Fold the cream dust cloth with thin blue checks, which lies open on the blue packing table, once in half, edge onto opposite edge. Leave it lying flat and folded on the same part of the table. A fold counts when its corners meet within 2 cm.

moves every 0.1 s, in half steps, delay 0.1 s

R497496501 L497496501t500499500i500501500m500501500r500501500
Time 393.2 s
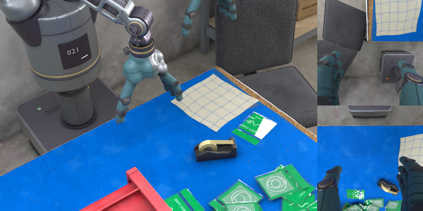C542 R469787572500600500581500558202t500381732i537616735m500616735r463616735e376648605 L533777690500600500418500442202t500620732i537383734m500383734r463383734e469614742

R499496502500498500500t500506500i500494500m500494500r500494500 L498496499500502500500t500494500i500506500m500506500r500506500
R501496503500494500500t500511500i500489500m500489500r500489500 L499496494500504500500t500488500i500512500m500512500r500512500
R506498506500488500500t500511500i500489500m500489500r500489500 L502496489500510500500t500489500i500512500m500512500r500512500
R512498508500482500500t500509499i500489499m500489499r500489499 L504496483500516500500t500491500i500511500m500511500r500511500
R518498512500476500500t500507499i500489499m500489499r500489499 L505498477500522500500t500493500i500511500m500511500r500511500
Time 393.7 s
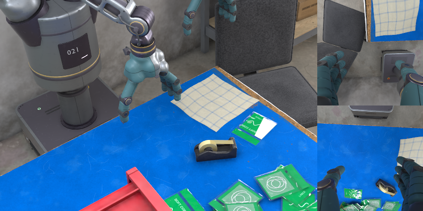C542 R471787573500600500576500565181t500393732i537602735m500602735r463602735e377649605 L534777688500600500414500449180t500607732i537398735m500398735r463398735e470615741

R523498515500470500500t500506500i500489500m500489500r500489500 L508500469500526500500t500494500i500511500m500511500r500511500
R526500519498466499500t500507500i500488500m500488500r500488500 L511500464498528499500t500494500i500511500m500511500r500511500
R530500520499466497500t500508500i500487500m500487500r500487500 L514500461499528497500t500493500i500511500m500511500r500511500
R532500524501466498500t500508500i500488500m500488500r500488500 L513502458501528498500t500492500i500511500m500511500r500511500
R532502521500466500500t500509499i500488500m500488500r500488500 L512504456500530500500t500491499i500511500m500511500r500511500
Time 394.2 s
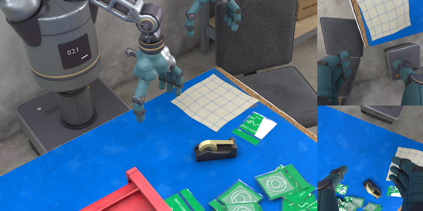C542 R478788578500600500555500583154t500403732i537585734m500585734r463585734e380652605 L537778679500600500405500470155t500598733i537414735m500414735r463414735e474617738

R533506522500466500500t500509499i500488500m500488500r500488500 L514508457498530499500t500491499i500511500m500511500r500511500
R533508522501466498500t500510500i500488500m500488500r500488500 L513512458498528499500t500490499i500512500m500512500r500512500
R532508521499466497500t500511500i500488500m500488500r500488500 L512514460498528499500t500490500i500512500m500512500r500512500
R530512520499466497500t500512500i500488500m500488500r500488500 L513516458498528499500t500489500i500512500m500512500r500512500
R531514523499466497500t500512500i500488500m500488500r500488500 L513520458499528497500t500489500i500512500m500512500r500512500
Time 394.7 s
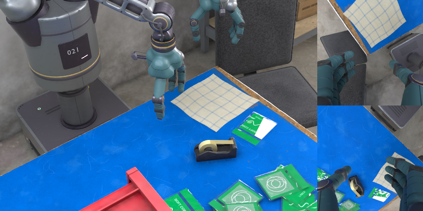C542 R488791584500600500521500598118t500419732i537565734m500565734r463565734e388659605 L542783667499600500400499501120t500582732i537434735m500434735r463434735e481625729

R532516521500466500500t500512500i500488500m500488500r500488500 L513524458499530497500t500489500i500512500m500512500r500512500
R532516521500466500500t500511500i500488500m500488500r500488500 L513524458498530499500t500489500i500512500m500512500r500512500
R532518521499466497500t500512500i500488500m500488500r500488500 L515526459498528499500t500489500i500512500m500512500r500512500
R533518522499466497500t500512500i500488500m500488500r500488500 L513528458497528498500t500488500i500512500m500512500r500512500
R532516521499466497500t500512500i500488500m500488500r500488500 L511528457498530496500t500488500i500512500m500512500r500512500
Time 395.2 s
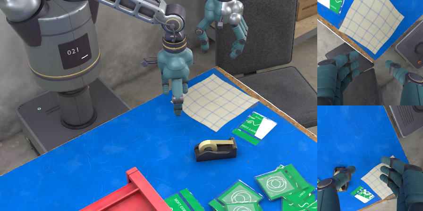C542 R497796589500600500491500600086t500434732i537548735m500548735r463548735e394666606 L546790656499600501403499526090t500568732i537450735m500450735r463450735e487632723

R531520523501466498500t500512500i500488500m500488500r500488500 L513528458499528497500t500488500i500513500m500513500r500513500
R532520521499466497500t500512500i500488500m500488500r500488500 L513530458498528499500t500488500i500513500m500513500r500513500
R532522521498466499500t500512500i500495500m500495500r500495500 L513532458498530499500t500488500i500511500m500511500r500511500
R532522524498466499500t500512500i500495500m500495500r500495500 L513534458497530498500t500488500i500506500m500506500r500506500
R531522523499466497500t500512500i500497500m500497500r500497500 L512534460497528498500t500488500i500503500m500503500r500503500
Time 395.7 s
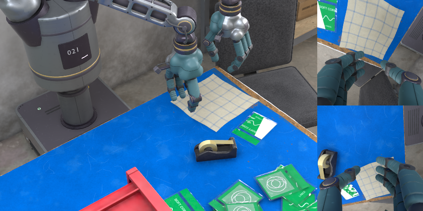C542 R506802594499600500459500591054t500451732i537533734m500533734r463533734e401675608 L550799645499600501415499552054t500551732i537468735m500468735r463468735e494643715

R527524520499466497500t500512500 L511534464499528497500t500488500
R522520514499470497500t500501500i500499500m500499500r500499500 L509530468499526497500t500487500e523548479
R517518511500474500500t500506498i500496499m500496499r500496499 L508526474497522498500t500497499i500502499m500502499r500502499
R512512510500482500500t500503500i500499500m500499500r500499500 L505520484497516498500t500492497i500506498m500506498r500506498
R509506508499488497500t500505500 L502510489497510498500t500496500i500500499m500500499r500500499
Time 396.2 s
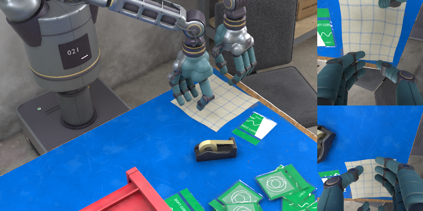C542 R513809599499600500435499576038t500462731i537529734m500529734r463529734e408684611 L554808636499600501430499571037t500536732i537471734m500471734r463471734e500654709

R502500504499494497500t500503501 L497502493498506499500t500494499i500502500m500502500r500502500
Rt500503500i500499500m500499500r500499500 Lt500490497i500503499m500503499r500503499
Rt500509497i500495499m500495499r500495499 L497496501t500501501i500498501m500498501r500498501
Rt500502499i500499500m500499500r500499500 Lt500503502
Rt500500501i500502500m500502500r500502500
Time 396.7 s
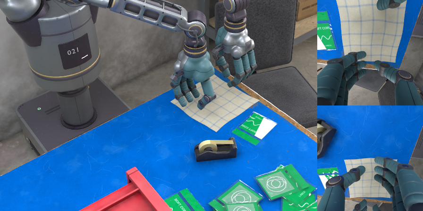C542 R514810599500600500432500573029t500470731i537527734m500527734r463527734e409685612 L554810635500600500432500574028t500529730i537473734m500473734r463473734e501656708

hold
hold
R494494501 L494492501
hold
hold
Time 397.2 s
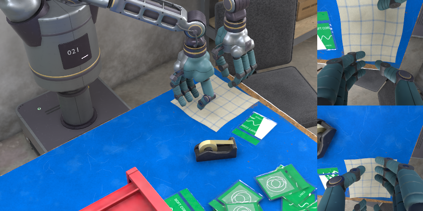C542 R514810599500600500432500574033t500468732i537529734m500529734r463529734e409685611 L554810635500600500432500574033t500532732i537471734m500471734r463471734e501656708

L497496501
R497496501
hold
R499502502 L497502501
R499514504 L500514500
R501530506 L503530502
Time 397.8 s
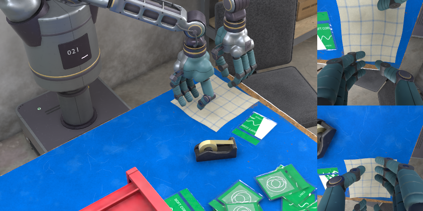C542 R514811600500600500432500574033t500468732i537529734m500529734r463529734e409686612 L554811635500600500432500574033t500532732i537471734m500471734r463471734e501657708

R502538504 L504540501
R503538502 L504542501
R502534504 L502538501
R501528503 L499530502
R499522502 L499522502
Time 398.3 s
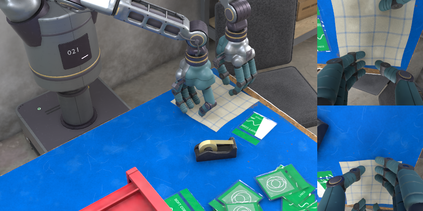C542 R515821601499600500432499574033t500468732i537529734m500529734r463530734e412692613 L555822635499600500432499574033t500532732i537471734m500471734r463471734e504663706

R496514499 L499512502
R496506499 L499508502
Rt500499500 L496506502
hold
L499504502
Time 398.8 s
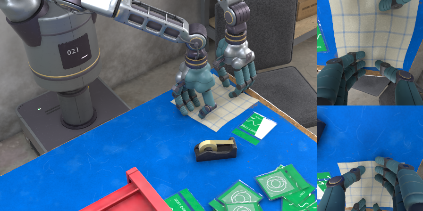C542 R515824600500600500432500573033t500468731i537529734m500530734r463530734e412694613 L555824635500600500432500574033t500532732i537471734m500471734r463471734e504665705

R497504501 Li500499500
hold
R496502502t500498501 L496502502m500499500
Rr500500501
Rm500500501 Lt500501500m500498500
Rt500497501 Lm500498501
Lr500499500
Rt500499501m500499500r500499500 Lt500500501m500499501r500501500
Rt500504500i500496500m500495500r500495500 L499502502t500496500i500504500m500504500r500505500
hold
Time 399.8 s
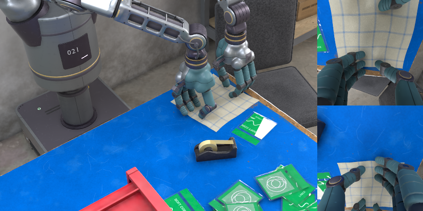C542 R515823600500600500432500574031t500469732i537529734m500528735r463528735e412694613 L555824635500600500432500574032t500531732i537471734m500471734r463472734e504665705

Rt500505500i500496500m500495500r500495500 Lt500495500i500504500m500505500r500505500
Rt500504500i500496500m500495500r500495500 Lt500496500i500504500m500504500r500505500
Rt500504500i500496500m500495500r500495500 Lt500496500i500504500m500504500r500505500
Rt500504500i500496500m500495500r500495500 Lt500496500i500504500m500504500r500505500
Ri500496500m500495500r500495500 Li500504500m500504500r500505500
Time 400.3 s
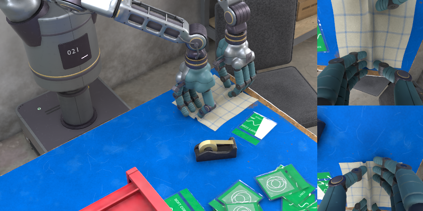C542 R515824600500600500432500573016t500475731i537522734m500520734r463520734e412694613 L555824635500600500432500574019t500525731i537477734m500478734r463480734e504665705

Rt500503500i500496500m500495500r500495500 L496504502t500497500i500504500m500504500r500505500
Rt500503501i500496500m500495500r500495500 Lt500497500i500504500m500504500r500505500
R497504501t500503501i500496500m500495500r500495500 L497502501t500497501i500504501m500504501r500505501
Rt500503500i500496500m500495500r500496500 Lt500497501i500504501m500503501r500504500
Rt500504500i500496500m500495500r500495500 Lt500497501i500504500m500504500r500505500
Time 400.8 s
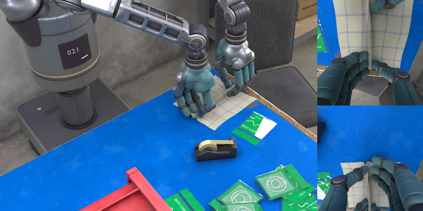C542 R515824600500600500432500573005t500480731i537517734m500513734r463513734e412694613 L555824635500600500432500574009t500521731i537483735m500483734r463486735e504665704

Ri500496500m500495500r500495500 Lt500496500i500505500m500505500r500506500
R494502501t500503501i500496500m500495500r500496500 L496504502t500496500i500505500m500505500r500505500
Rt500503501i500496500m500496500r500496500 Lt500501500i500505500m500501500r500505500
R496504502t500504500i500496500 L496504502t500501500i500506500
Rt500499500i500496500 L496502502i500506500
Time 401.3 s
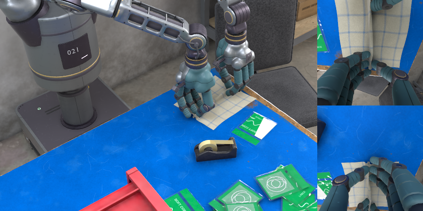C542 R515823600500600500432500573000t500483732i537511734m500508735r463507734e412694613 L555824635500600500432500574006t500519732i537490735m500485735r463493735e504665705

R494504501t500499500i500496500m500498499 Lt500498499i500501499m500502499
Ri500495500r500499500 L496502502t500495499i500501499m500504499r500502499
Rt500504499i500500499m500497499 L496504502t500492497i500502498m500506498r500504498
Rt500507498i500500499m500496498r500498499 Lt500491497r500504498
R496502502t500510496i500499498m500494497r500496498 L496502502
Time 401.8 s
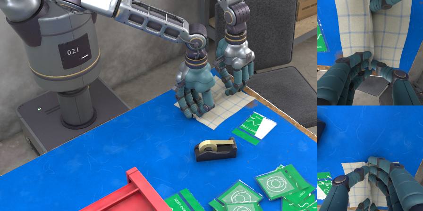C542 R515823600500600500432500573000t500483732i537507734m500508735r463505734e412694613 L555824635500600500432500574000t500515730i537494733m500487734r463498733e504665705

Ri500498499 Lm500504499
Rm500493498
Rt500508497
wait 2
R494494501t500504498i500504501m500498498r500504501
R494486501t500492500i500516502m500511500r500517502
R497478501t500482501i500525502m500517500r500528502
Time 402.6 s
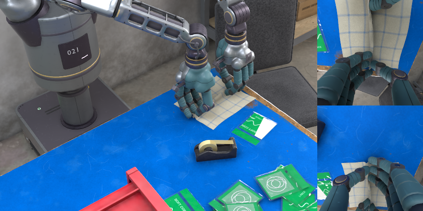C542 R515823601500600500432500573000t500486731i537507733m500509735r463504733e412694613 L555824635500600500432500574000t500515730i537494733m500487734r463498733e504665705

R499474502t500482501i500524501m500525501r500523500
R499478502t500485501m500517500r500517500
R497486501
R497492501
R497494501
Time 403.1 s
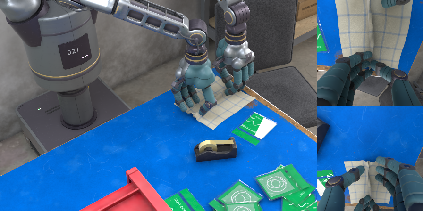C542 R515819601500600500432500574040t500465732i537534734m500533735r463533734e412691613 L555824635500600500432500574000t500515730i537494733m500487734r463498733e504665705

hold
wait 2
R497500501
R497506501
R497512501
R497516501
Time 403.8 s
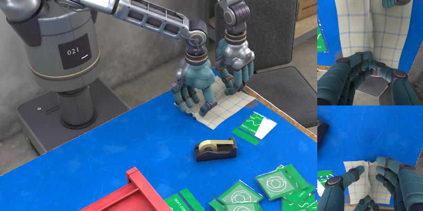C542 R515820601500600500432500574042t500464732i537534734m500534735r463534734e412691613 L555824635500600500432500574000t500515730i537494733m500487734r463498733e504665705

R497514501
R497510501
R498506499
R498504499
R497504501t500499500
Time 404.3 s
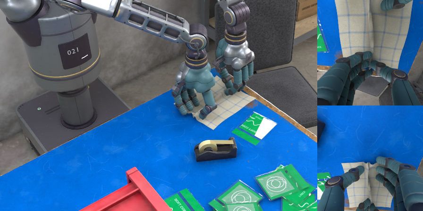C542 R515823600500600500432500574041t500465732i537534734m500534735r463534734e412694613 L555824635500600500432500574000t500515730i537494733m500487734r463498733e504665705

hold
Rt500498500
hold
hold
Rt500498501
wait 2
Rt500502501i500496500m500496500r500497500
Rt500504500i500495500m500495500r500496500
Rm500495500r500496500
Rt500504500i500495500m500495500r500496500
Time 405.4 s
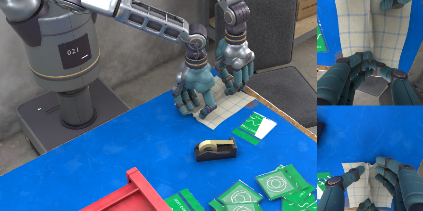C542 R515824600500600500432500574035t500466732i537530734m500530734r463531734e412693613 L555824635500600500432500574000t500515730i537494733m500487734r463498733e504665705

Rt500504500i500495500m500495500r500496500
Rt500504500i500495500m500495500r500496500
Rt500504500i500495500m500495500r500496500
Ri500495500m500495500r500496500
R496504502t500503500i500495500m500496500r500496500
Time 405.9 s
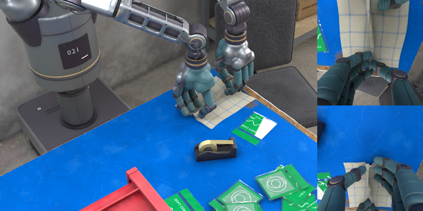C542 R515824600500600500432500574024t500471731i537524734m500523734r463526734e412693613 L555824635500600500432500574000t500515730i537494733m500487734r463498733e504665705

Rt500503501i500495500m500496500r500496500
Rt500503501i500495500m500496500r500496500
Rt500503501i500495500m500496501r500496501
Rt500504500i500495500m500496500r500496500
Rt500504500i500495500m500495500r500496500
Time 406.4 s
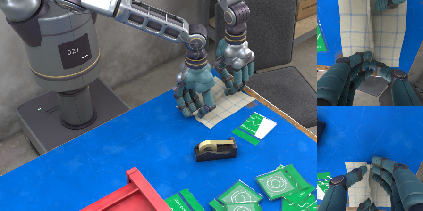C542 R515824600500600499432501574012t500476732i537516735m500517735r463519735e412693613 L555824635500600500432500574000t500515730i537494733m500487734r463498733e504665705

R496502502t500504500i500495500m500495500r500495500
R496502502t500504501i500495500m500495500
R496504502i500495500m500495500r500496500
Rt500504501i500495500m500495500r500495500
Rt500499500i500496500m500494500r500495500
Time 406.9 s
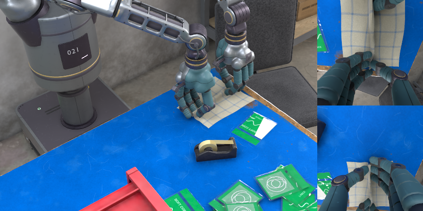C542 R515823600500600500432500574001t500481732i537508735m500511735r463513734e412693613 L555824635500600500432500574000t500515730i537495733m500487734r463498733e504665705

R496504502m500498499r500495500
Rr500495500
Rt500502500m500497499r500500499
Rt500505499i500498499m500495499r500500499
R496502502t500508497i500496498m500493498r500499499
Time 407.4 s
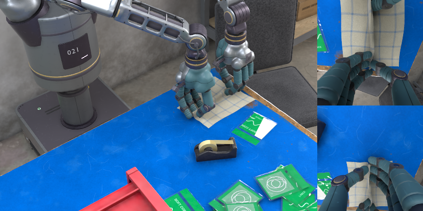C542 R515823600500600500432500574001t500481732i537505735m500510735r463508734e412693613 L555824635500600500432500574000t500515730i537495733m500487734r463498733e504665705

Rt500510496i500496498r500497499
hold
hold
hold
R497490501 L499486502
R500474500 L501472498
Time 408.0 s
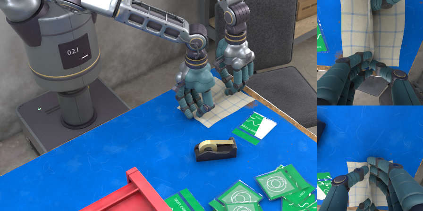C542 R515823600500600500432500574000t500482732i537502733m500510735r463505733e412693613 L555824635500600500432500574000t500515730i537495733m500487734r463498733e504665705

R503454495496500495500 L502452494496500495500i500501500r500501500
R503442495493500493500 L502444494493500493500t500495498
R501454496494500494500 L501452496494500494500
R501474498 L502472497
R499492497
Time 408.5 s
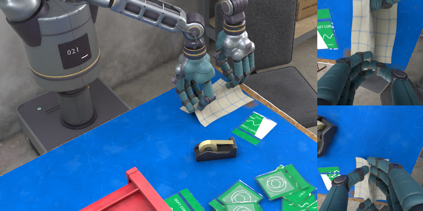C542 R516813599504600496432506573000t500482732i537501733m500510736r463505733e410685613 L556813634504600496432506573000t500514730i537495733m500487734r463499733e501657708

hold
L497496501m500505498
hold
hold
hold
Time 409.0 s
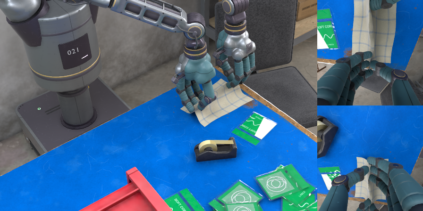C542 R517813599503600496432505573000t500482732i537501733m500510736r463505733e410685612 L557813634503600496432505573000t500514730i537495733m500487734r463499733e501657708

R501484498497500498500 L499484497497500498500
R503470495493500493500 L504468493493500493500
R507450490488500490500 L509450489488500490500
R512440482484500487500 L510440485485500486500
R519446479484500485500 L518434480484500485500
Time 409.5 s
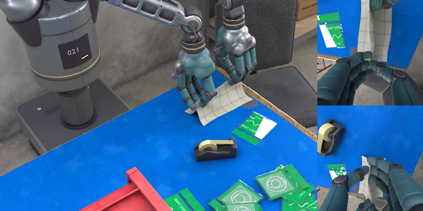C542 R518806597509599490433514573000t500482732i537501733m500510736r463505733e408678613 L559807631509599490433514573000t500514730i537495733m500487734r463499733e499652711

R519460479484500485500 L518434476484500485500
R516468479484500485500 L519446479484500487500
R515470481487500487500m500492497 L515462481486500488500
R509478487491500492500 L509480489489500491500
R504488493493500496500 L504488493
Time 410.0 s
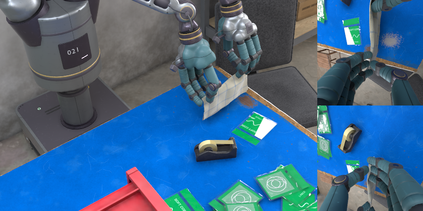C542 R524797591522595476436532570000t500482732i537501733m500510736r463505733e404666616 L564793625522594476436533569000t500514730i537495733m500487734r463499733e493640716

R501494498
L498496499498500499500
hold
hold
L497494501
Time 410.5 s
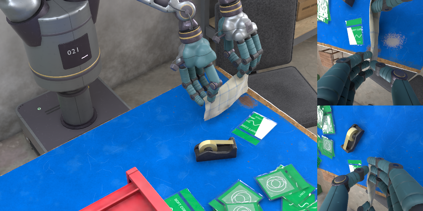C542 R525796590523594475436534569000t500482732i537501733m500510736r463505733e405665617 L565793625523594475436534569000t500514730i537495733m500487734r463499733e493640716

hold
hold
hold
hold
hold
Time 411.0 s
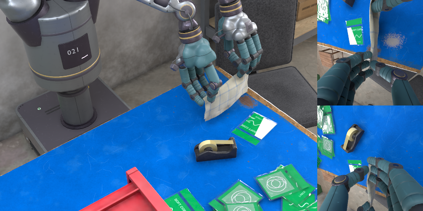C542 R525796590523594475436534569000t500482732i537501733m500510736r463505733e404665617 L565793625523594475436534569000t500514730i537495733m500487734r463499733e493640717

hold
hold
hold
hold
hold
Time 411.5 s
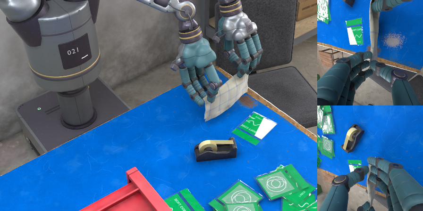C542 R525796590523594475436534569000t500482732i537501733m500510736r463505733e404665617 L565793625523594475436534569000t500514730i537495733m500487734r463499733e493640717

hold
hold
hold
hold
hold
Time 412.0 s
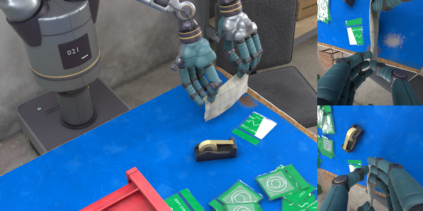C542 R525796590523594475436534569000t500482732i537501733m500510736r463505733e404665617 L565793625523594475436534569000t500514730i537495733m500487734r463499733e493640717

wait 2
R492500504 L494500506
R486506510 L488506511
R480514520499498497500 L480514520499500497500
R474520528498500496500 L472520527498500496500
R464522536495500497500 L464524536497500498500
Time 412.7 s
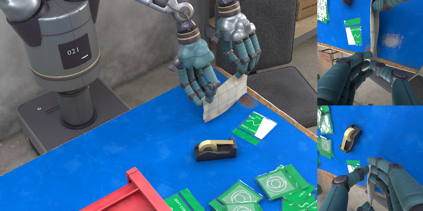C542 R523799592523594475436534569000t500482732i537501733m500510736r463505733e404664617 L563795627523594474436535569000t500514730i537495733m500487734r463499733e492639717

R460524543495500497500e500482512 L460524543497500498500
R457526548e500484512 L455524547498500496500
R453530546498500499500 L452528548498500496500
R454534549497500498500 L452536548
R454534549497500498500 L454540549501498498500
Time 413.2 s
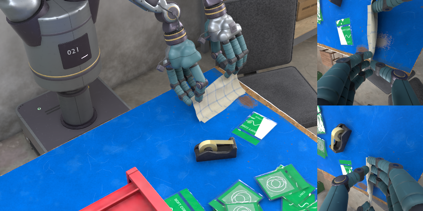C542 R511808604527592471438540567000t500482732i537501733m500510736r463505733e403654624 L551804639527592470438540567000t500514730i537495733m500487734r463499733e485633713

R455526550498500499500 L455542547499500497500
R457518544498500499500 L456542545499500497500
R465520535 L459540545
R475528524 L463536538
R481528518 L470528531e491520456
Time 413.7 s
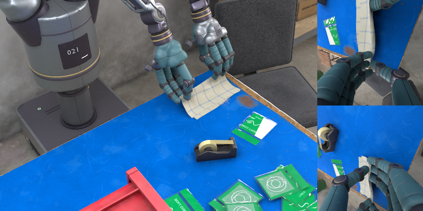C542 R501816615530590469439543566000t500482732i537501733m500510736r463505733e407651632 L540816651529590468438543566000t500514730i537495733m500487734r463499733e479634699

R481522518501500503500 L475522524e493518464
R483512515 L483510515e498514477
R489504510 L490506512e503510488
L495500504e505508496
Le506506499
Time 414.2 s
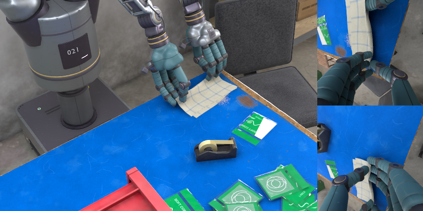C542 R498820619529591469438542566000t500482732i537501733m500510736r463505733e408652633 L536821656528591469438542567000t500514730i537495733m500487734r463499733e477636694

hold
R497496501
hold
L497496501498500499500
Rt500508497m500493497r500501500 Lm500505499r500499500
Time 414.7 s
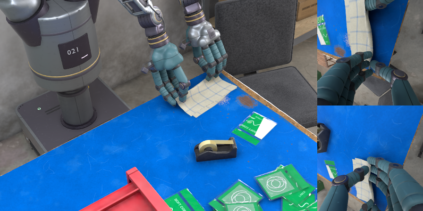C542 R498821619528591469438542566000t500482732i537501733m500510736r463505733e408652633 L536821656528591470438542567000t500514730i537495733m500487734r463499733e477636694

R497494501t500495500i500515503m500507500r500514503 L496494502t500509501i500486502m500492501r500485503
R496492502t500471502i500532504m500531501r500533504 L496490502t500530503i500467504m500473502r500468504
R493488503t500456501i500549502m500539500r500550501 L493486503t500539503i500449502m500463501r500451502
R491484506m500542499 L492482504t500542501i500462500m500460499
R489472510t500474498m500527498r500526498 L491472511502500501500t500528499
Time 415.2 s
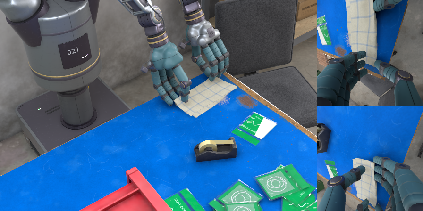C542 R498819619529591469438542567061t500452733i537539736m500542736r463544736e407650633 L536820656529591469439542567057t500543733i537456737m500458736r463461736e476634695

R485460512503500502500i500517499m500515499r500512499 L487462516503500502500t500521498i500487498r500482498
R477442509506500506500t500494499i500512499 L489444521506500506500t500509499m500495500r500488499
R468432508509500508500r500503500e448472466 L491432528509500508500t500503499m500498500
R470432506511500509500 L498430532511500509500t500499500i500498500
R471438500511500509500 L502438530510500511500e529480634
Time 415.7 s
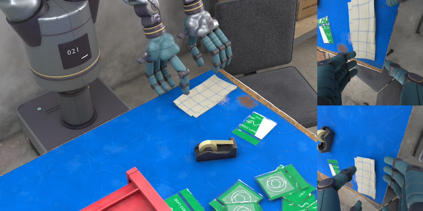C542 R493808622526593472437538568099t500435732i537562735m500562735r463562735e399643631 L534809661526593473437537568100t500567732i537438734m500438735r463438735e475625709

R472442499511500509500 L506440528508500510500
R467440495512502510500 L503438528508502510500
R464436493512502510500 L506434530508502510500
R471446493509500508500 L505446525506500509500
R482466495506500506500 L503464517503500507500
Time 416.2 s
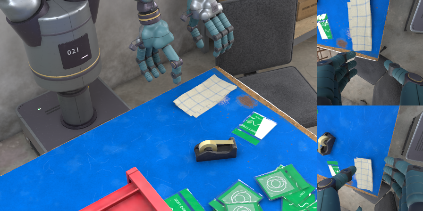C542 R484791621517597482434525571099t500435732i537563735m500562735r463563735e383635621 L535791670518597482435525571100t500566732i537437734m500437735r463438735e475618739

R492486497 L502484508502500504500
R498494499502500501500
hold
R496496499
R497496501t500498500i500502500m500502500r500502500
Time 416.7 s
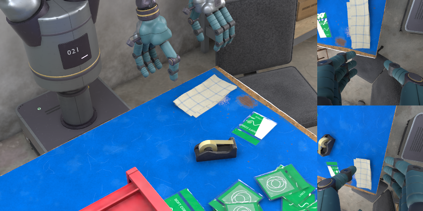C542 R482788621515597484434522571099t500435732i537563735m500562735r463563735e381636620 L535789672515598484434522572100t500566732i537437734m500437735r463438735e475618741

R504506498502498501500t500492500i500508500m500508500r500508500
R514518493504496505500t500489500i500511500m500511500r500511500
R532538485508494510500
R546552480513490513500 L498496499
R551560476515488514500
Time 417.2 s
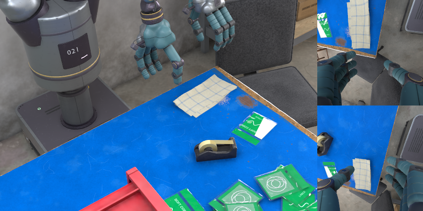C542 R487794619510599488430515570119t500425732i537573735m500573735r463573735e389648615 L535788672515597484434522572100t500566732i537437734m500437735r463438735e475618741

R553562475514488512500
R551560476512488510500
R549558480511490509500
R539546485506492506500
R527532489503494502500
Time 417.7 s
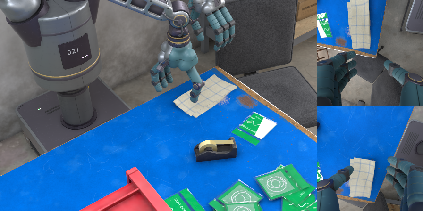C542 R501811613495600503422494562121t500424732i537574735m500573735r463574735e405677611 L536788672516597484434523572100t500566732i537437734m500437735r463438735e475618741

R513512494
hold
hold
hold
hold
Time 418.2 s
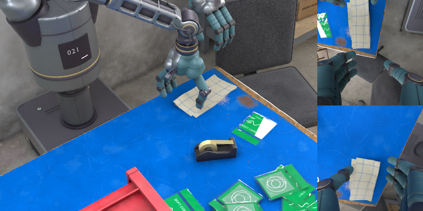C542 R503814612495600504421493560121t500424732i537574735m500573735r463574735e406680611 L535788672515597484434522572100t500566732i537437734m500437735r463438735e475618741

hold
R500496500
R500496500
R500496500
hold
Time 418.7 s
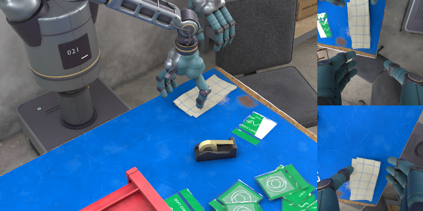C542 R504814612495600504421494561121t500424732i537574735m500573735r463574735e406680611 L535788672515598484434522572100t500566732i537437734m500437735r463438735e475618741

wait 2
R497500501
R498510499502500501500
R498518499
R500524500502500501500
R500524500
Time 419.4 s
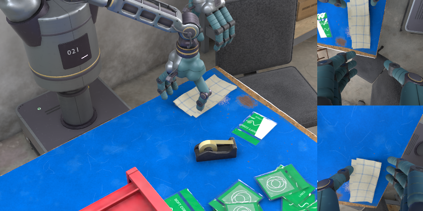C542 R504817612494600505421492560121t500424732i537574735m500573735r463574735e407682611 L535788672515597484434522572100t500566732i537437734m500437735r463438735e475618741

R498518499500500500500
R497512501
R497508501
R497504501
R497502501
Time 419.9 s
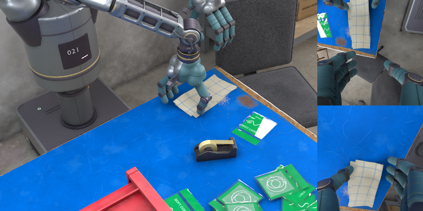C542 R504822612494600505421492560121t500424732i537574735m500573735r463574735e409687611 L535788672515597484434522572100t500566732i537437734m500437735r463438735e475618741

R497500501
R497500501
hold
hold
Rt500499501
Rt500498501
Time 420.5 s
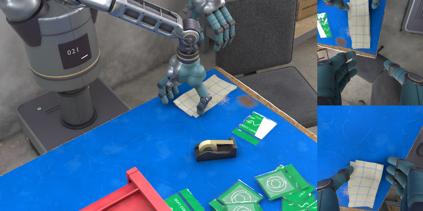C542 R504823612494600504421493560120t500425732i537574735m500573735r463574735e409686611 L535788672515598484434522572100t500566732i537437734m500437735r463438735e475618741

hold
Rt500498500
hold
Rt500504500i500495500m500495500r500495500
R498500499t500510500i500490500m500490500r500490500
R501500498t500502500i500499500m500499500r500499500
R501500498t500506500i500499500m500499500r500498500
R501500498t500507500i500497500m500498500r500497500
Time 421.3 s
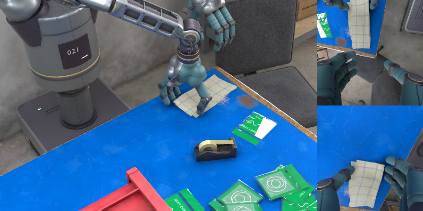C542 R505823611495600504421493560112t500429732i537569735m500569735r463569735e409687611 L535788672515597484434522572100t500566732i537437734m500437735r463438735e475618741

R502500497
R502500497t500506500m500496500r500496500
R499500497t500506500i500496500m500496500r500496500
R498500499t500506500i500496500m500495500r500496500
Ri500496500r500496500
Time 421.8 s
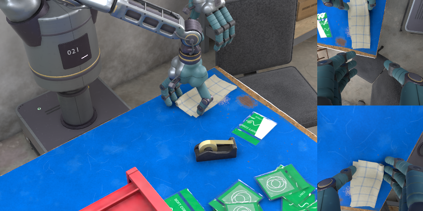C542 R506823610495600504421493560099t500436732i537563735m500563735r463563735e410688612 L535788672515597484434522572100t500566732i537437734m500437735r463438735e475618741

Ri500497500m500497500
R496500502i500497500m500497500r500497500
hold
R496496502t500506499i500496499m500496499r500496499
R494486506t500512498i500494499m500494499r500494499
R491476506t500519497i500490499m500490499r500490499
R488466504500498500500t500518497i500490499m500490499r500490499
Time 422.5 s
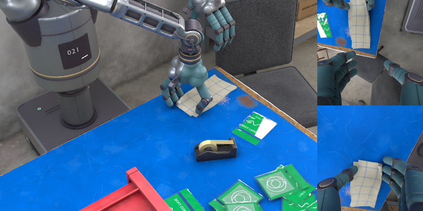C542 R506821610494600505421493560082t500445731i537556734m500555734r463555734e409686612 L536789672515598484434522572100t500566732i537437734m500437735r463438735e475618741

R484466502500494500500t500515498i500489499m500489499r500489499
R482474498500492500500t500496502i500500501m500500501r500501501
R487486498t500498503i500498501m500498501r500498501
R494494498t500500503i500493501m500493501r500493501
Rt500502501i500489500m500489500r500489500
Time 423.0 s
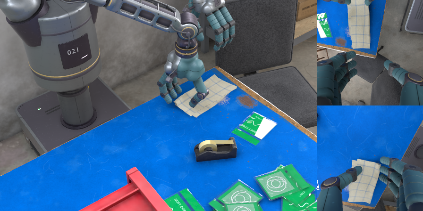C542 R503816610495600504418493557063t500455731i537547734m500547734r463547734e406681610 L535788672515598484434522572100t500566732i537437734m500437735r463438735e475618741

Rt500504500i500496500m500495500r500496500
Rt500503500i500496500m500496500r500496500
Rt500507499r500498500
Rt500501500i500500501m500500501r500500501
R495496497498498499500i500501500m500500501r500501500
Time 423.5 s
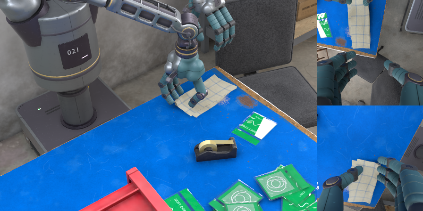C542 R503816610494600504418493557048t500461731i537538734m500537734r463538734e407682610 L535788672515597484434522572100t500566732i537437734m500437735r463438735e475618741

R491498492498496499500t500504499i500498499m500497499r500498499
R487500487501492498500t500501501i500497500m500497500r500497500
R485500483501490498500t500503499i500498500m500497499r500498500
R485500483499490497500t500508498i500496499m500495499r500496499
R489500488499490497500t500501500i500499500m500499500r500499500
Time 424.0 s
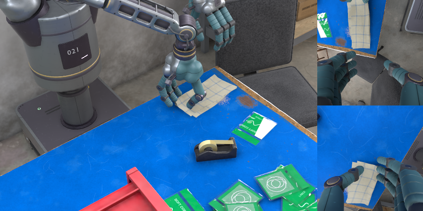C542 R501817608495600504415494553044t500463732i537536734m500535735r463536734e405682608 L535788672515598484434522572100t500566732i537437734m500437735r463438735e475618741

R491498492t500498501m500501500
hold
Rt500497501
hold
hold
hold
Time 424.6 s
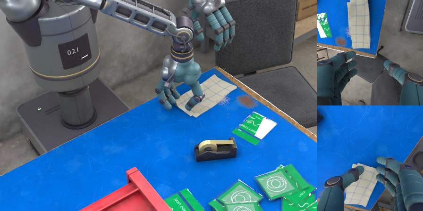C542 R500817606496600503413495549044t500463732i537535734m500535734r463535734e403681607 L535788672515598484434522572100t500566732i537437734m500437735r463438735e475618741

hold
R496498502
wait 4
R498502499
R498510499
R498514499
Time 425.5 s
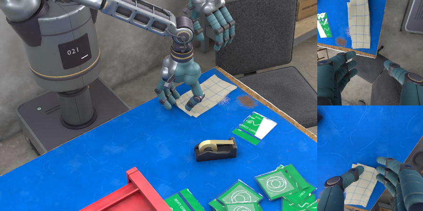C542 R500818606495600503413494549044t500463732i537535734m500535734r463535734e403682607 L535788672515597484434522572100t500566732i537437734m500437735r463438735e475618741

R500514500
R500512500
R497510501
R497504501
R497502501
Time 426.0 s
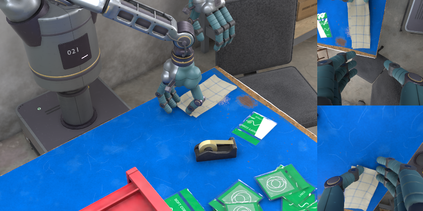C542 R500822606495600503413494549044t500463732i537535734m500535734r463535734e404684607 L535788672515597484434522572100t500566732i537437734m500437735r463438735e475618741

R498500499
R497502501
R497502501
hold
Rt500498500
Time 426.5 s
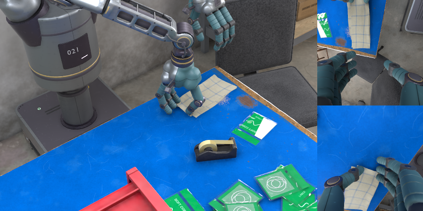C542 R500823605496600503413495549043t500463731i537535734m500535734r463535734e404685607 L535788672515598484434522572100t500566732i537437734m500437735r463438735e475618741

hold
hold
Rt500497501
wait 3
R497502501498500499500
R494502501497500498500
R494502501t500496501
R496502499500500500500t500497501
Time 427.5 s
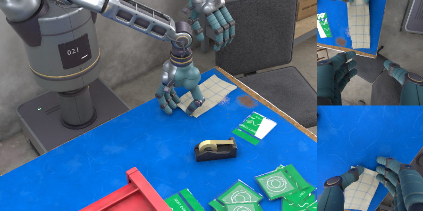C542 R500823605498600501413497549044t500462731i537535734m500535734r463535734e403683607 L535788672515598484434522572100t500566732i537437734m500437735r463438735e475618741

Rt500497501
Rt500497501
R496504502t500497502
hold
Rr500500501
hold
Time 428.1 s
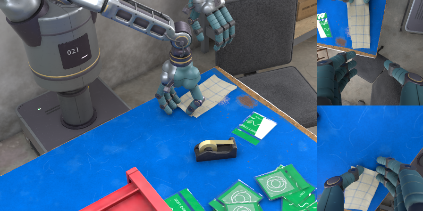C542 R500823605498600501413498549044t500462732i537535734m500535734r463536734e403683607 L535788672515597484434522572100t500566732i537437734m500437735r463438735e475618741

Rt500493501i500503500m500504500r500503500
R498504499t500487501i500508500m500508500r500509500
R501504498t500485501r500510500
R501504498t500487501r500506500
R501504498t500490500r500501499
R501504498500500500500
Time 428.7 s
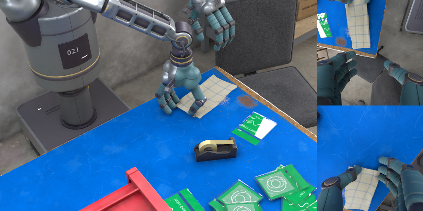C542 R501823605498600501413498549062t500452732i537543734m500542734r463544735e404683607 L535788672515597484434522572100t500566732i537437734m500437735r463438735e475618741

R499504497t500498500
R498502499t500507499i500498500m500498500r500498500
Rt500514498i500495499m500495499r500495500
Rt500519496i500492499m500492499r500492499
hold
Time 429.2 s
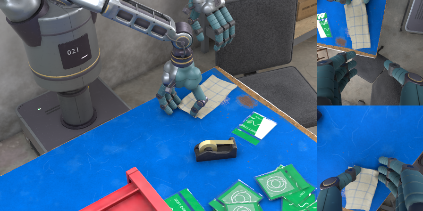C542 R502823604499600501413499549054t500457731i537540734m500540734r463540734e404684607 L536788672515597484434522572100t500566732i537437734m500437735r463438735e475618741

Rt500507499
Rt500500501i500497500m500498500r500498500
Rt500497502i500499500
Rt500496502r500499501
Rt500496502i500500501m500500501r500500501
hold
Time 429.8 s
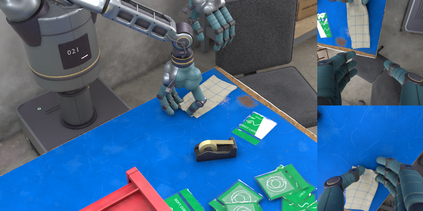C542 R502824605498600501413498549040t500466730i537534733m500534733r463535733e404684607 L535788672515597484434522572100t500566732i537437734m500437735r463438735e475618741

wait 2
Rt500497501
R497496501i500501500
R497488501t500494501i500503500m500503500r500503500
R496480499t500493501i500506500m500506500r500505500
R494472501t500493501i500506500m500507500r500506500
R494470501
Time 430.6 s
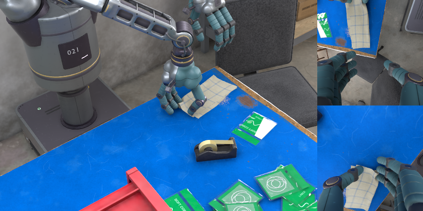C542 R501822605498600501413498549049t500460731i537537734m500537734r463538734e404683607 L536789672515598484434522572100t500566732i537437734m500437735r463438735e475618741

R496474502
R496482502t500499500i500501500
R496490502
hold
hold
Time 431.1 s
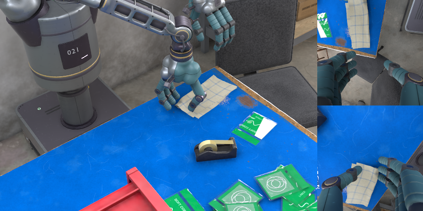C542 R501817605498600501413498549058t500456732i537541734m500542734r463542734e402679607 L535788672515598484434522572100t500566732i537437734m500437735r463438735e475618741

R499498497499500502500t500503500i500497500m500498500r500498500
R499500494496500502500t500505500i500495500m500495500r500496500
R497502493493500503500r500496500
R497502493t500504500i500496500m500496500r500496500
R498500496497500501500i500499500m500499500r500499500
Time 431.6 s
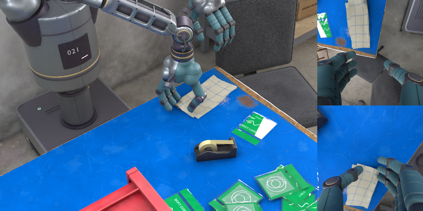C542 R501818604497600498413498549049t500460732i537537734m500538734r463538734e404680608 L535788672515597484434522572100t500566732i537437734m500437735r463438735e475618741

Rt500508498i500496499m500497499r500497499
R497496501t500501500i500499500m500500501r500501500
Rt500505499i500497500m500497500r500497500
Rt500497501i500501501m500499501r500499501
R497502501
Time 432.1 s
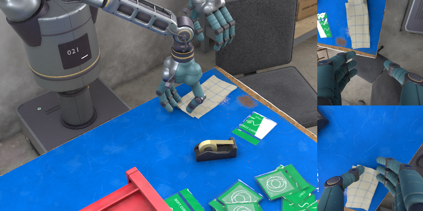C542 R501818603496600498413498549042t500465731i537534734m500535735r463535734e404680609 L535788672515598484434522572100t500566732i537437734m500437735r463438735e475618741

R497508501t500497501i500501500
R496514502
R499512502
R497510501
R497508501
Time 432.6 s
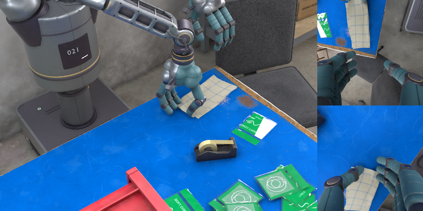C542 R501822603496600498413498549044t500462732i537535734m500535735r463535735e405682609 L535788672515597484434522572100t500566732i537437734m500437735r463438735e475618741

R497508501
R497506501
R497504501
hold
hold
hold
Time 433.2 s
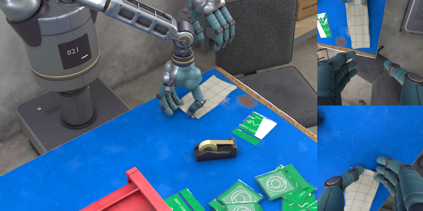C542 R501823603496600498413498549044t500462732i537535734m500535735r463535734e405683608 L535788672515598484434522572100t500566732i537437734m500437735r463438735e475618741

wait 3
Rt500493500i500506500m500506500r500506501
R500504500t500491500r500508501
R501504498t500491500i500505500r500509501
R500504500t500493500r500509501
R500502500r500508501
R501502498t500495501r500508502
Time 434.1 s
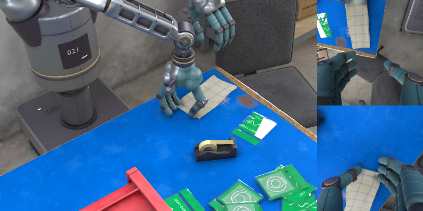C542 R501823603496600498413498549057t500456731i537541735m500541735r463539734e406684609 L535788672515597484434522572100t500566732i537437734m500437735r463438735e475618741

R501502498r500507501
Rr500507502
hold
Rt500495502r500507502
hold
R500500500499500504500
R501496498505500511500t500495502r500507502
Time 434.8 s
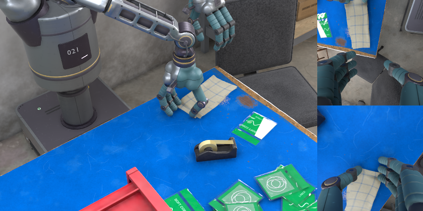C542 R502823602496600498413498549056t500456731i537541735m500541735r463541734e406684609 L535788672515597484434522572100t500566732i537437734m500437735r463438735e475618741

R504496498507500514500
R502498497508500517500r500497500
R501500498508500517500t500497501r500494499
R501500498510500518500
R498502499507500514500t500498501
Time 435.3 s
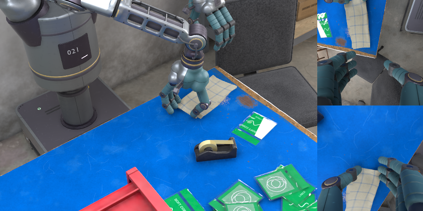C542 R503822602485599504414485549058t500455732i537541735m500541735r463545735e413695614 L535788672515597484434522572100t500566732i537437734m500437735r463438735e475618741

hold
R493506503499498504500
Rt500498501
hold
hold
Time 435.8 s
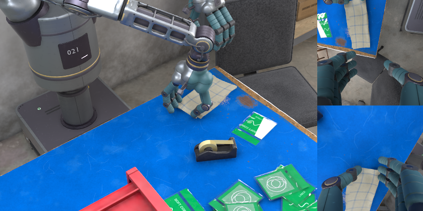C542 R504821602479598507415479547058t500455732i537541735m500541735r463542735e417701617 L535788672515597484434522572100t500566732i537437734m500437735r463438735e475618741

R493504503t500494500i500505500m500505499r500504499
R493500503t500493500r500504500
R493494503t500493500m500504500
R494486501t500493500
R493474500
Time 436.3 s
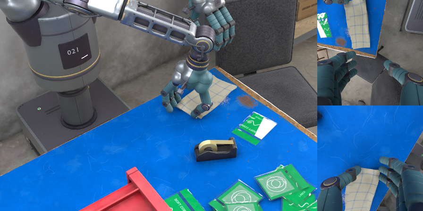C542 R503821602479597507415478547065t500451732i537545735m500545734r463545735e417700617 L535788672515598484434522572100t500566732i537437734m500437735r463438735e475618741

R490460501t500501500
R481448497t500503500
R471440493t500504500
R461436491
R455436492
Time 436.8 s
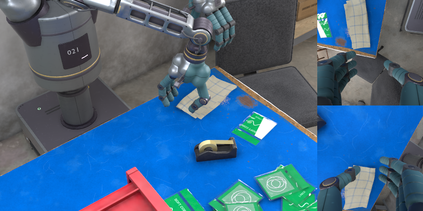C542 R500811601479597507415478548068t500450732i537546735m500546735r463546735e413691615 L535788672515598484434522572100t500566732i537437734m500437735r463438735e475618741

R454444489
R461454491
R473470494
R483482496
R491490499
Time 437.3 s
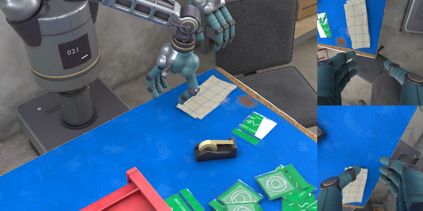C542 R490798599479598507415479547067t500451732i537546735m500546735r463546735e403677609 L535788672515598484434522572100t500566732i537437734m500437735r463438735e475618741

R496494499
hold
hold
Rt500497501i500506502m500503501r500506501
Rt500480505i500527504m500520504r500527503
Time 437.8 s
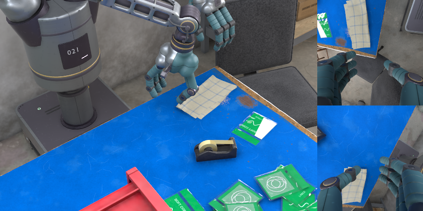C542 R489798598478597507415477547067t500451732i537546735m500546735r463546735e403678609 L535788672515597484434522572100t500566732i537437734m500437735r463438735e475618741

Rt500458506i500568500m500545504r500568500
Rt500442501i500598478m500553501r500598479
Rt500449495i500584469m500548495r500585469
Rt500470495i500548473m500529495r500541479
Rt500485496i500520485r500517487
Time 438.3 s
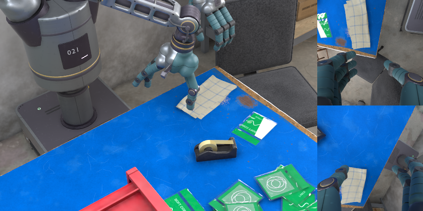C542 R489798598478597507415477547189t500391735i537652716m500608737r463652716e403678609 L535788672515598484434522572100t500566732i537437734m500437735r463438735e475618741

Rt500493498r500509493
Rt500493498
Rt500496499
Rt500509500m500495500
R499498502500502500500t500513500m500489500
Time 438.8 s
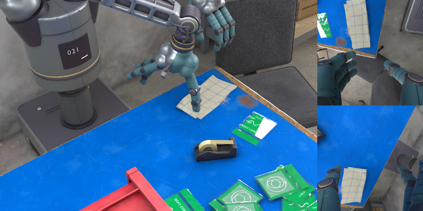C542 R489798598478597507415477547202t500380732i537664707m500616735r463665706e403678609 L535788672515598484434522572100t500566732i537437734m500437735r463438735e475618741

R499500502m500489499
R502504501499502497500t500508499m500490499
R504506501498502496500t500506499m500489499
R506508502498504496500t500506499m500488500
R509510504499506494500t500506499m500488500
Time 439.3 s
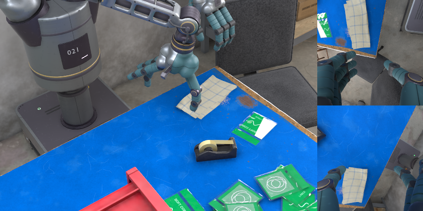C542 R490799598479598507416478549175t500396732i537664707m500599734r463664707e404678609 L535788672515598484434522572100t500566732i537437734m500437735r463438735e475618741

R511512505499506494500t500507500m500487500
R511514505497506493500t500508500m500487500
R514516504497506493500t500509500m500487500
R512514503497506493500t500509500m500487500
R512514503497506493500t500509500m500487500
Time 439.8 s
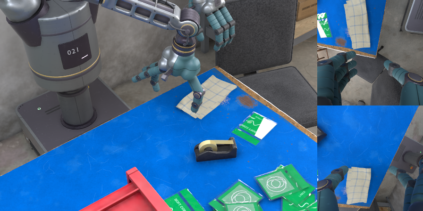C542 R494804599484598506418483554145t500406732i537664707m500579734r463664707e404679609 L535788672515598484434522572100t500566732i537437734m500437735r463438735e475618741

R512516503497506493500t500509500m500487500
R511516505497506493500t500510500m500488500
R512516503497506493500t500511500m500488500
R512514503497506493500t500511500m500488500
R512514503497506493500t500511500m500488500
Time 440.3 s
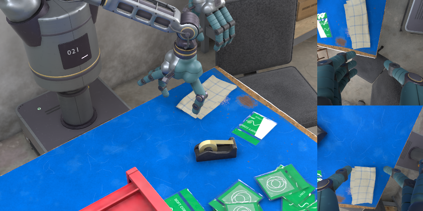C542 R499809600489599505421489560109t500421732i537664707m500558734r463664707e405681609 L535788672515597484434522572100t500566732i537437734m500437735r463438735e475618741

R512514503497508493500t500510500m500488500
R512514503497508493500t500511500m500488500
R512514503497506493500t500512500m500488500
R512514503497506493500t500512500m500488500
R512514503497506493500t500512500m500489500
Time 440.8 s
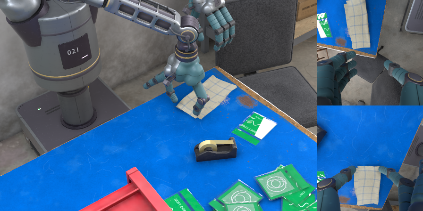C542 R503814601495600503425494565074t500437732i537664707m500539734r463664707e406682610 L535788672515597484434522572100t500566732i537437734m500437735r463438735e475618741

R511514505497506493500t500512500m500495500
R509512504496504495500t500512500m500495500
R506510502496504495500t500512500m500496500
R506506502t500512500
R503502502499502497500t500512500
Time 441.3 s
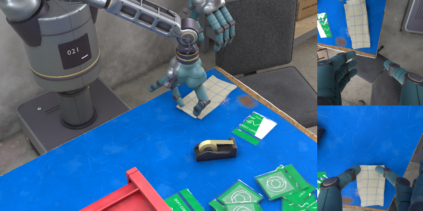C542 R506819601499600500428499569047t500454732i537664707m500529734r463664707e407683611 L535788672515598484434522572100t500566732i537437734m500437735r463438735e475618741

R503500502t500512500
Rt500502499i500499501m500495499r500499500
Rt500508497i500493506m500484495r500496504
Rt500504500i500501500m500501500r500501499
Rt500506499i500499501m500496499r500502498
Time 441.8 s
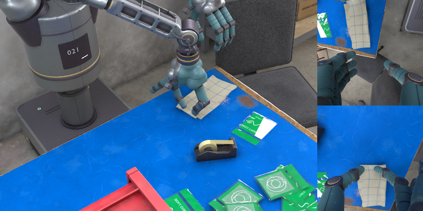C542 R507819602500600500428500570029t500465731i537662708m500523733r463660711e408683611 L535788672515598484434522572100t500566732i537437734m500437735r463438735e475618741

Rt500498501i500504497m500509503r500504496
R497498501m500509502
R496502502
R495506504t500498501
R495506504
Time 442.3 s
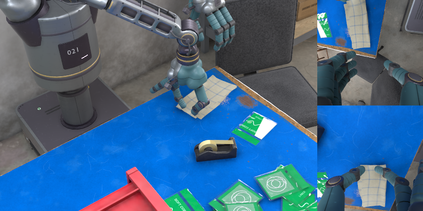C542 R507820602500600500428500570035t500467731i537664707m500530735r463664706e408683611 L535788672515598484434522572100t500566732i537437734m500437735r463438735e475618741

R495506504
R494506501
R494506501
R496504502
R496504502
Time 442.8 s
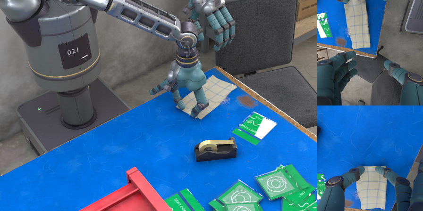C542 R507823602500600500428500570037t500466732i537664707m500531735r463664706e408684611 L535788672515598484434522572100t500566732i537437734m500437735r463438735e475618741

R497502501
R497504501m500501500
hold
R497502501
hold
Rt500499500
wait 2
Rt500504500m500496500
R497504501
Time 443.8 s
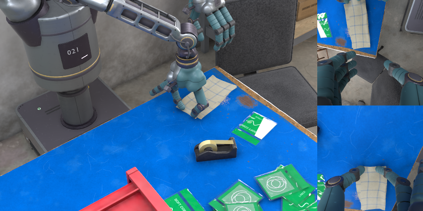C542 R507823602500600500428500570037t500466732i537664707m500532734r463664706e408685611 L535788672515598484434522572100t500566732i537437734m500437735r463438735e475618741

Rt500504500m500496500
Rt500504500m500496500
Rt500504501m500496501
hold
R496504502500500500500t500501500m500499500
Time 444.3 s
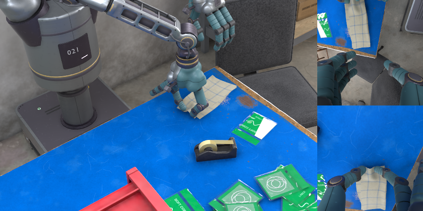C542 R507824602500600500428500570026t500472731i537664707m500526734r463664706e408685611 L535788672515597484434522572100t500566732i537437734m500437735r463438735e475618741

Rt500504499i500497502m500493498r500495504
Rt500508497i500492507m500488496r500490508
Rt500508497i500490508m500488496r500490508
Rt500507498i500490508r500490508
Rt500503500i500490508m500498500r500490507
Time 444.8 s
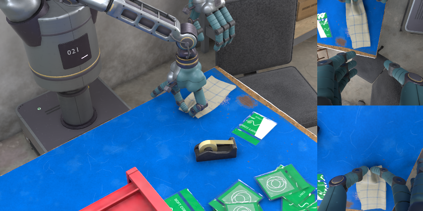C542 R507824602500600500428500570007t500479729i537657712m500514731r463656713e408685611 L535789672515598484434522572100t500566732i537437734m500437735r463438735e475618741

Rt500500501i500490507m500502501r500489507
Rt500498502i500489507m500504502r500489507
Ri500493504m500504502r500490506
Rt500500501i500495503m500500501r500494504
Rt500503499i500493504m500494498r500494504
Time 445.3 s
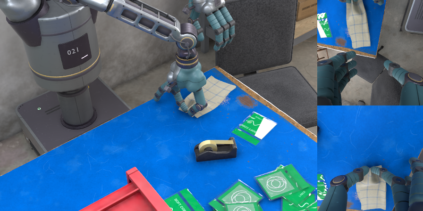C542 R507824602500600500428500570006t500481730i537642723m500515732r463640724e408685611 L535788672515597484434522572100t500566732i537437734m500437735r463438735e475618741

Ri500491505m500493498r500492505
Rt500503499i500491505r500491505
Rt500503500i500492504m500496499r500492504
Ri500493503
Ri500495502r500496501
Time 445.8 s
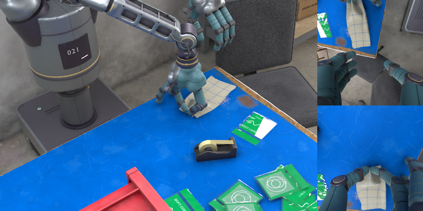C542 R507824602500600500428500570001t500483730i537629730m500512732r463628731e408685611 L535788672515598484434522572100t500566732i537437734m500437735r463438735e475618741

R494498501t500504499i500496501m500495498r500497501
R494492501
R496484502i500499501m500494498
R498474503
R497466508
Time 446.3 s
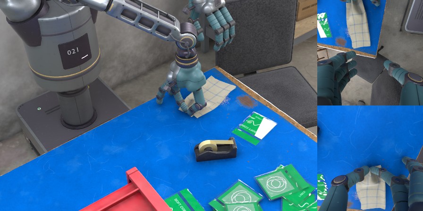C542 R507823603500600500428500570001t500483730i537625732m500512732r463625732e408684611 L535789672515598484434522572100t500566732i537437734m500437735r463438735e475618741

R495460511i500499500
R493462514
R493468514
R495478511
hold
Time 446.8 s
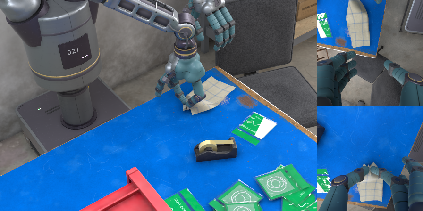C542 R506814606500600500428501570001t500483730i537624732m500512732r463625732e405676611 L535788672515598484434522572100t500566732i537437734m500437735r463438735e475618741

hold
hold
R496496499
hold
hold
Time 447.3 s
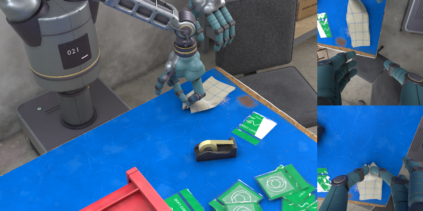C542 R506814606500600500428500570001t500483730i537624732m500512732r463625732e405676611 L535788672515598484434522572100t500566732i537437734m500437735r463438735e475618741

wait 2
R497486512
R496472524
R497460534
R496456538
R496460536
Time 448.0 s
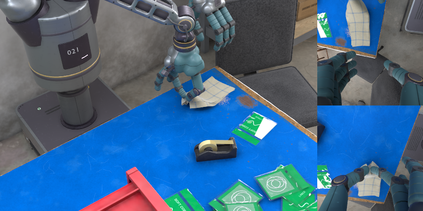C542 R505809610500600500428500570001t500483730i537624732m500512732r463624732e405672613 L535788672515598484434522572100t500566732i537437734m500437735r463438735e475618741

R496468528
R497482515
hold
R497498501
hold
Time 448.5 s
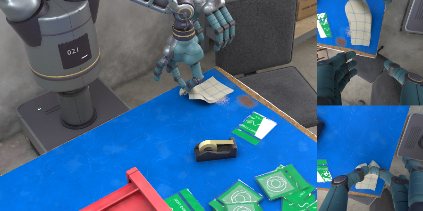C542 R505803616500600500428500570001t500483730i537624732m500512732r463624732e404667615 L535788672515598484434522572100t500566732i537437734m500437735r463438735e475618741

hold
R494500494
R490506489
R484518477
R479528467
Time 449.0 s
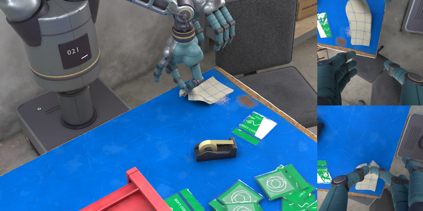C542 R504805614500600500428500570001t500483730i537624732m500512732r463624732e403668614 L535788672515597484434522572100t500566732i537437734m500437735r463438735e475618741

R473538458
R473544458
R478546461
R484544470
R489536476
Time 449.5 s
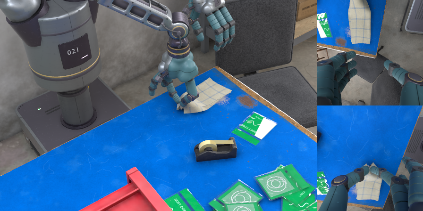C542 R499817604500600500428499569001t500483730i537624732m500512732r463624732e401675608 L535788672515597484434522572100t500566732i537437734m500437735r463438735e475618741

R494528484
R496518492
R495510497
R497500498
hold
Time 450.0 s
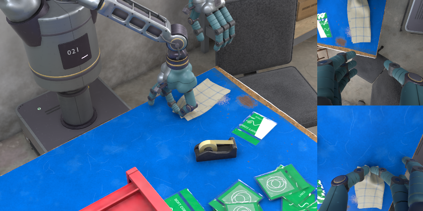C542 R498823600500600500428500570001t500483730i537624732m500512732r463624732e402679607 L535788672515597484434522572100t500566732i537437734m500437735r463438735e475618741

hold
hold
Rt500503499i500504498m500495498r500504498
Rt500500501i500518491m500500501r500519490
Rt500496501i500526485m500506502r500529483
Rt500495501i500529482m500507502r500526484
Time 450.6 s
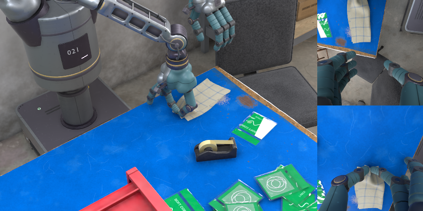C542 R498823600500600500428500570002t500482731i537635727m500513733r463636726e402679607 L535788672515598484434522572100t500566732i537437734m500437735r463438735e475618741

Rt500495501i500524483m500507502r500520485
Rr500513489
Ri500506494m500501501r500508493
R495498497
R493498496
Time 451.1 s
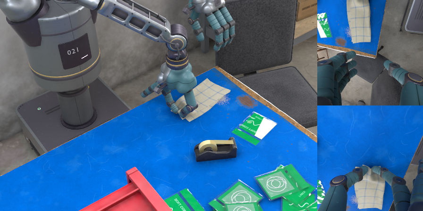C542 R497823600500600500428500570014t500478732i537663707m500520735r463664707e402679607 L535788672515598484434522572100t500566732i537437734m500437735r463438735e475618741

R493498496
hold
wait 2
R497494501
R496490499t500500501
hold
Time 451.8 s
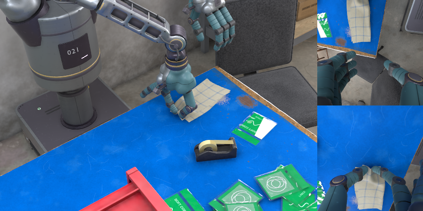C542 R497823600500600500428500570014t500478732i537664706m500520735r463664706e401679606 L535788672515598484434522572100t500566732i537437734m500437735r463438735e475618741

R495494497
hold
R497498498t500500499
R497502501
R497504501
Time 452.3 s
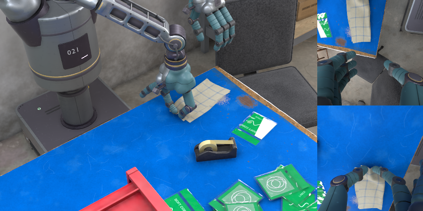C542 R496823599500600500428500570014t500478732i537664706m500520735r463664706e401678606 L535788672515598484434522572100t500566732i537437734m500437735r463438735e475618741

R497504501
R497502501
Rt500500501m500501500
hold
Rm500501500
Rt500499501
Rt500502501m500497500
Rt500505500m500495500
R496504502t500505500m500495500
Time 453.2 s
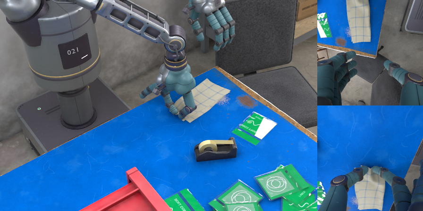C542 R497823599500600500428500570011t500479732i537664706m500519735r463664706e401678606 L535788672515598484434522572100t500566732i537437734m500437735r463438735e475618741

Rt500505500m500495500
Rt500504500m500495500
Rt500504500m500495500
Rt500499500m500495500
Rt500502500m500497499
R496504499t500505498i500496504m500492497r500495504
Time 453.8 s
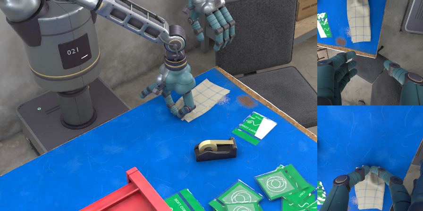C542 R496823599500600500428500570000t500484732i537664706m500512735r463664706e401678606 L535788672515597484434522572100t500566732i537437734m500437735r463438735e475618741

Rt500509497i500492507m500488495r500490508
Ri500490508m500487494r500490508
Ri500490508r500490508
R494502501i500490507r500490507
Ri500490507r500489507
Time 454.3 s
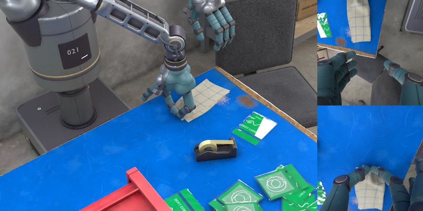C542 R497823599500600500428500570000t500485732i537653716m500512735r463652716e401679606 L535788672515598484434522572100t500566732i537437734m500437735r463438735e475618741

Ri500489507r500489507
Ri500489507r500489507
R497498501i500489506r500489506
R497492501i500489506r500489506
R499484502i500489506r500490505
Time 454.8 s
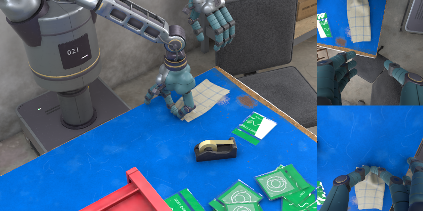C542 R496823599500600500428500570000t500485732i537634727m500512735r463633728e401678606 L535788672515598484434522572100t500566732i537437734m500437735r463438735e475618741

R498476503i500491505r500492504
R500470507i500493503r500494503
R501466513
R502462518
R501460520
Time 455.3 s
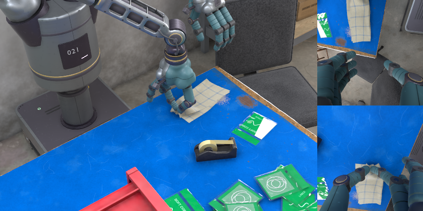C542 R497817601500600500428500570000t500485732i537624732m500512735r463624732e400675607 L535788672515598484434522572100t500566732i537437734m500437735r463438735e475618741

R501466520
R501472517
R501482510
hold
hold
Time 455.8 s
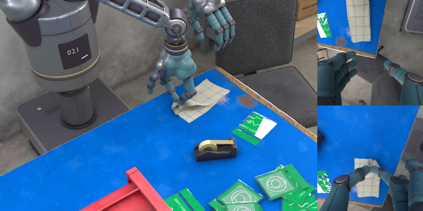C542 R498810605500600500428500570000t500485732i537624732m500512735r463624732e399670609 L535788672515598484434522572100t500566732i537437734m500437735r463438735e475618741

hold
hold
R499490509
R499484516
R502474525
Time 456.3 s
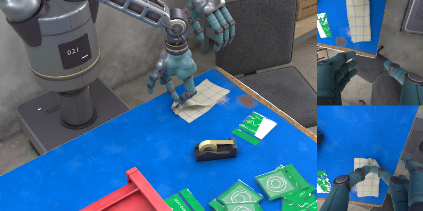C542 R498810606500600500428500570000t500485732i537624732m500512735r463624732e400670609 L535788672515598484434522572100t500566732i537437734m500437735r463438735e475618741

R502470533
R504468538
R503468535
R501472527
R500480519
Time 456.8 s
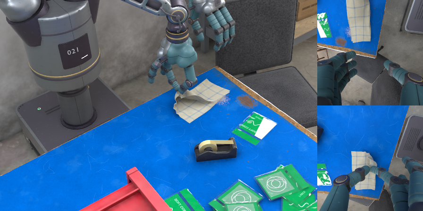C542 R499802615500600499428501570000t500485732i537624732m500512735r463624732e400663613 L535788672515598484434522572100t500566732i537437734m500437735r463438735e475618741

R500488512
R499494504
hold
hold
hold
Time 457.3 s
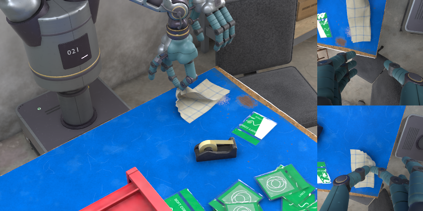C542 R499801616500600500428500570000t500485732i537624732m500512735r463624732e400663614 L535788672515598484434522572100t500566732i537437734m500437735r463438735e475618741

R493500500
R489504498
R484510492
R481512485
R483516479
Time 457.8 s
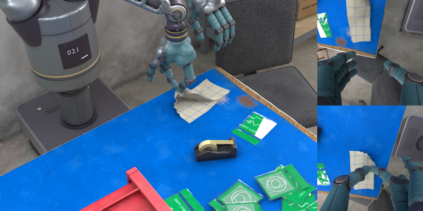C542 R497803615500600500428500570000t500485732i537624732m500512735r463624732e399663613 L535788672515598484434522572100t500566732i537437734m500437735r463438735e475618741

R488520475
R495524471
R504524464
R511524462
R515522459
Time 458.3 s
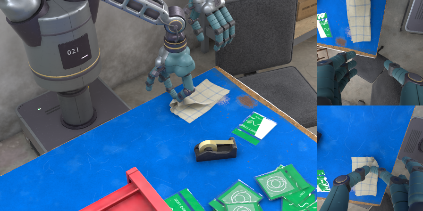C542 R497811606500600500428499570000t500485732i537624732m500512735r463624732e400670609 L535788672515597484434522572100t500566732i537437734m500437735r463438735e475618741

R514518464
R515514469
R511508479
R506504487
R502500494
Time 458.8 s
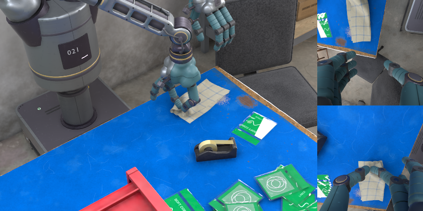C542 R501815599499600501428499570000t500485732i537624732m500512735r463624732e402677608 L535788672515597484434522572100t500566732i537437734m500437735r463438735e475618741

hold
hold
hold
hold
hold
R494502501
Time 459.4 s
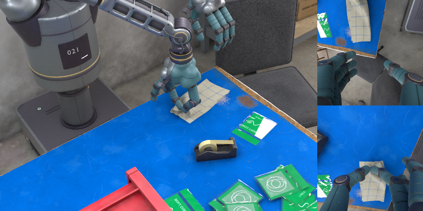C542 R501815598500600500428500570000t500485732i537624732m500512735r463624732e402677608 L535788672515598484434522572100t500566732i537437734m500437735r463438735e475618741

R492506502
R486512503
R482512502
R480514501
R480514501
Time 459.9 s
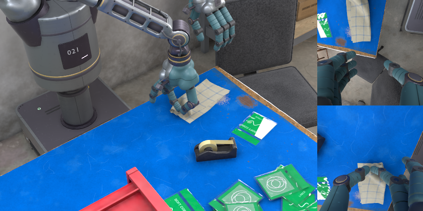C542 R499818598500600500428500570000t500485732i537624732m500512735r463624732e401677607 L535788672515598484434522572100t500566732i537437734m500437735r463438735e475618741

R484512499
R489506498
R494500498
hold
R497496501
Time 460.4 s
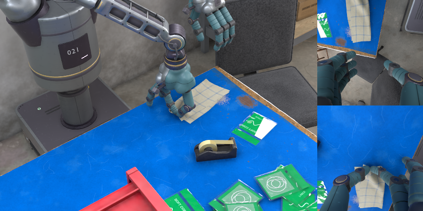C542 R496821598500600500428500570000t500485732i537624732m500512735r463624732e400677606 L535788672515598484434522572100t500566732i537437734m500437735r463438735e475618741

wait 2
R499496497
R504496493
R508498488
R510500488
R512498486
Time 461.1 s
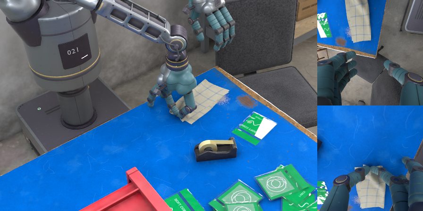C542 R498822596500600500428499570000t500485732i537624732m500512735r463624732e401680606 L535788672515597484434522572100t500566732i537437734m500437735r463438735e475618741

R510498488
R507498490
R503500492
hold
R498496499
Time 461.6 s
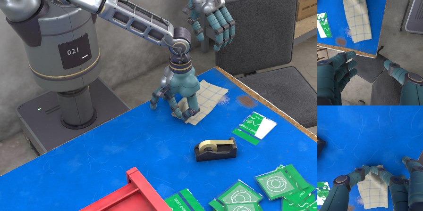C542 R500822593500600500428499570000t500485732i537624732m500512735r463624732e403682606 L535788672515597484434522572100t500566732i537437734m500437735r463438735e475618741

hold
hold
R498488503
R501478506498498499500
R504466512500496500500
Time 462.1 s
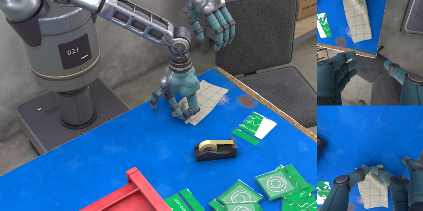C542 R501820594500600500428501569000t500485732i537624732m500512735r463624732e402681606 L535789672515598484434522572100t500566732i537437734m500437735r463438735e475618741

R507456519500496500500
R513448523500496500500
R520442528500496500500
R526444526502496501500
R528450519502496501500
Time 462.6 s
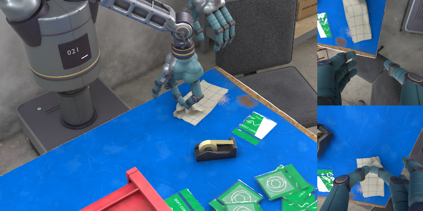C542 R505808600501600500425501566000t500485732i537624732m500512735r463624732e403675610 L535788672515598484434522572100t500566732i537437734m500437735r463438735e475618741

R528466504500496500500
R530482491500496500500
R526496481500496500500
R520506477500496500500
R513510480499496497500
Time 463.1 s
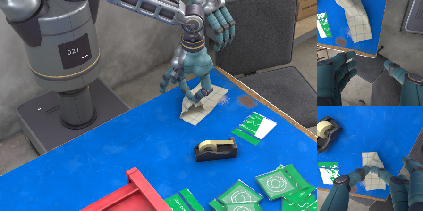C542 R513804598499600501423499563000t500485732i537624732m500512735r463624732e409680614 L536788672515597484434522572100t500566732i537437734m500437735r463438735e475618741

R508510484
R503504492497498498500
hold
R497496501
hold
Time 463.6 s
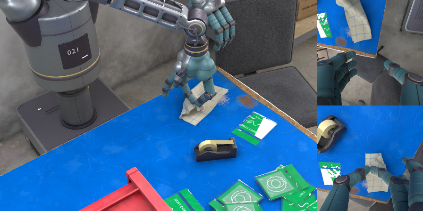C542 R515806595500600500421500562000t500485732i537624732m500512735r463624732e410683614 L535788672515597484434522572100t500566732i537437734m500437735r463438735e475618741

hold
hold
R492496502
R484496502
R473496497
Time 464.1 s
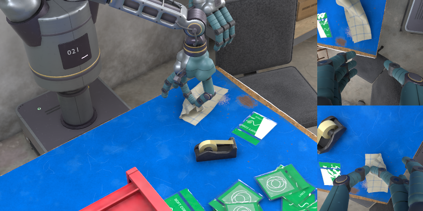C542 R514806595500600499421501562000t500485732i537624732m500512735r463624732e409682613 L536789672515598484434522572100t500566732i537437734m500437735r463438735e475618741

R464500496503500499500
R462504492
R466506490
R479512489
R489514483
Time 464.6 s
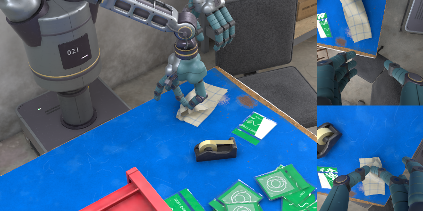C542 R506808593501600500421501562000t500485732i537624732m500512735r463624732e403678608 L535788672515598484434522572100t500566732i537437734m500437735r463438735e475618741

R498516484
R502514487
R503512492
R503506495
hold
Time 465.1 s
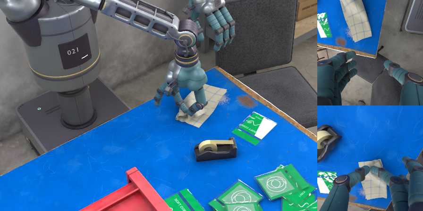C542 R507812590500600501421500562000t500485732i537624732m500512735r463624732e404683608 L535788672515597484434522572100t500566732i537437734m500437735r463438735e475618741

hold
hold
hold
L499502494502496501500t500494500i500506500m500506500r500506500
L499508487501490503500t500489500i500511500m500511500r500511500
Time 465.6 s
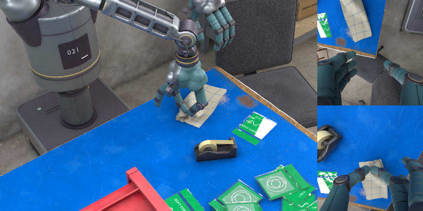C542 R507812590500600500421500562000t500485732i537624732m500512735r463624732e404683608 L535789672515598484433522571098t500565732i537438734m500438735r463438735e475618740

L499520473502482504500t500488500i500512500m500512500r500512500
L498528463506476506500t500488500i500512500m500512500r500512500
L498536456506470509500t500488500i500512500m500512500r500512500
L499538451506468509500t500488500i500511500m500511500r500511500
R497496501 L497540453504466508500t500495500i500505500m500506500r500506500
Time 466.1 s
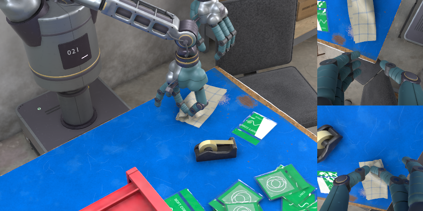C542 R507813590500600500421500562000t500485732i537624732m500512735r463624732e404682608 L536798662510599492416513553061t500547732i537457735m500457735r463457735e481626725

L497540450504468508500t500495500i500503500m500503500r500503500
L499540451504468508500m500502500r500502500
L500540452504468508500t500498500m500501500r500501500
L499536454503470507500t500498500i500501500m500502500r500502500
L499532458503472507500t500499500m500500499r500500499
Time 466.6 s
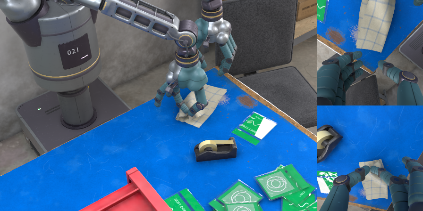C542 R507813590501600500421500562000t500485732i537624732m500512735r463624732e404682608 L536810649502600499403502526053t500543732i537460734m500461735r463461735e487638707

L500522471502480504500m500500499r500499500
L499512483500488500500m500499500r500499500
L497502493
hold
hold
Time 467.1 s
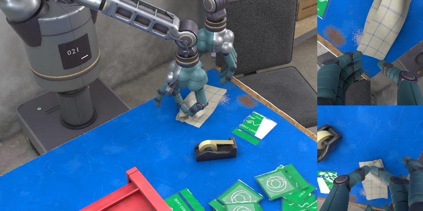C542 R507812590500600500421500562000t500485732i537624732m500512735r463624732e404682608 L536814644500600501401500515053t500542732i537461734m500460734r463461734e488643701

hold
hold
L500504500
L500512500
L500520500
L497524501
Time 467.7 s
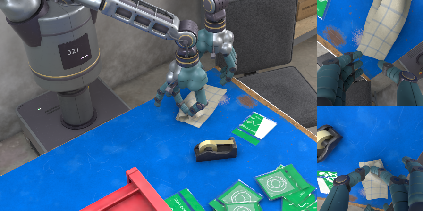C542 R507812590500600500421500562000t500485732i537624732m500512735r463624732e405683608 L536816644500600500401500515053t500542732i537461734m500460734r463461734e489645700

L497524501
L500520500
L499516502
L497512501
L497506501
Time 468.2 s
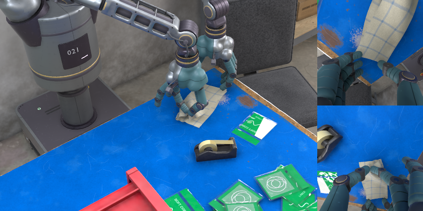C542 R507813590500600500421500562000t500485732i537624732m500512735r463624732e404682608 L536823644500600501401500515053t500542732i537461734m500460734r463461734e491649698

L497502501
L497502501
L497504501
hold
L497502501
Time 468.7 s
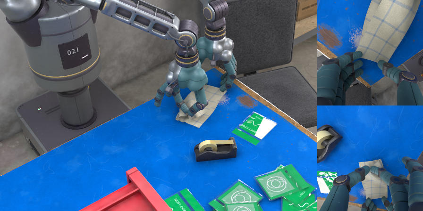C542 R507812590500600500421500562000t500485732i537624732m500512735r463624732e405683608 L536824644500600500401500515053t500542732i537461734m500460734r463461734e491649698

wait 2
R497488501500498500500
R496480502 Li500499501
R496470502500496500500
R497466501500496500500
R500466500500496500500
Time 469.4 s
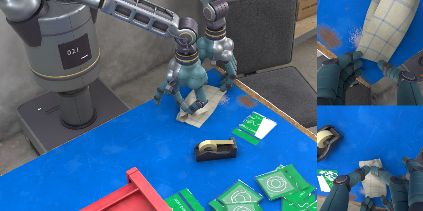C542 R506809590500600500420500560000t500485732i537624732m500512735r463624732e403680608 L537824644500600500401500515053t500542732i537461734m500460734r463461734e491649698

R504474501500496500500
R510484499500496500500
R514492497500496500500
R515498495
R512502493500496500500
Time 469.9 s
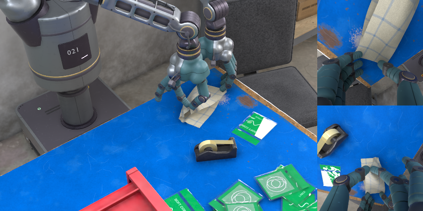C542 R509804589500600500418500557000t500485732i537624732m500512735r463624732e406681610 L537824644500600500401500515053t500542732i537461734m500460734r463461734e491649698

R509504494
R505504496498496499500 Li500498501
R501500498
hold
hold
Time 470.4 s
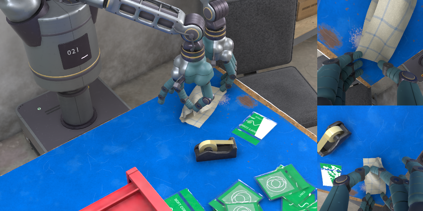C542 R512806588500600500416500555000t500485732i537624732m500512735r463624732e407684610 L537824644500600500401500515053t500542732i537461734m500460734r463461734e491649698

hold
hold
R497498498
R493496496
R493496493 Li500497501
R494496494
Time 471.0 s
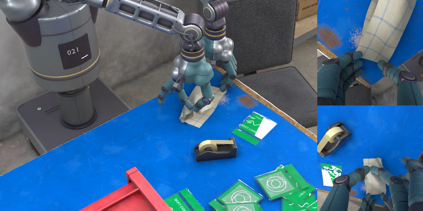C542 R511806588500600500416500555000t500485732i537624732m500512735r463624732e407683610 L537824644500600500401500515053t500542732i537461734m500460734r463461734e491649698

R493498496
R495498497
R497496498
hold
hold
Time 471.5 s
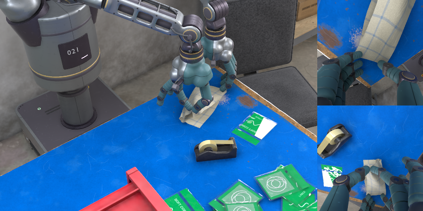C542 R511806586500600500416500555000t500485732i537624732m500512735r463624732e406683610 L537824644500600500401500515053t500542732i537461734m500460734r463461734e491649698

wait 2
R499498497
R501502496
R500508493
R501514491
R499518490
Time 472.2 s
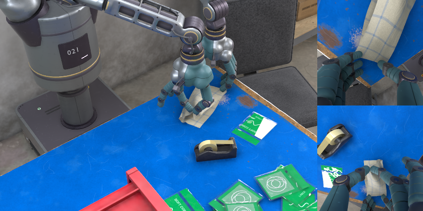C542 R511808585500600500416500555000t500485732i537624732m500512735r463624732e408686610 L537824644500600500401500515053t500542732i537461734m500460734r463461734e491649698

R498522492
R496522492 Li500497501
R493520496
R494518498
R496512499
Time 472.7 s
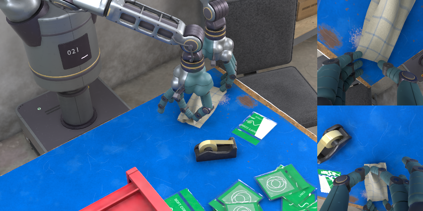C542 R511815583500600500416500555000t500485732i537624732m500512735r463624732e408690609 L537824644500600500401500515053t500542732i537461734m500460734r463461734e491649698

R494506501 Li500496501
hold
hold
hold
hold
hold
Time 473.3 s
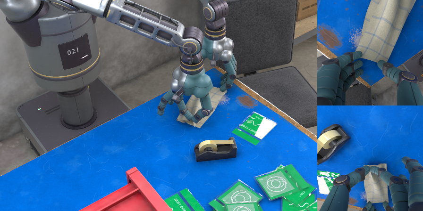C542 R510816583500600500416500555000t500485732i537624732m500512735r463624732e408690609 L536824644500600500401500515053t500542732i537460734m500460734r463461734e491649698

hold
R496500502
R492504504 Li500497501
R489510505
R487512506
R487514506
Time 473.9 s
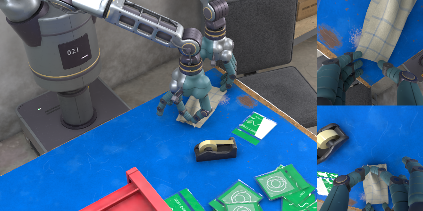C542 R509818584500600500416500555000t500485732i537624732m500512735r463624732e407690608 L537824644500600500401500515053t500542732i537460734m500460734r463461734e491649698

R488514504
R491512503
R494510501
hold
hold
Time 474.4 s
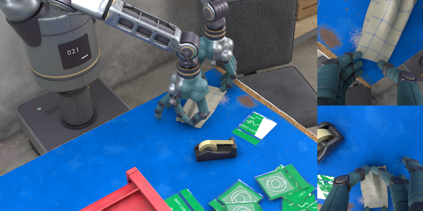C542 R508822585500600500416500555000t500485732i537624732m500512735r463624732e407691607 L536824644500600500401500515053t500542732i537460734m500460734r463461734e491649698

Li500498502
hold
hold
R498498499502500504500 Lt500500501i500497501
R501498498506500509500
R503500499507500512500
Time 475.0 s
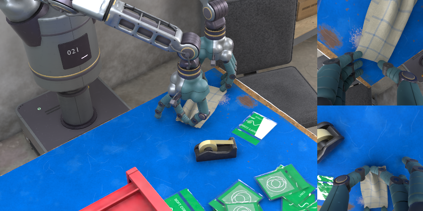C542 R508822585497600502416496555000t500485732i537624732m500512735r463624732e409695609 L537824644500600499401501515053t500542732i537461735m500460734r463461734e491649698

R501502498507500512500
R500502500504500508500
R499502502501500506500 Lt500501500
R499500502501500503500 L496502502i500497500
R497502501
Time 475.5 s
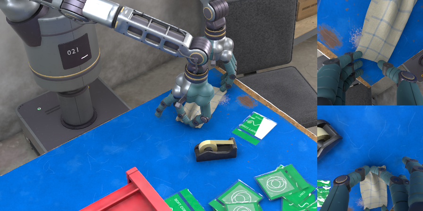C542 R508823584490599507417488554000t500485732i537624732m500512735r463624732e415704614 L537824644500600500401500515053t500542732i537461735m500460734r463461734e491649698

R497504501
R496502502t500508497 L497500501
L497502501t500501500
hold
hold
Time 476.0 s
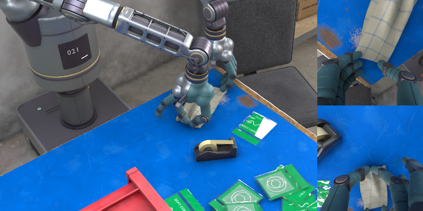C542 R508823584490599507417488554000t500485732i537624732m500513735r463624732e415705614 L536824644500600500401500515053t500542732i537460734m500460734r463461734e491649698

R496502499t500506497i500504498m500489495r500504498
R497504498t500499498i500518491m500497497r500519490
R497504493501500503500t500492500i500533481m500506499r500526485 Lt500502500i500499501
R498502492502500504500t500489501i500527483m500510501r500529482
R500502493503500507500t500488501i500520485m500511501r500524483 L499502502
R502500494501500506500t500488502i500512490m500506501 Lt500501500
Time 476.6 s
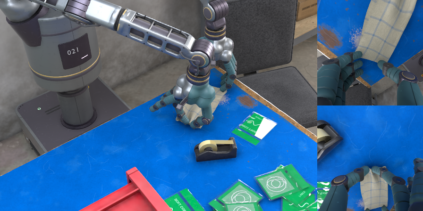C542 R508823583488599508417485554010t500481730i537655715m500520734r463654715e417709616 L537824644500600500401500515054t500542732i537461735m500460734r463461734e491649698

R504500501t500490502m500502500
R496502502499500502500t500491503i500503497e535580559 L496504502
R489504502t500492503e525568550
R482508502498502503500 L496502502
Rt500495502
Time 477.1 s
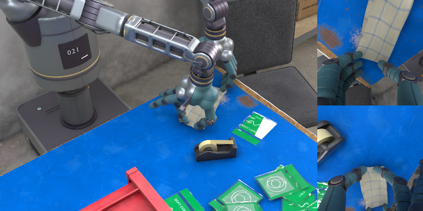C542 R510822582486598510417483554022t500473731i537664707m500523735r463664707e425725629 L537824644500600499401500515054t500543732i537461735m500460734r463461734e491649698

hold
R485506505499500502500
Rt500496503 L496504502t500500501
hold
L496500502
L496498502
L497494501i500498500
R484508506 L497486501
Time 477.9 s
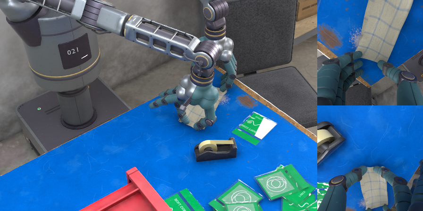C542 R510822582486599509417483554021t500474732i537664706m500523735r463664707e426726630 L537824644500600500401500515053t500542732i537460735m500460734r463461734e491649698

Rt500495502 L498474503t500500499
L498462506i500501500
R484504506e493498486 L501450513
R484500506e486488474 L500442522i500502500
R484492506e488486475 L502432533
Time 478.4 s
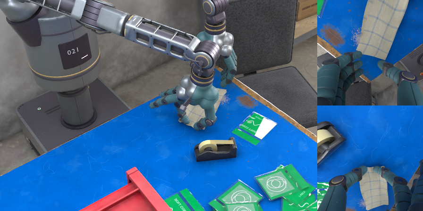C542 R510822581485599509418483554020t500475732i537664706m500523735r463664707e424724627 L537815646501600500401501515053t500542732i537460735m500460734r463461734e488642703

R484484506e494488484 L502428544
R484468506e487472472 L503432554
R482452502t500501500 L502440559
R469436499t500503499 L500452555
R460424495t500504498 L500462548
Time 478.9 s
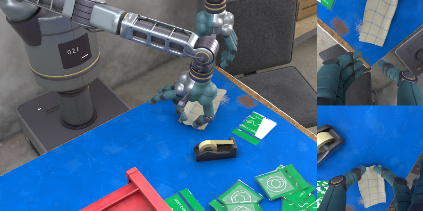C542 R507816582484598508418482554024t500471734i537664706m500523735r463664707e416710615 L538799659501600499401501515054t500542731i537461735m500460734r463461734e483629717

R451420494 L499472538
R449426493 L500480529
R457440493 L501488520
R467456495 L498492513
R482476498
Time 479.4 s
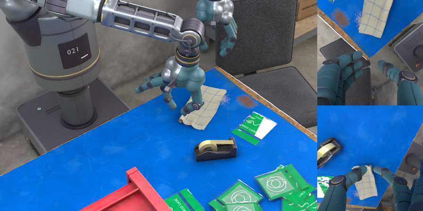C542 R496798580486599508417484554021t500474732i537664706m500523735r463664707e401691602 L538793667500600500401500515054t500542731i537461735m500460734r463461734e482626722

L499496502
hold
L497496501
hold
R501496506
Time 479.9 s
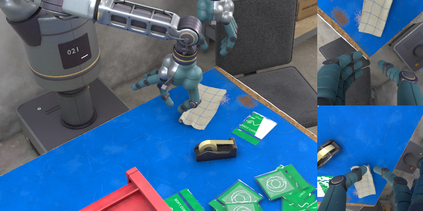C542 R495797580485598509418482554021t500474732i537664706m500523735r463664707e401692602 L538793668500600500401500515054t500542731i537461735m500460734r463461734e482626722

R507500512499498497500
R515512517498496496500
R521524523496494495500
R524536525497494493500
R524540525497494493500
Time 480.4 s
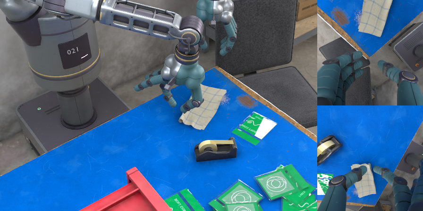C542 R498800583487599508416485552021t500474732i537664706m500523735r463664707e403693603 L538793668500600500401500515054t500542731i537461735m500460734r463461734e482626722

R524544525497494493500
R524546525497494493500
R517542518497496493500
R510534511499496494500
R503526507
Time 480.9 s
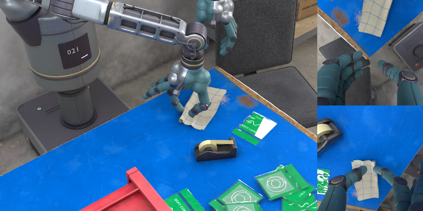C542 R506814589491599505413490548021t500474732i537664706m500523735r463664707e407699606 L538793668500600500401500515054t500542731i537461735m500460734r463461734e481626722

R499520502499500497500
R497516501
R497512501
R497510501
R497510501
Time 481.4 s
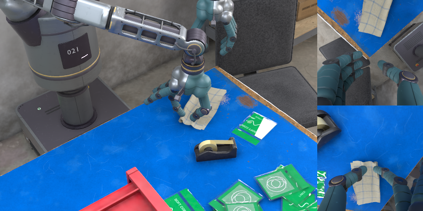C542 R506819590492600505412491547021t500474732i537664706m500523735r463664707e407702606 L538793668500600500401500515054t500542731i537461735m500460734r463461734e481626722

R497510501
R497508501
R496504502
R496502502
R497500501
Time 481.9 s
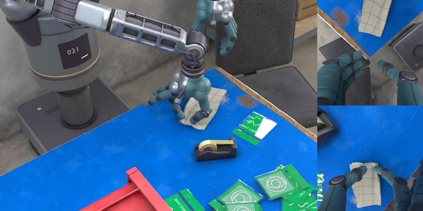C542 R506823590492600505412491547021t500474732i537664706m500523735r463664707e408703606 L538793668500600500401500515054t500542731i537461735m500460734r463461734e481626722

hold
Rm500499500
hold
Rt500500501
hold
R496500499
R496502499
hold
Rt500498500
R496502502
hold
Rt500498501
hold
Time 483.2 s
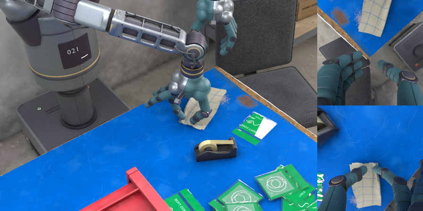C542 R506823590492600504412491547019t500475731i537664706m500522734r463664707e407703605 L538793668500600500401500515054t500542731i537461735m500460734r463461734e482626722

hold
R496498499
R496494499
R497486501t500498501m500501500
R497478501
R499466502t500500501
R496462502t500501500
R496472502
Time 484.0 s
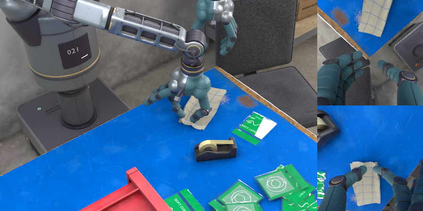C542 R506818590492600504412491547022t500473733i537664706m500523735r463664707e406699605 L538793668500600500401500515054t500542731i537461735m500460734r463461734e482626722

Rt500501499
Rm500499500
hold
R497494501t500497500m500502500
R494478498t500491500m500508500
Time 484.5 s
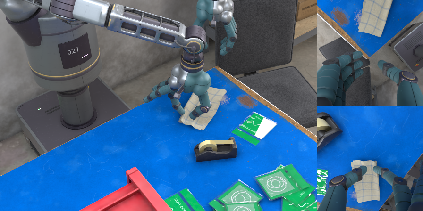C542 R506816590492600505412491547020t500475732i537664706m500523735r463664707e407699605 L538793668500600500401500515054t500542731i537461735m500460734r463461734e482626722

R486460496t500486500m500514500
R472444491t500483500m500517500
R460436488t500482500m500518500
R451432484t500482500m500517500e457462474
R445434481
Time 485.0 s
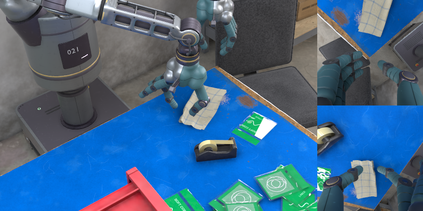C542 R500804588493600503412492547062t500454732i537664706m500544735r463664707e397687600 L538793668500600500401500515054t500542731i537461735m500460734r463461734e481626722

R445446478
R450454482
R461468486
R473478490
R486488496
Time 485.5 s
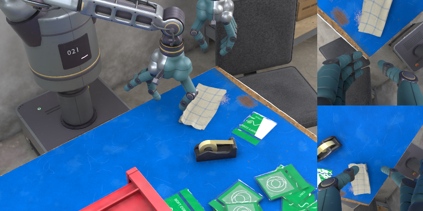C542 R489793583493600504412493547079t500445732i537664706m500552735r463664707e387678595 L538793668500600500401500515054t500542731i537461735m500460734r463461734e481626723

hold
hold
hold
hold
hold
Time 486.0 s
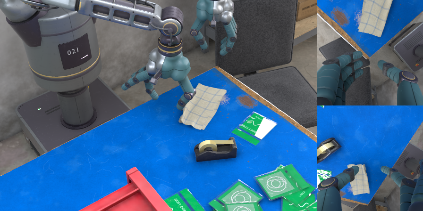C542 R487792582492600504412491547079t500445732i537664706m500552735r463664707e386678595 L538793668500600500401500515054t500542731i537461735m500460734r463461734e481626722

hold
hold
hold
hold
hold
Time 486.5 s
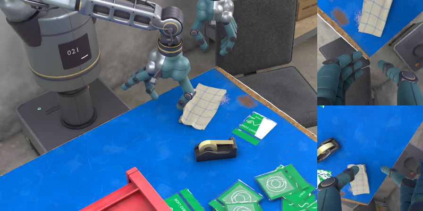C542 R487792583492600504412491547080t500445732i537664706m500552735r463664707e387678595 L538793668500600500401500515054t500542731i537461735m500460734r463461734e481626722

hold
hold
hold
hold
hold
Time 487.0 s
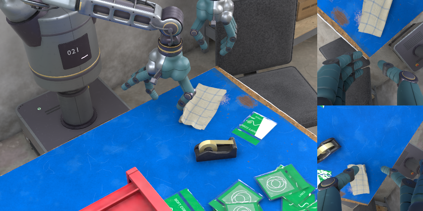C542 R487792583492600504412491547080t500445732i537664706m500552735r463664707e387678595 L538793668500600500401500515054t500542731i537461735m500460734r463461734e481626722

done
